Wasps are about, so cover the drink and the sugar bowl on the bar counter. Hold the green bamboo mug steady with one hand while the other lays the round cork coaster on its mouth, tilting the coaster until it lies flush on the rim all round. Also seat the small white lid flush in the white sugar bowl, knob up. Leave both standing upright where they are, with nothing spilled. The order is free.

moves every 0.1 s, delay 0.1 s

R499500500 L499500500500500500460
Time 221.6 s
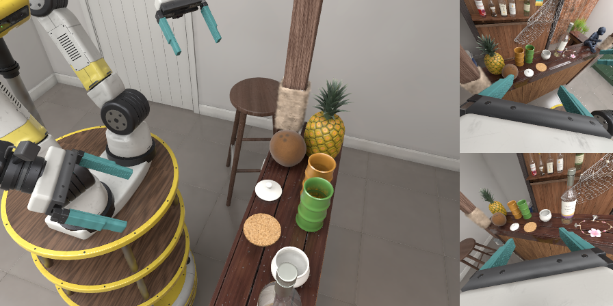C545 R451629350583555512511504401110e347584415 L478609460544563436417502445110e365592502

L502504497500500500460
L506509492500500500460
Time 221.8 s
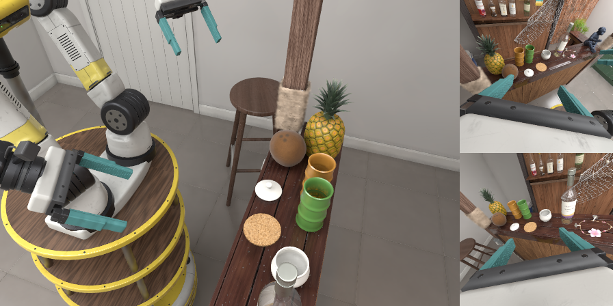C545 R451629350582555512511504401110e347584415 L478609460544563436417502445110e365592502

L512518486
L519527479500500500460
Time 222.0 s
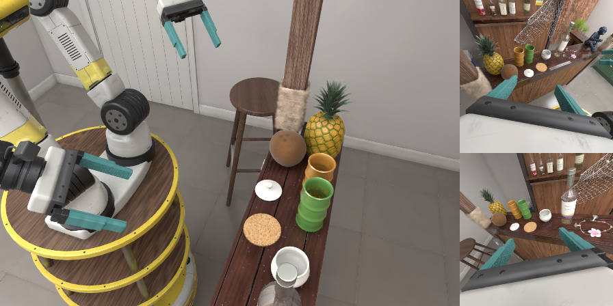C545 R451629350582555512511504401110e347584415 L481613456543563436416502445072e367590501

L523533475501499501468
L524535474502498502500
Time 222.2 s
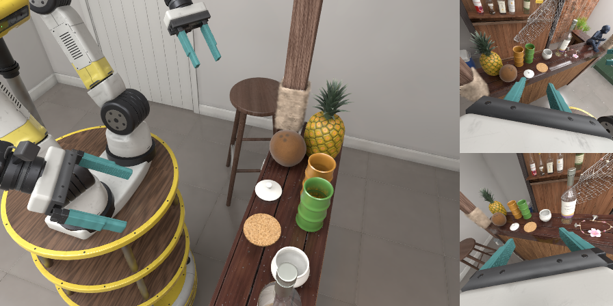C545 R451629350582555512511504401110e347584415 L485619452543564436416501445043e369589501

L524536474504498503500
L523536474506497504500
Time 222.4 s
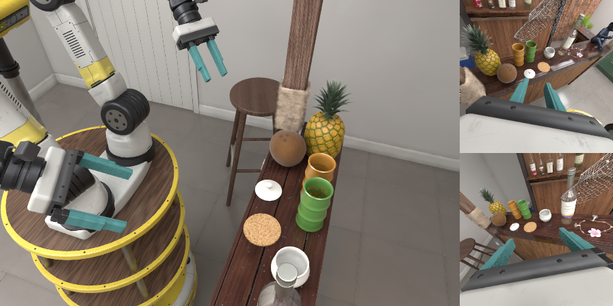C545 R451629350582555512511504401110e347584415 L491627446543566438417501444040e374586500

L523537475507496505500
L523537475508496506500
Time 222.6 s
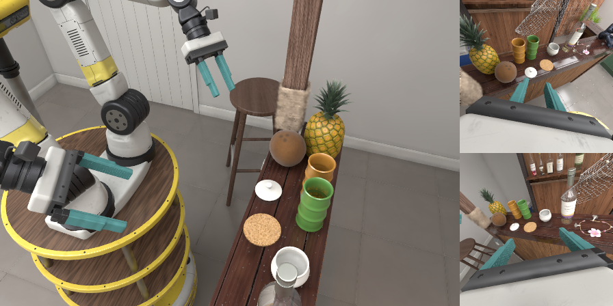C545 R451629350583555512511504401110e347584415 L498637439541572444419500442040e384581495

L523537476508495506500
L523537476508495506500
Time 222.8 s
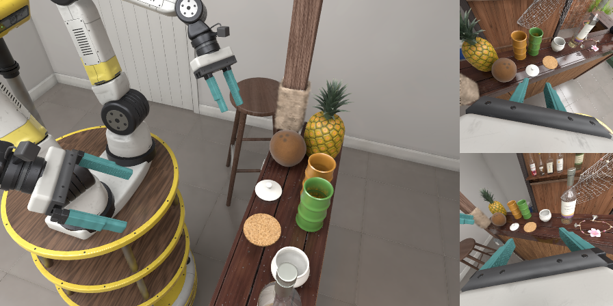C545 R451629350582555512511504401110e347584415 L503645434539577450421500439040e394578492

R499499501 L523537476508496506500
L523537476507496506500
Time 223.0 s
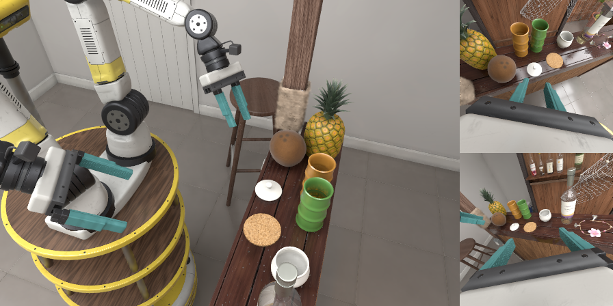C545 R451629350583555512511504401110e347584415 L507652430537581455422500437040e399576490

L522537476507496505500
L521536476506496505500
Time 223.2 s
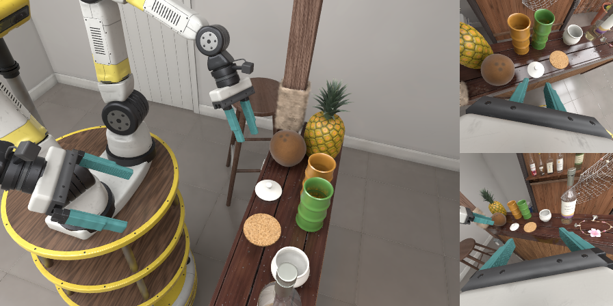C545 R451629350582555512511504401110e347584415 L514662423533586462424500434040e416575485

L519533478504497503500
L518529481502498501500
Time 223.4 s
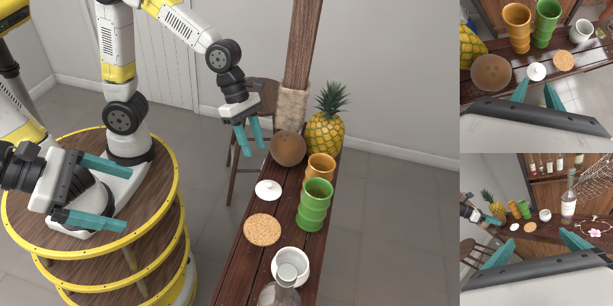C545 R451629350583555512511504401110e347584415 L517668419531588465426499433040e423575484

L513522486
L508515491
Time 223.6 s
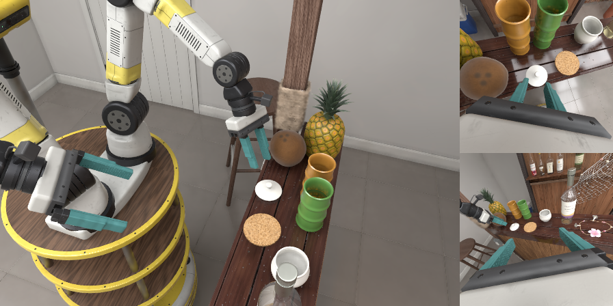C545 R451629350582555512511504401110e347584415 L522676414531589466426500432040e435577482

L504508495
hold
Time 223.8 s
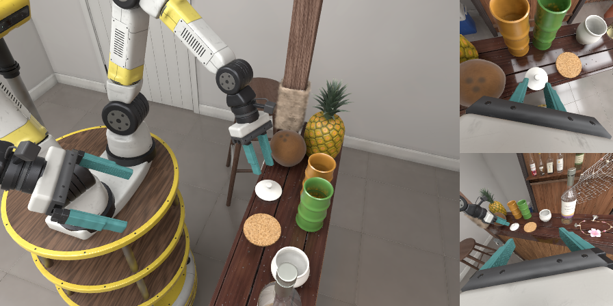C545 R451629350582555512511504401110e347584415 L523678413531589466427500432040e437577481

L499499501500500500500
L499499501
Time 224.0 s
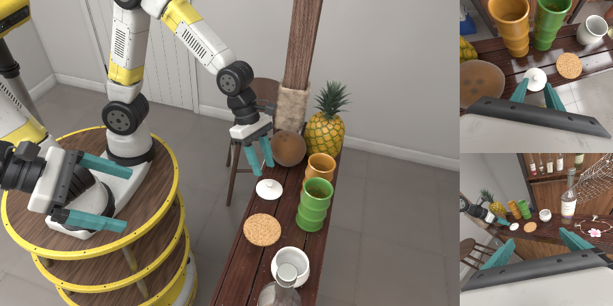C545 R451629350582555512511504401110e347584415 L523678413531589466427500432040e438577481

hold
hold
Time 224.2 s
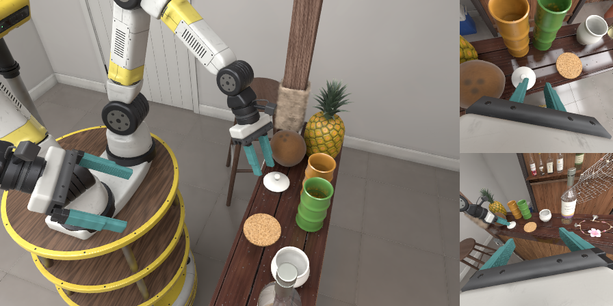C545 R451629350582555512511504401110e347584415 L523678413531589466427500432040e438577481

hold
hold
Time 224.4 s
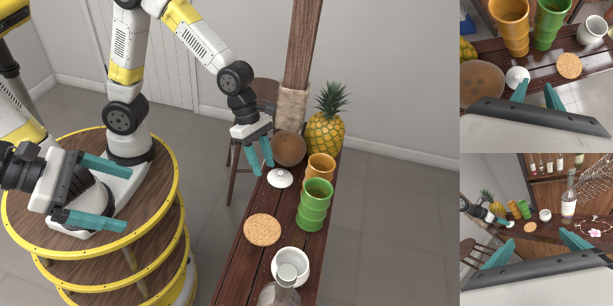C545 R451629350582555512511504401110e347584415 L523678413531589466427500432040e438577481

L501499501501503500500
L504500501502506500500
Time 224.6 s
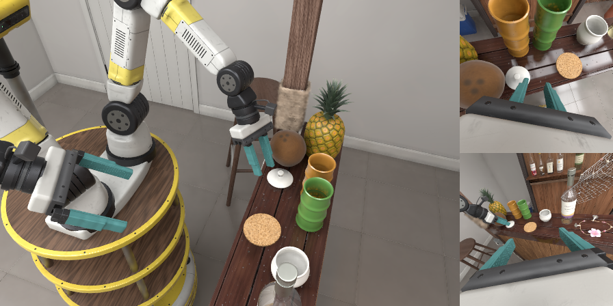C545 R451629350582555512511504401110e347584415 L523678413531589466426500433040e438577481

L506500502503510501500
L508500503505513501500
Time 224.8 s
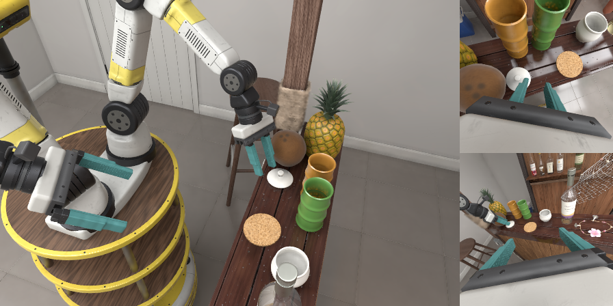C545 R451629350582555512511504401110e347584415 L525678413527590466421501439040e441578481

L509500502505515501500
L508500502505516502500
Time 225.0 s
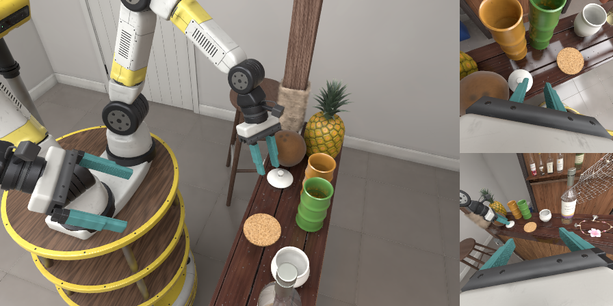C545 R451629350582555512511504401110e347584415 L527678414524591467416503446040e443579480

L507500503506516502500
L507500503506516501500
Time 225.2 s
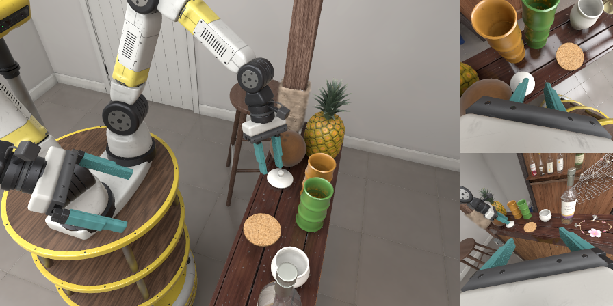C545 R451629350582555512511504401110e347584415 L529678414518593468410503457040e447580480

L507501503505516501500
L507501503505516502500
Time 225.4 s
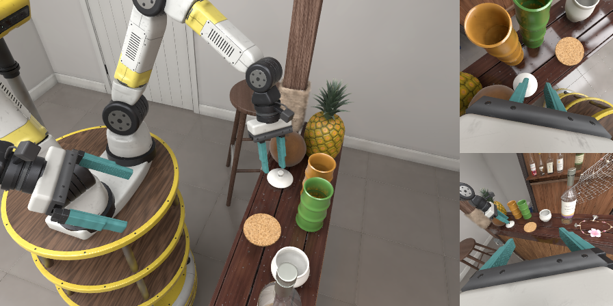C545 R451629350582555512511504401110e347584415 L530678415514595470405504469040e451582480

L507501504505516502500
L507501504506516501500
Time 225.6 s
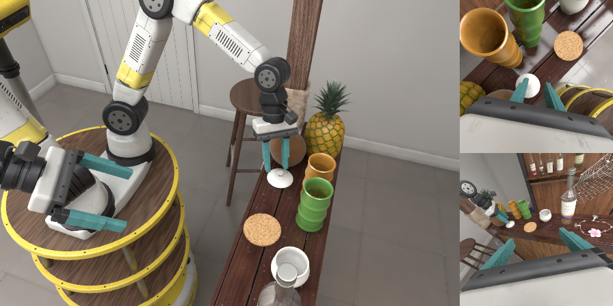C545 R451629350582555512511504401110e347584415 L532679415508596473402503481040e455584479

L507502504506516501500
L506503505505516501500
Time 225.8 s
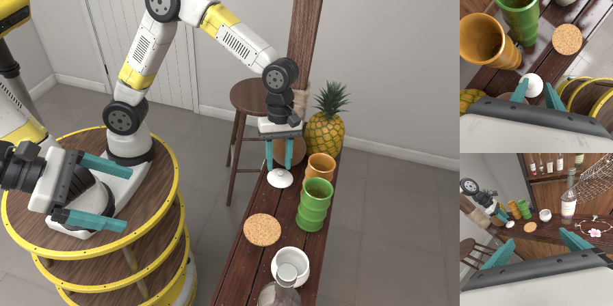C545 R451629350582555512511504401110e347584415 L534679416504597476400503494040e459586478

L505505507505514501500
L503506507505513501500
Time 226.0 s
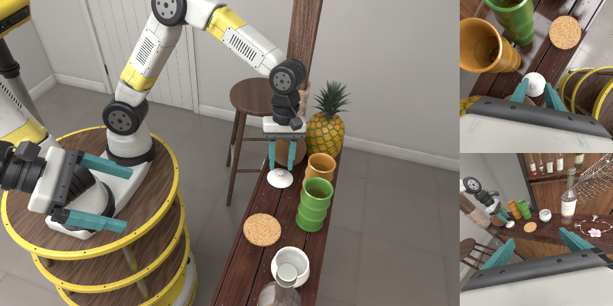C545 R451629350582555512511504401110e347584415 L535680417501598480400502506040e463588478

L501510506503510501500
L500514505502506501500
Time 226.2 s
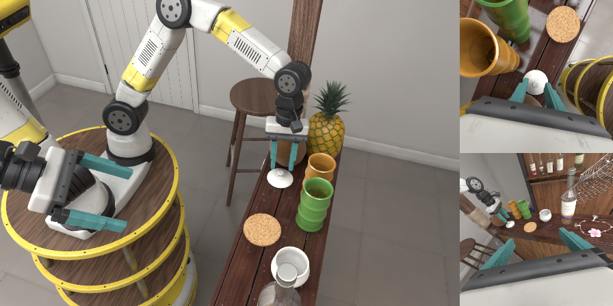C545 R451629350582555512511504401110e347584415 L536682419498599483401501515040e466589477

L499516504501503500500
L499517501
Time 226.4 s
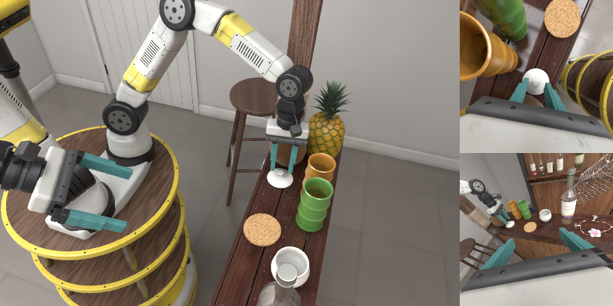C545 R451629350582555512511504401110e347584415 L536686420497599484402500519040e469591477

L499513500
L499507500
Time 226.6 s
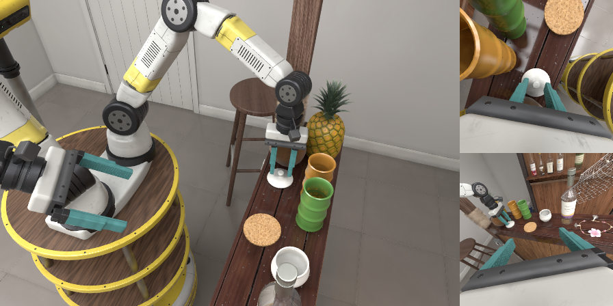C545 R451629350582555512511504401110e347584415 L536689420497599484402500519040e469591477

hold
L499500500
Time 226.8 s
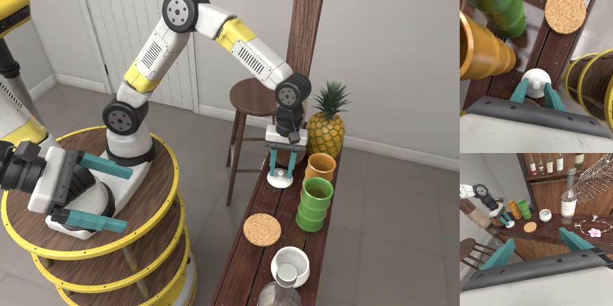C545 R451629350582555512511504401110e347584415 L536690420497599484402500519040e470592476

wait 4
L498499501
hold
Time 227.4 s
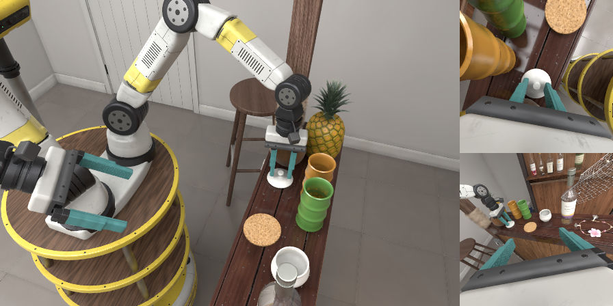C545 R451629350582555512511504401110e347584415 L536690419497599484402500519040e470592476

L498499501
hold
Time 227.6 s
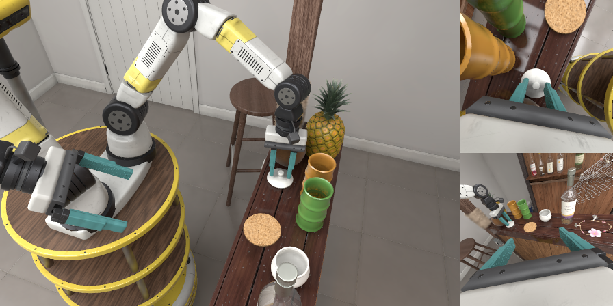C545 R451629350582555512511504401110e347584415 L536690420497599484402500519040e470592476

hold
hold
L499499500500500500460
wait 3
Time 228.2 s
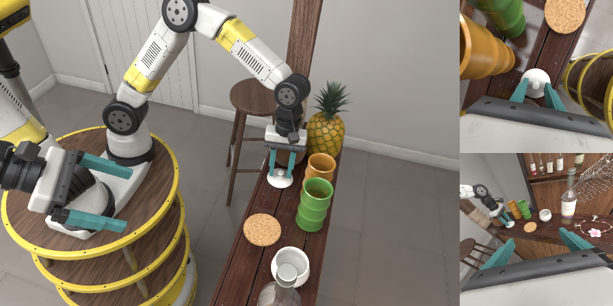C545 R451629350582555512511504401110e347584415 L536690420497599484402500519040e470592476

hold
hold
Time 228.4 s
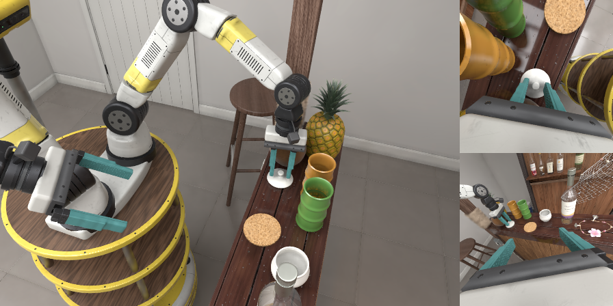C545 R451629350582555512511504401110e347584415 L536690419497599484402500519027e470592476

hold
hold
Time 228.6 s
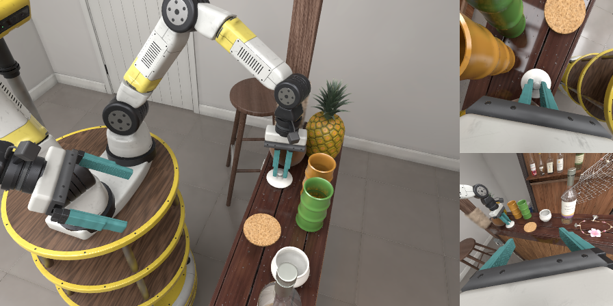C545 R451629350582555512511504401110e347584415 L536690419497599484402500519018e470592476

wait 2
L497494495
L493488488
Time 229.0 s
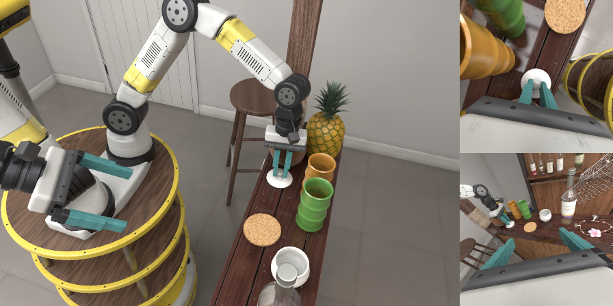C545 R451629350582555512511504401110e347584415 L536690419497599484402500519018e469591476

L489481477
L486477468
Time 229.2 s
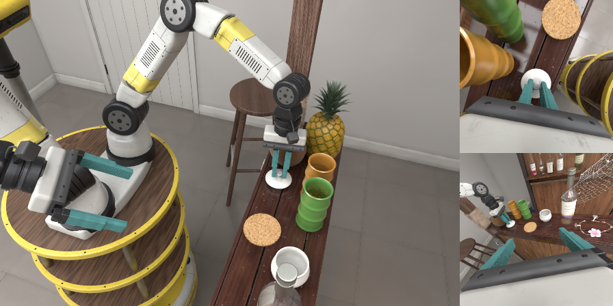C545 R451629350582555512511504401110e347584415 L534687416497599484402500519018e469591475

L485476463500499500500
L485477461500497500500
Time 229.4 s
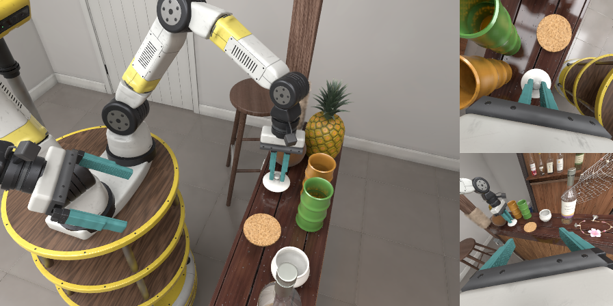C545 R451629350582555512511504401110e347584415 L531682408497599484402500519018e467590472

L485478459500493500500
L486480458500489500500
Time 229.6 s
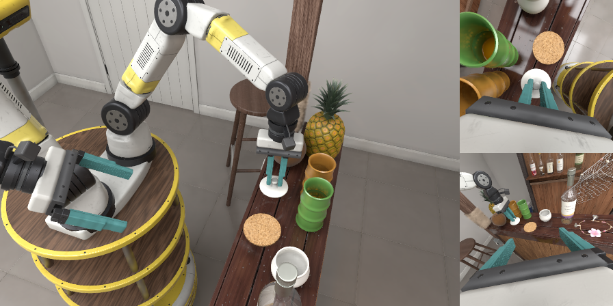C545 R451629350582555512511504401110e347584415 L527676396498599485401500513018e466589466

L489482456500487500500e503505477
L493484455500486500500
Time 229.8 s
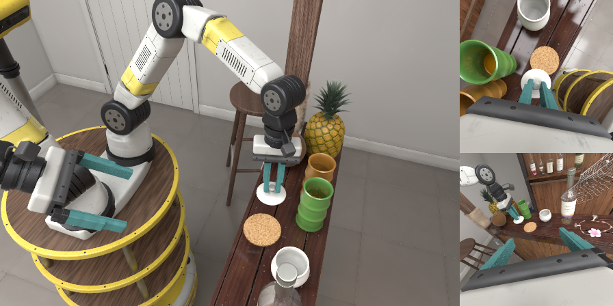C545 R451629350582555512511504401110e347584416 L525672386499599485400500503018e466590461

L497488454500485500500
L501491453499485499500
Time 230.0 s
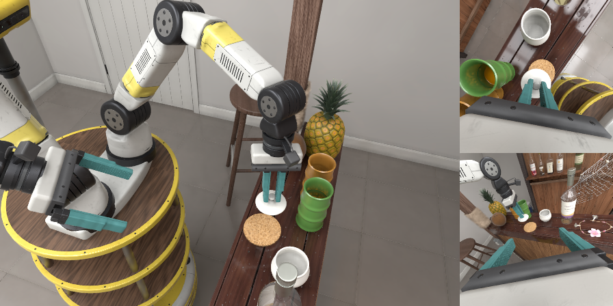C545 R451629350582555512511504401110e347584416 L525669379500599485400499495018e467591457

L507495453499485499500
L511498455500486499500
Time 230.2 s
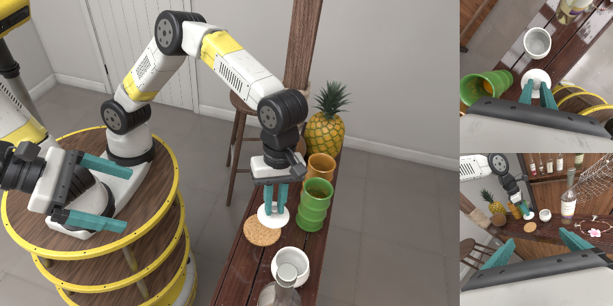C545 R451629350582555512511504401110e347584416 L525668368502599485401500483018e468594449

L513501458500489499500
L512502462499492499500
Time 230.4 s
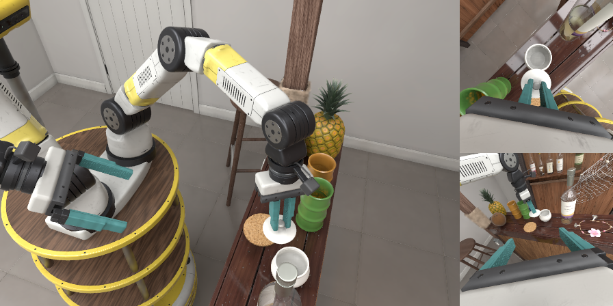C545 R451629350582555512511504401110e347584416 L528668358504599486404500473018e471600440

L510505470499495500500
L508507477
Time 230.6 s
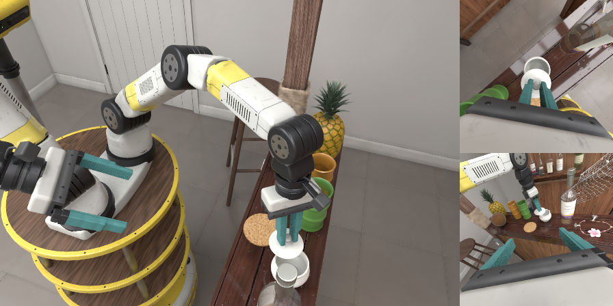C545 R451629350582555512511504401110e347584416 L532669348505599485405500468018e474610427

L505507486
L502506494
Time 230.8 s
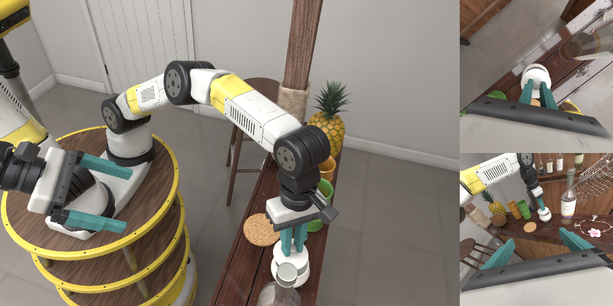C545 R451629350582555512511504401110e347584416 L533671345504599485406499467018e475613424

L500504499
hold
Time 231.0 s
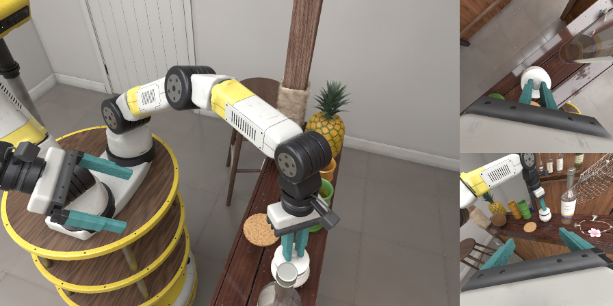C545 R451629350582555512511504401110e347584416 L533672344505599485405500467018e475615423

hold
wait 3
L500498503
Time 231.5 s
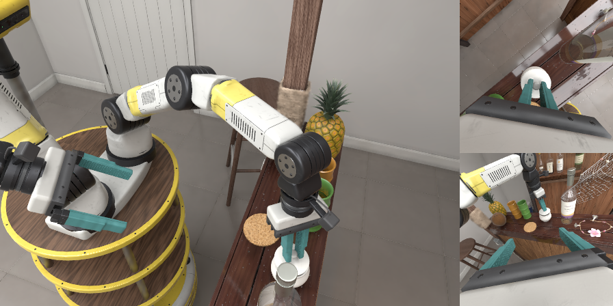C545 R451629350582555512511504401110e347584416 L533672344505599485405500467018e475615423

hold
hold
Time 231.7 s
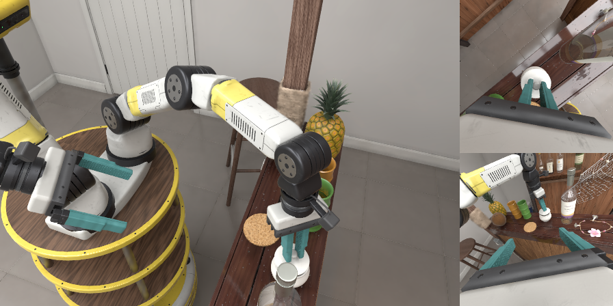C545 R451629350582555512511504401110e347584416 L534672344505599485405500467018e475615423

hold
L499502501
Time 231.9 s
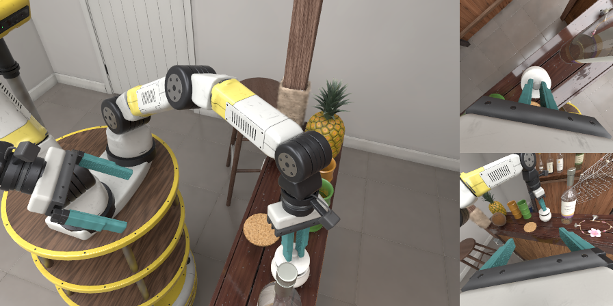C545 R451629350582555512511504401110e347584415 L534672344505599485405500467018e475615423

L500506502
L500507502
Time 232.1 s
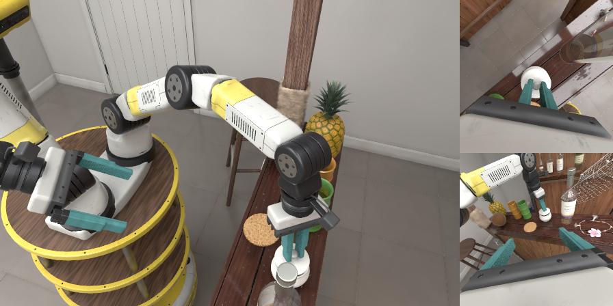C545 R451629350582555512511504401110e347584415 L534674344505599485405500467018e476615423

L500506502
L499504501
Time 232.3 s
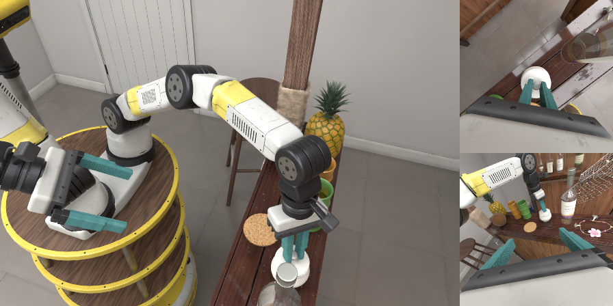C545 R451629350582555512511504401110e347584416 L534675344505599485405500467018e476615423

L499502501
hold
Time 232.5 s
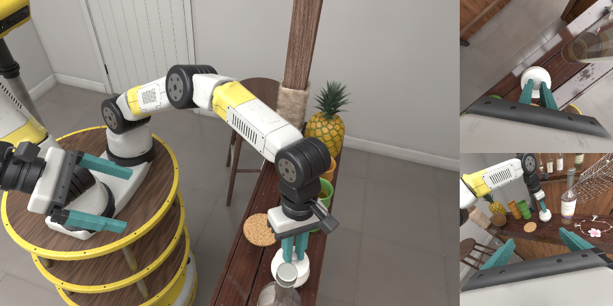C545 R451629350582555512511504401110e347584416 L534676344505599485405500467018e476614423

hold
L499500502500500500522
hold
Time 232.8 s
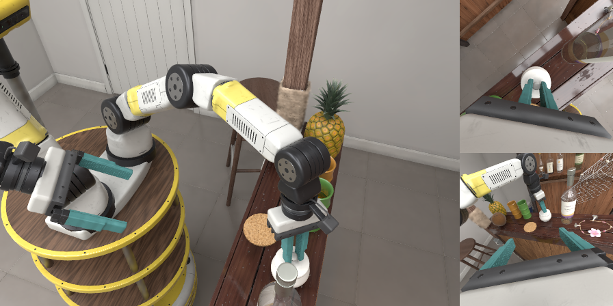C545 R451629350582555512511504401110e347584416 L534676344505599485405500467018e476614424

hold
L499500501
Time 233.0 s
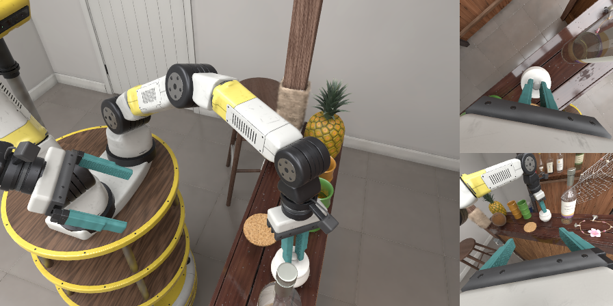C545 R451629350582555512511504401110e347584415 L534676344505599485405500467029e476614424

hold
hold
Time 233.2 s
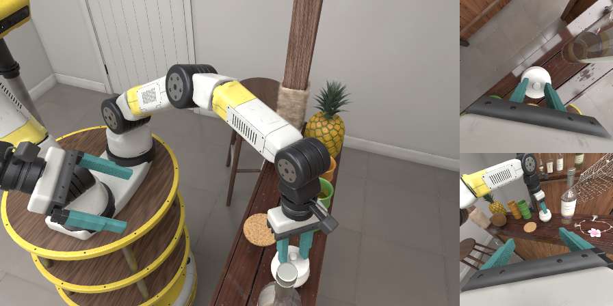C545 R451629350582555512511504401110e347584415 L534676344505599485405500467040e476614424

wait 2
L498491506
L495483512500500500540
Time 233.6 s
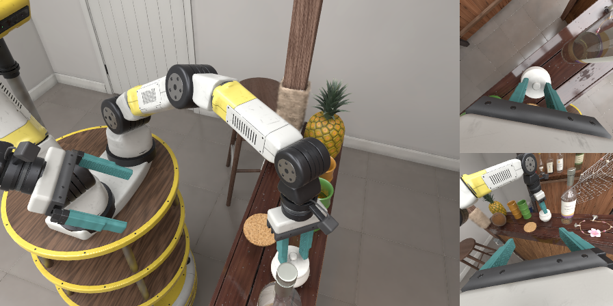C545 R451629350582555512511504401110e347584416 L534676344505599485405500467040e476613424

L490479523497501499540
L484481533494501498540e487457550
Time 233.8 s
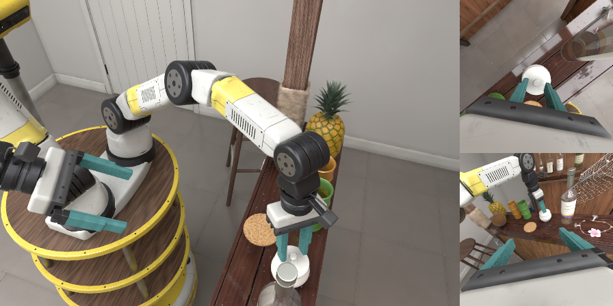C545 R451629350582555512511505401110e347584416 L533673346505599485405500467040e475612426

L481492540491500497540e483455561
L481505540489500497540
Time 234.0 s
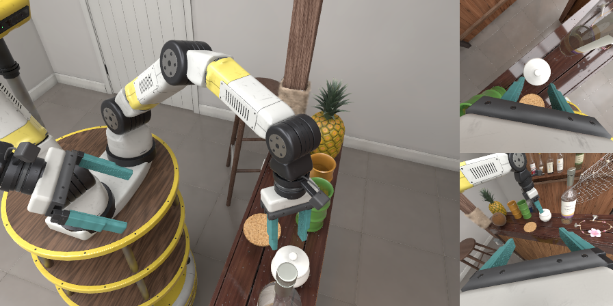C545 R451629350582555512511505401110e347584415 L530668353507598481405500468070e472602437

L482514540488501497500
L483520541488501496500
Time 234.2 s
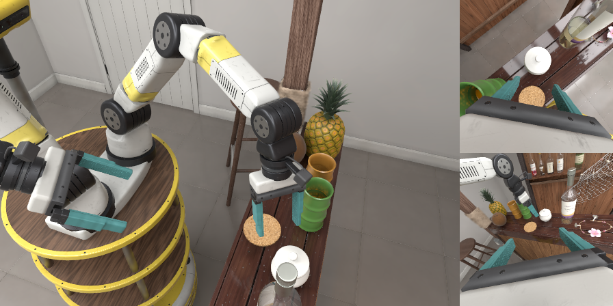C545 R451629350582555512511505401110e347584415 L526669362510596472405500468080e466593450

L485521537489501497500
L488520532492501498500
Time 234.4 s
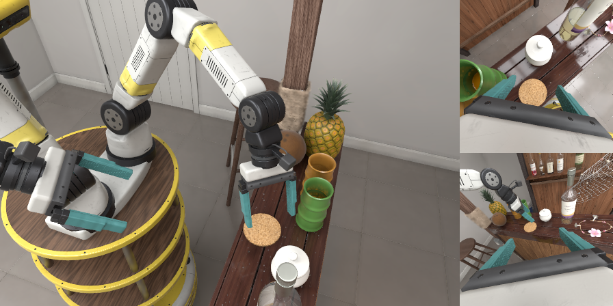C545 R451629350582555512511505401110e347584415 L522674370513592464405501469110e461587461

L492516523495500499500
L494510515
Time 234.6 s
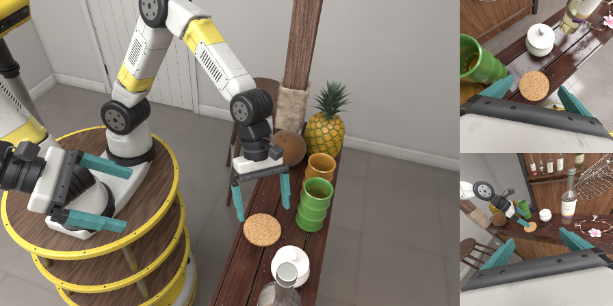C545 R451629350582555512511504401110e347584415 L520678378514589457405501469110e457584468

L496504508
hold
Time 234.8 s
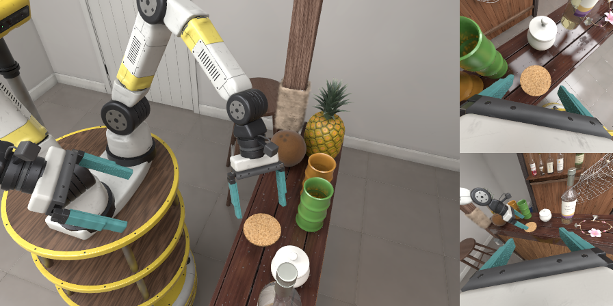C545 R451629350582555512511504401110e347584415 L518681381515588456405500469110e456583471

L499500501
hold
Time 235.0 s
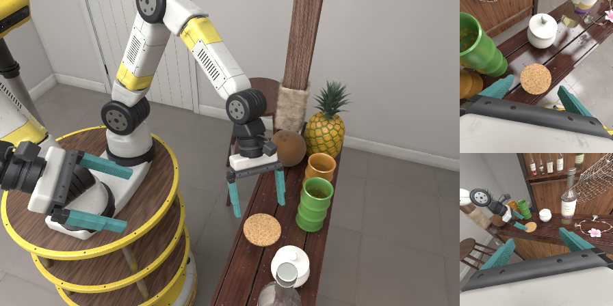C545 R451629350582555512511504401110e347584415 L518681381514589456405500469110e455583471

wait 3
L499500500
hold
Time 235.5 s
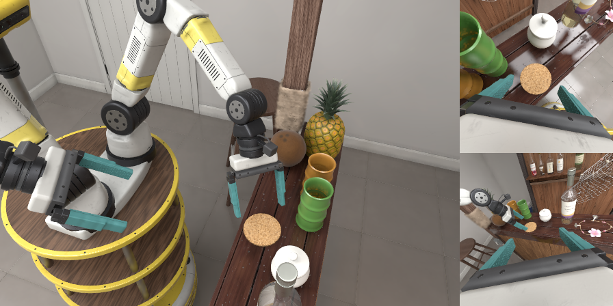C545 R451629350582555512511504401110e347584415 L518681381514589456405500469110e456583471

hold
L501504495
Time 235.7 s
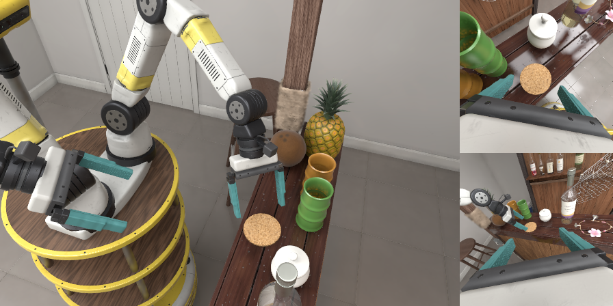C545 R451629350582555512511504401110e347584415 L518681381514589456405500469110e456583471

L503510490
L504516486
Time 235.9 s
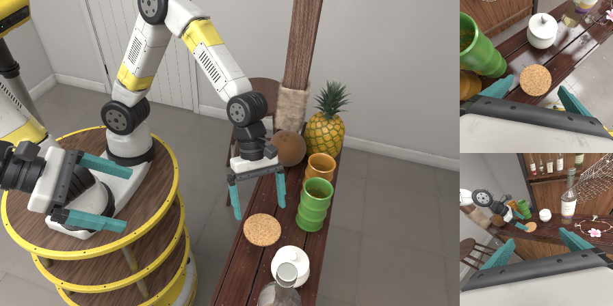C545 R451629350582555512511504401110e347584415 L519683380514589456405500469110e457584470

L504520486
L503519490
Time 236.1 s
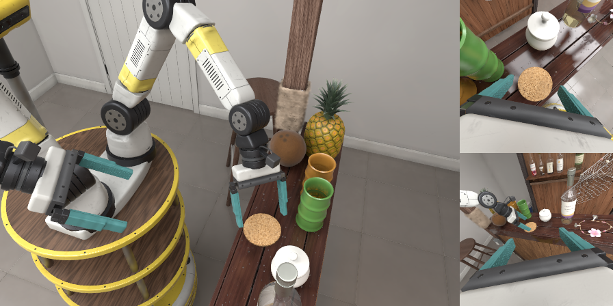C545 R451629350582555512511504401110e347584415 L520687376514589456405500469110e460586468

L501516494
L499511497
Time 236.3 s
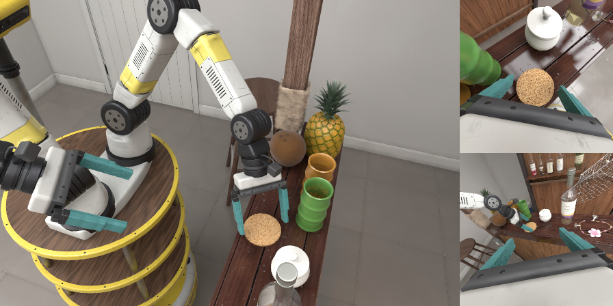C545 R451629350582555512511504401110e347584415 L521692374514589456405500469110e464588464

L499507499
hold
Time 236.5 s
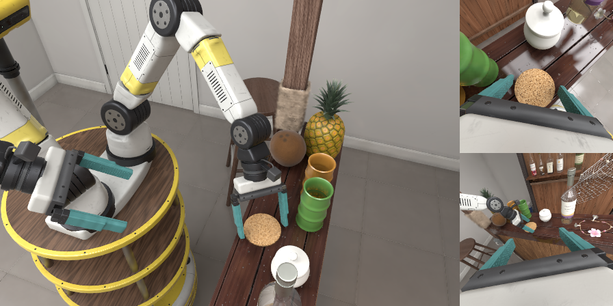C545 R451629350582555512511504401110e347584415 L521694374514589456405500469110e464589463

hold
L500499501
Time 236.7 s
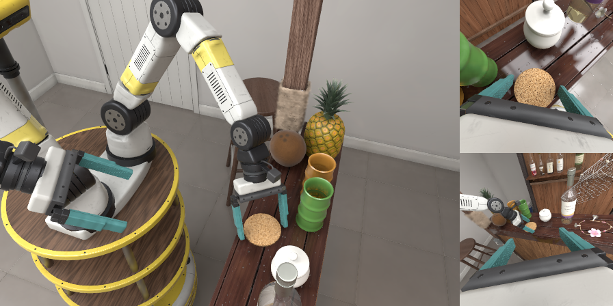C545 R451629350582555512511504401110e347584415 L521694374514589456405500469110e465589463

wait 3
L499499501500500500460
L499499500500500500460
L499499500500500500460
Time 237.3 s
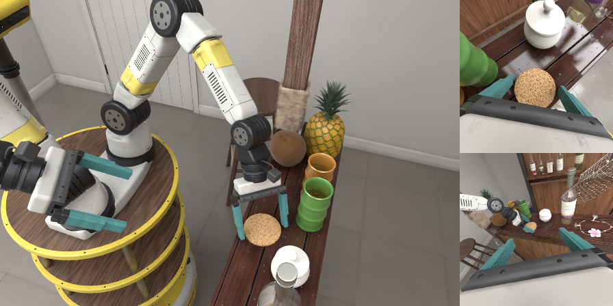C545 R451629350582555512511504401110e347584415 L521694374514589456405500469110e465589463

L499500501500500500460
L499500501500500500490
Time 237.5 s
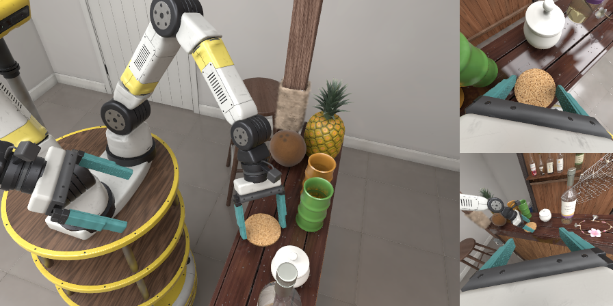C545 R451629350582555512511504401110e347584415 L521694373514589456405500469098e465589463

L499500501500500500490
L499500501500500500490
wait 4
R507503502500499499479 L498493501
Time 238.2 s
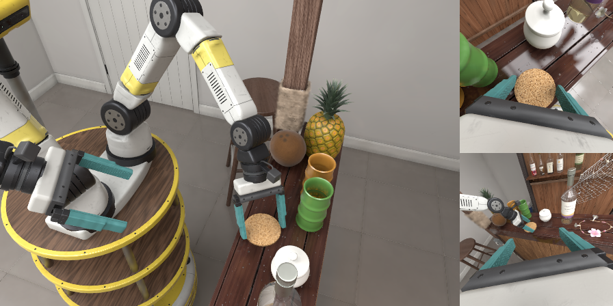C545 R451629350582555512511504401110e347584415 L521694373514589456405500469098e465589463

R516508504500498498500 L497484501
R527514506501496497500 L496471500
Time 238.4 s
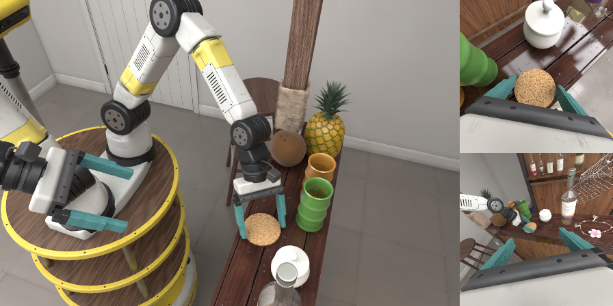C545 R452630350583555512512504401110e347584414 L521693374514589456405500469098e464588463

R537518508501494496500 L495460500e486491510
R542521509501493495500 L496453502
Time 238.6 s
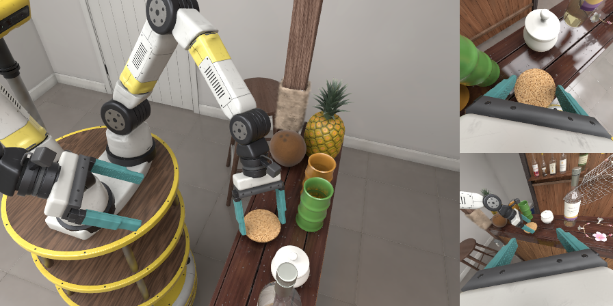C545 R458633351583553515515505401089e349582410 L520688374514589456405500469098e461587465

R543521510501493495500 L500450504
R542521510501492494500 L506450507
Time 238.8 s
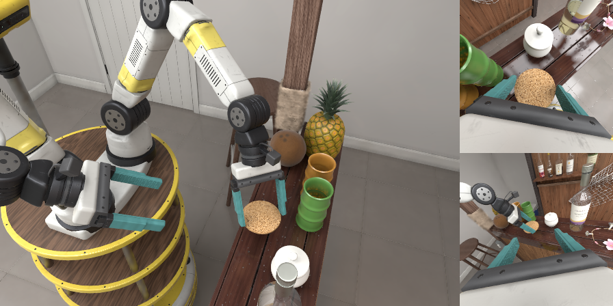C545 R468637353584550520521505402089e353580402 L519677374515589456405500469098e457584467

R543521510501492493500 L513452511500499500500
R543521511501492493500 L522459515
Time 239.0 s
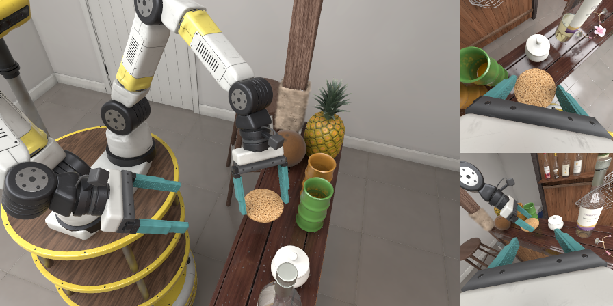C545 R480644356585546528529505404089e365577390 L521664376515589456405500469098e453582469

R543520511501491493500 L531467519
R543520511501491493500 L538478522
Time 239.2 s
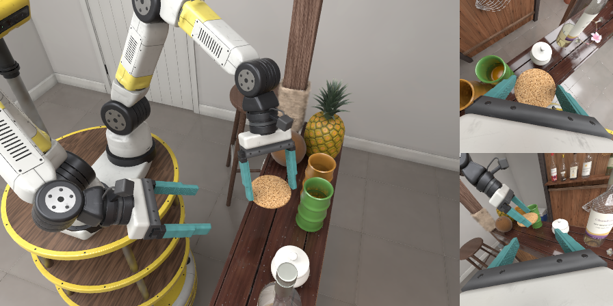C545 R489648358585541534535505406089e377576383 L527655379515589456405500468098e455583470

R543521512501491493500 L541488522499499500500
R543520512501492493500 L538496521
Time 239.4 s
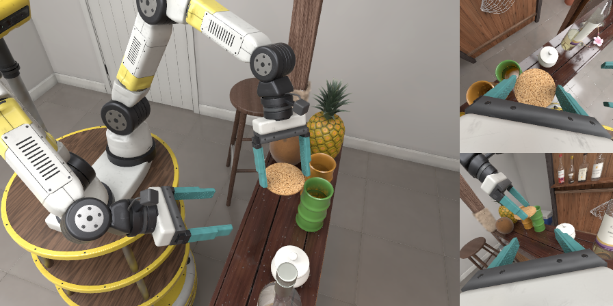C545 R499653360584537540542504409089e391576377 L536651384515589456405500468098e459585470

R542520512501492494500 L531500518
R541520513501493494500 L522501512
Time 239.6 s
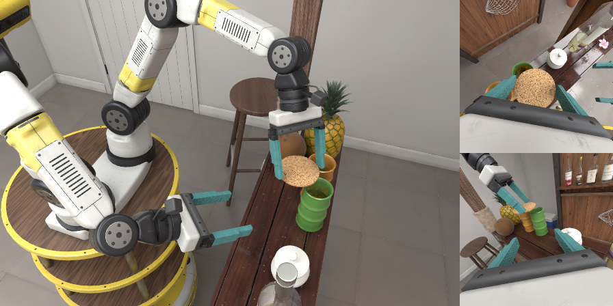C545 R507657362583534544546503411089e397577375 L542651388515588456405500467098e461586471

R541520513501494495500 L514501508
R541520514501495496500 L506501504
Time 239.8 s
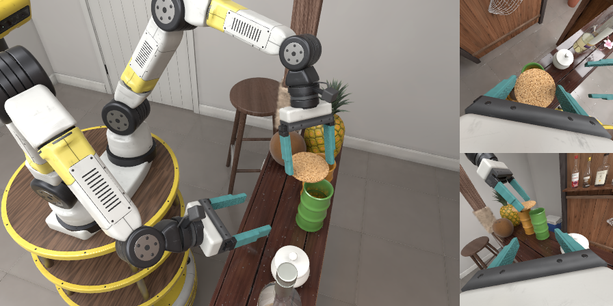C545 R519663366581529551553501415089e415583370 L549651391515588456405500467098e465589471

R540520514501497497500
R535518514 L498499501
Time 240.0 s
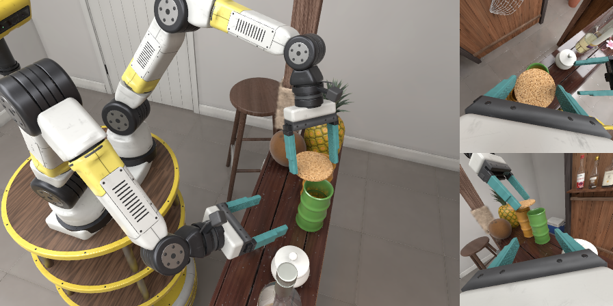C545 R528667369580527554556500417089e425587367 L550652391515588456406500467098e466589471

R528514513500500499500
R519510510
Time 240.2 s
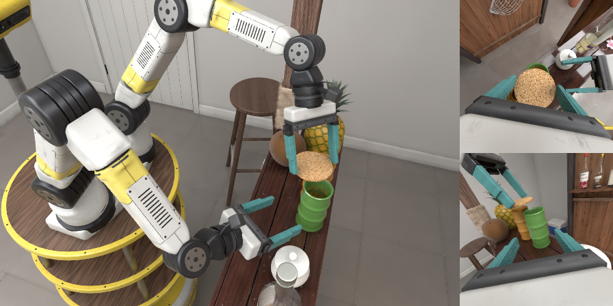C545 R534671371580526555557500417089e428589367 L550652391515588456406500467098e465589471

R512506507
R505502505
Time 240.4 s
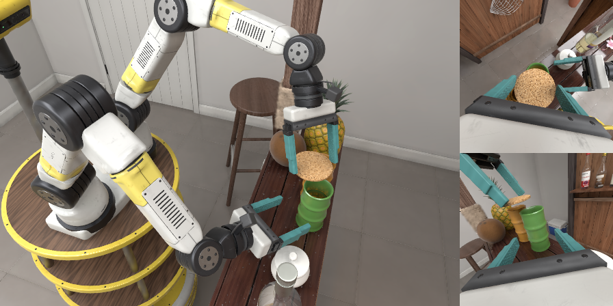C545 R539673374580526555557500418089e433591367 L550651391515588456406500467098e465589471

hold
R499499500
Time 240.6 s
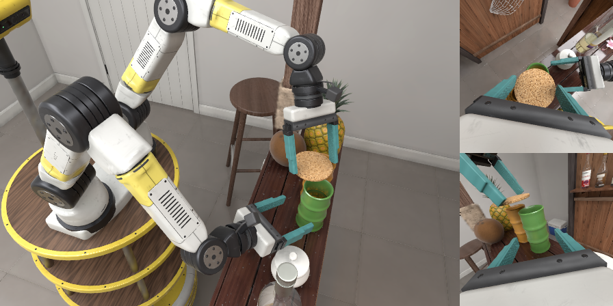C545 R541674375580526554556500417089e434591367 L550651391515588456406500467098e465589471

hold
hold
hold
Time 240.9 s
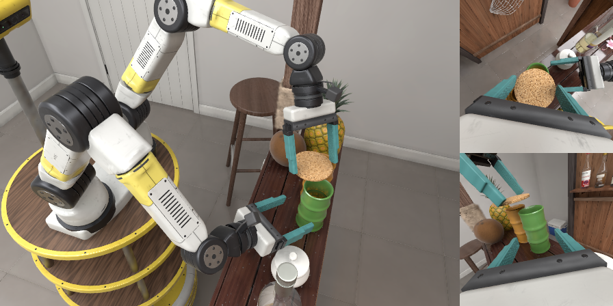C545 R541674375580526554556500417089e434591367 L550651391515588456406500467098e465589471

R498499500
hold
R498498501 L499499501
hold
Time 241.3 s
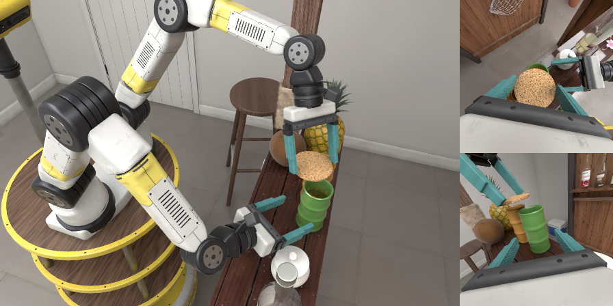C545 R540674375580526554556500417089e433591367 L550651391515588456406500467098e465589471

R499499501
hold
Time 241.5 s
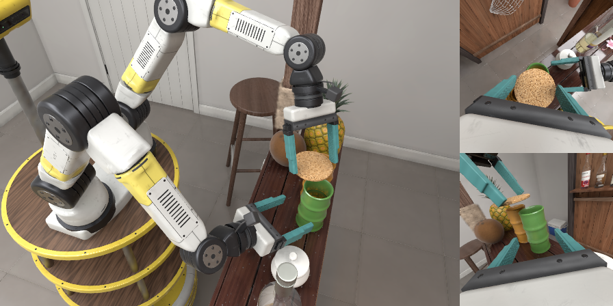C545 R540674375580526554556500417089e433591367 L550651391515588456406500467098e465589471

R503501503 L500500499
R509503507 L501501495
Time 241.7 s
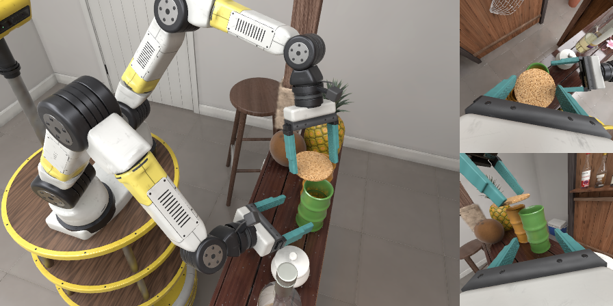C545 R540674375580526554556500417089e433591367 L550651391515588456406500467098e465589471

R517504513 L502503490e511507494
R525504518 L504506485e514510491
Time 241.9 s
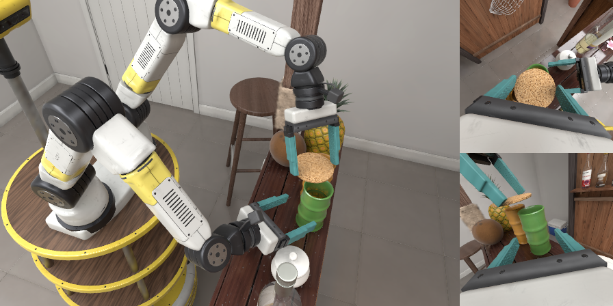C545 R543675377580526554556500417089e435592368 L550652390515588456405500467098e466589470

R527504519 L505507483e514510488
R524503516500500500500 L504506484e512509487
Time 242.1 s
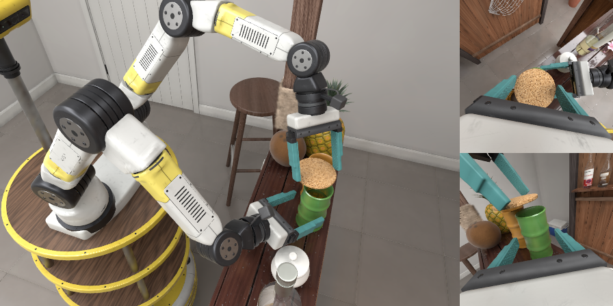C545 R550676381580526555557500418089e439594369 L552654386515589456405500467098e469591468

R517500513 L503504488e509508490
R510499509 L501502492e508506493
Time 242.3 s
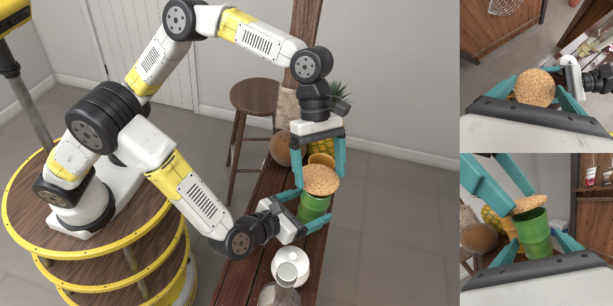C545 R555677384580526555557500418089e442596370 L553655383515589456405500467098e471593466

R505499505 L500500496
hold
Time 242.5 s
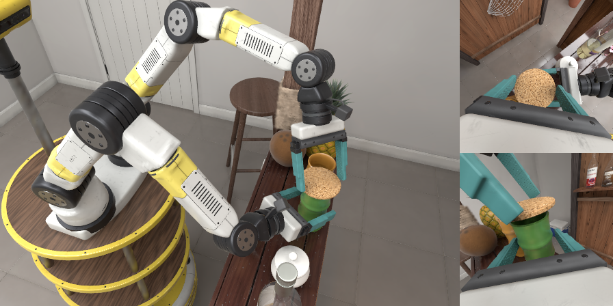C545 R557677386580526555557500418089e443596371 L553656381515588456405500467098e472594465

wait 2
R499500500500500500460
R499500500500500500460
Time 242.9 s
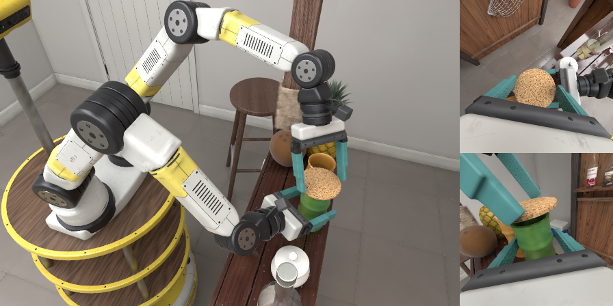C545 R557677386580526555556500417089e444597371 L553655381515588456406500467098e472594465

R499499501500500500460
R499499501500500500460
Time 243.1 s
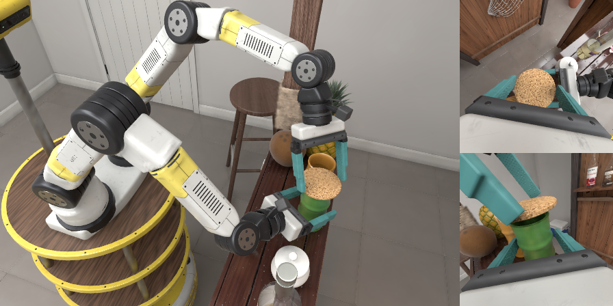C545 R557677386580526555557500418072e444597371 L553656381515588456406500467098e472594465

R499499500500500500490
R499499500500500500490
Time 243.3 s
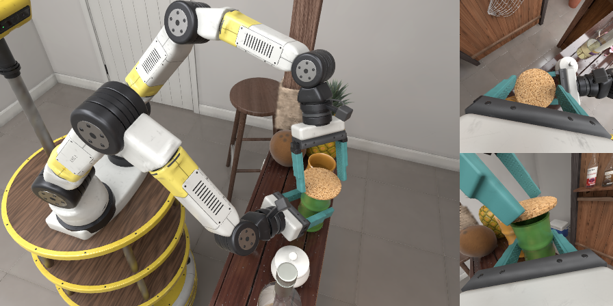C545 R557677386580526555556500417071e444597371 L553655381515588456406500467098e472594465

R499499500500500500490
hold
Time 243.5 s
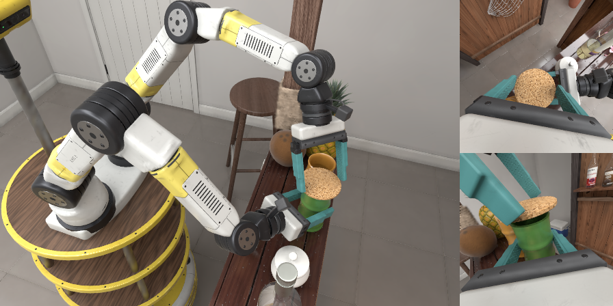C545 R557677386580526555557500418071e444597371 L553656381515588456406500467098e472594465

hold
hold
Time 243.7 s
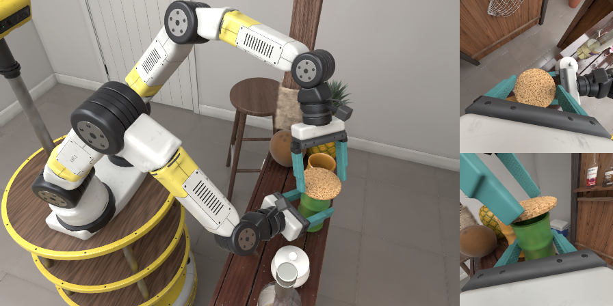C545 R557677386580526555557500418071e444597371 L553656381515588456406500467098e472594465

hold
hold
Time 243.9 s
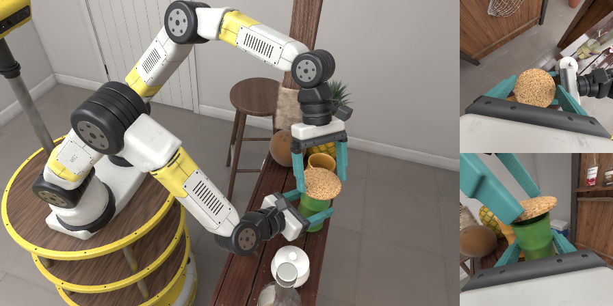C545 R557677386580526555557500418071e444597371 L553656381515588456406500467098e472594465

L499503500
L499506501
L499507501
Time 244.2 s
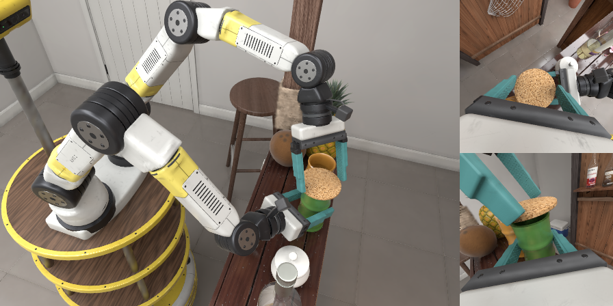C545 R557677386580526555557500418071e444597371 L553657381515588456405500467098e472594465

L499506501
L499505501
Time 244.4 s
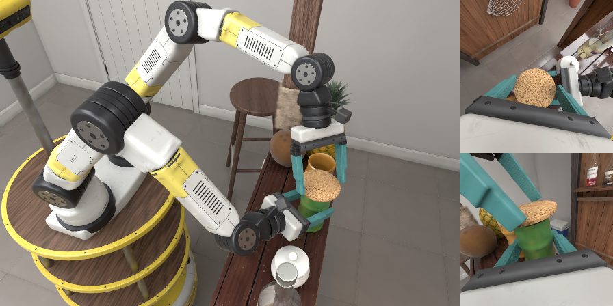C545 R557677386580526555557500418071e444597371 L553658381515588456405500467098e473594465

hold
L498501500
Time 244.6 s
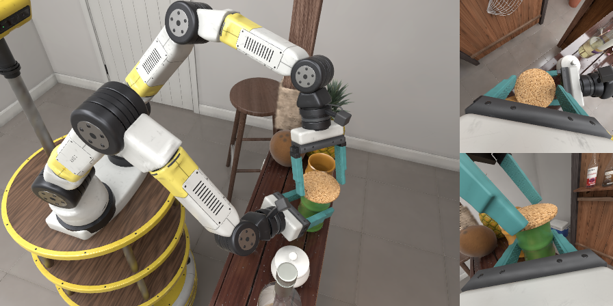C545 R557677386580526555557500418071e444597371 L553659381515588456406500467098e473594465

hold
hold
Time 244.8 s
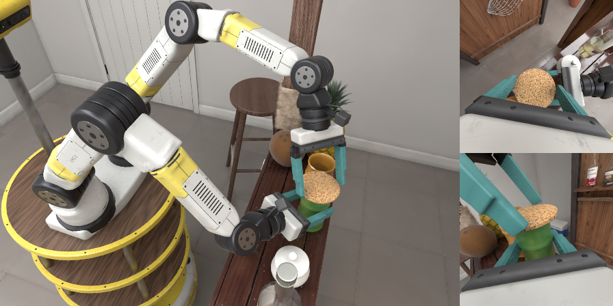C545 R557677386580526555557500418071e444597371 L553659381516588456406500467098e472594465

L499500500500500501512
hold
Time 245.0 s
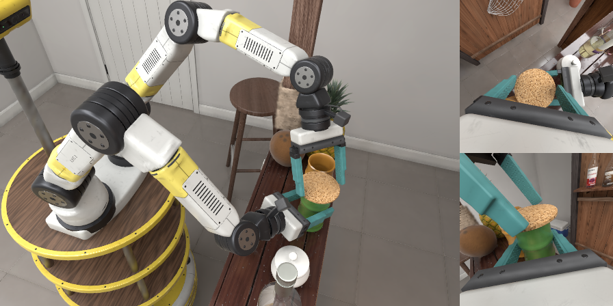C545 R557677386580526555557500418071e444597371 L553659381516588456406500467098e473594465

L498500500500500500500
hold
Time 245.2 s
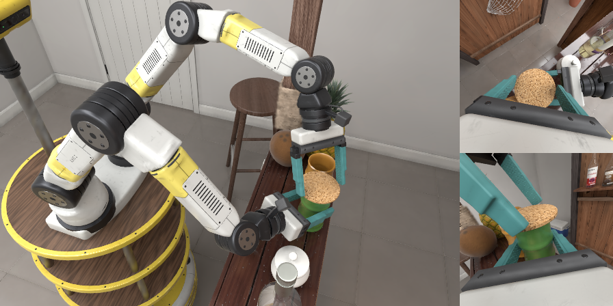C545 R557677386580526555557500418071e444597371 L554659381515589456406500467098e473594465

hold
hold
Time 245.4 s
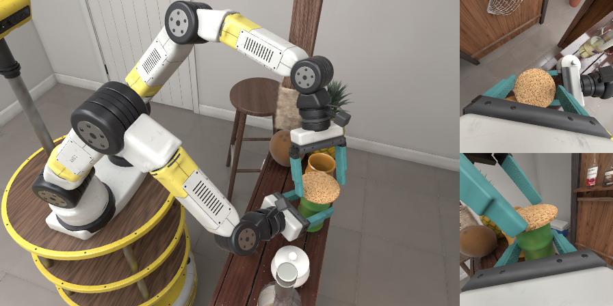C545 R557677386580526555557500418071e444597371 L553660381515589456406500467110e473594465

hold
hold
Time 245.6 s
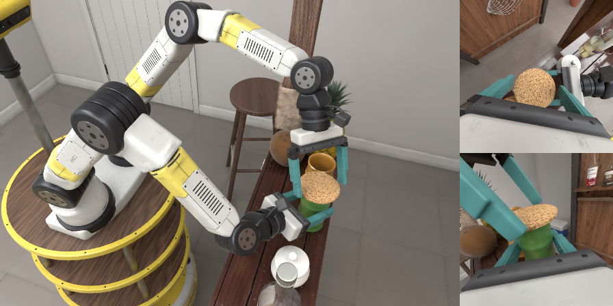C545 R557677386580526555557500418071e444597371 L553660381515589456406500467110e473594465

R499499500500500500518 L498492504
L496483509
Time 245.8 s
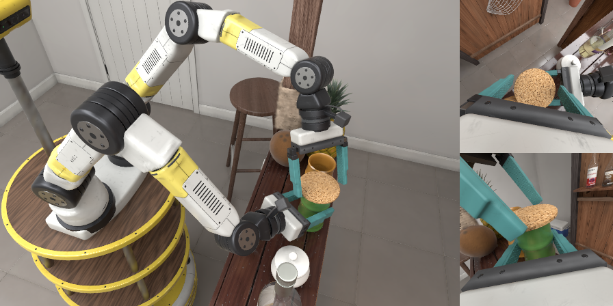C545 R557677386580526555557500418071e444597371 L553659381515589456406500467110e472594465

L493475519
L489471530
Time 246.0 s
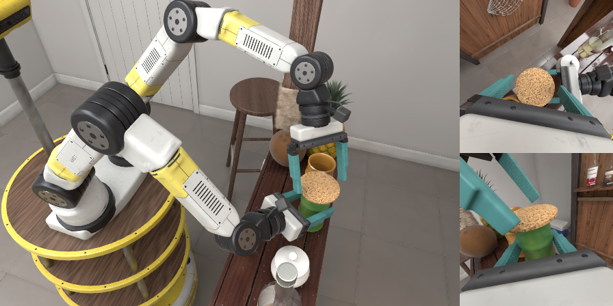C545 R557677386580526555557500418080e444597371 L553656383515589456406500467110e471593466

L486472539
R497499501 L485477542
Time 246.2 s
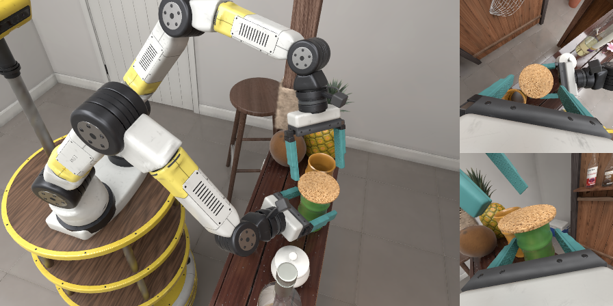C545 R557677386580526555557500418089e444597371 L551650389515588456406500467110e467590469

R492499497 L486483539
R485498491 L488487532
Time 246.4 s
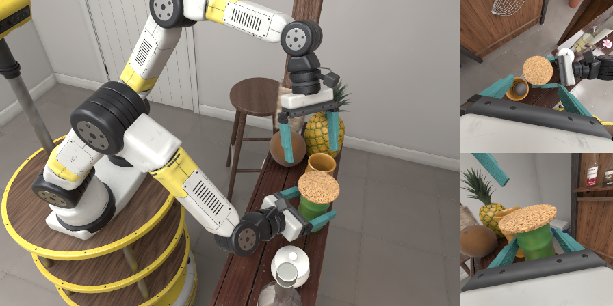C545 R557677386580526555557500418089e444596371 L547645398516588456406500467110e461586474

R474496483 L491492523
R465494477 L494495515
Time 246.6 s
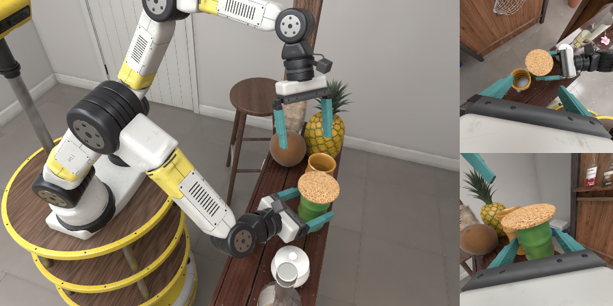C545 R552676383580526555557500418089e440594369 L544641407516588456406500467110e455583479

R461490475 L496498507
R461487475 L498499502
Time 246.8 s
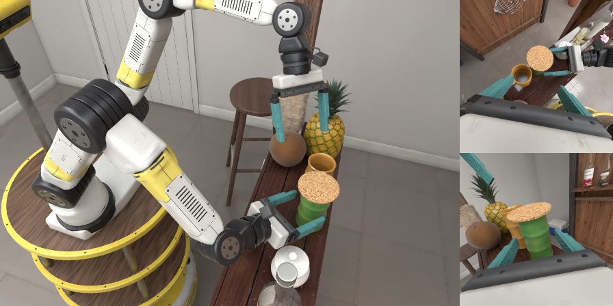C545 R546675379580526554556500417089e437593368 L544641409515588456406500467110e454583479

R466486479
R473487483
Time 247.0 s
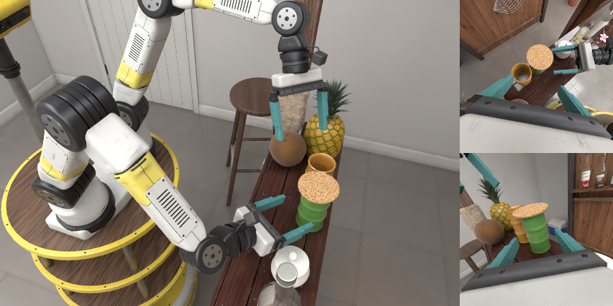C545 R538672373580526554556500417089e431590367 L543641409515589456406500467110e454583479

R481490489
R487493493
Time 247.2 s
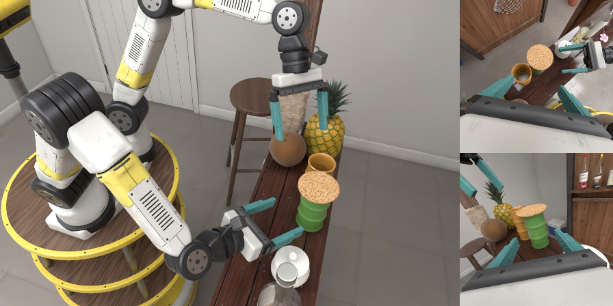C545 R532670369580526554556500417089e427588366 L543641409515589456406500467110e454583479

hold
R498498500
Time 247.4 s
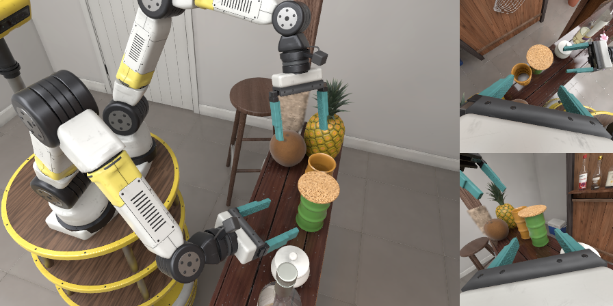C545 R529668367580526554556500417089e425587366 L543641409515589456406500467110e454583479

R499499501
hold
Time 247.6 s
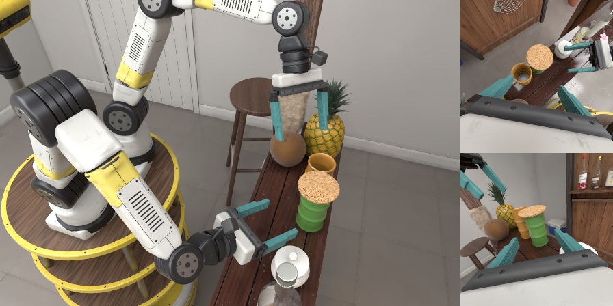C545 R529668367580526555556500417089e424587366 L543641409515589456406500467110e454583479

hold
hold
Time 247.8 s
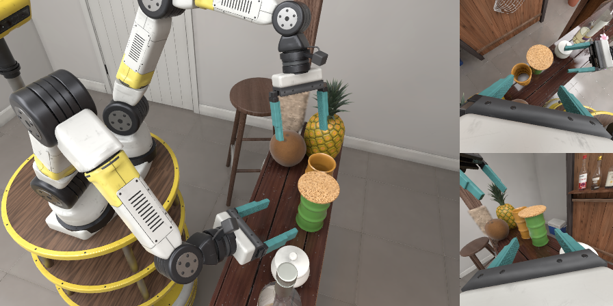C545 R529668367580526555557500418089e424587366 L543641409515589456406500467110e454583479

hold
hold
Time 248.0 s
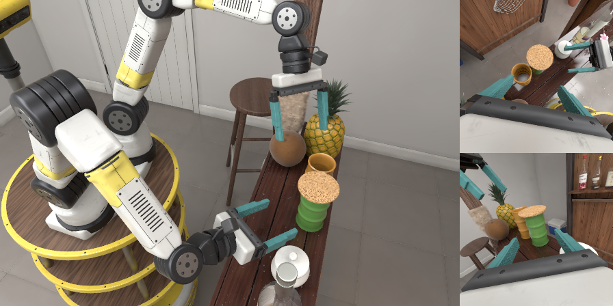C545 R529668367580526555557500418089e424587366 L543641409515589456406500467110e454583479

hold
hold
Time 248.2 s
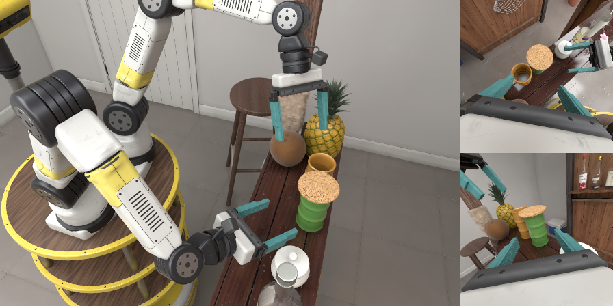C545 R529668367580526555557500418089e424587366 L543641409515589456406500467110e454583479

done
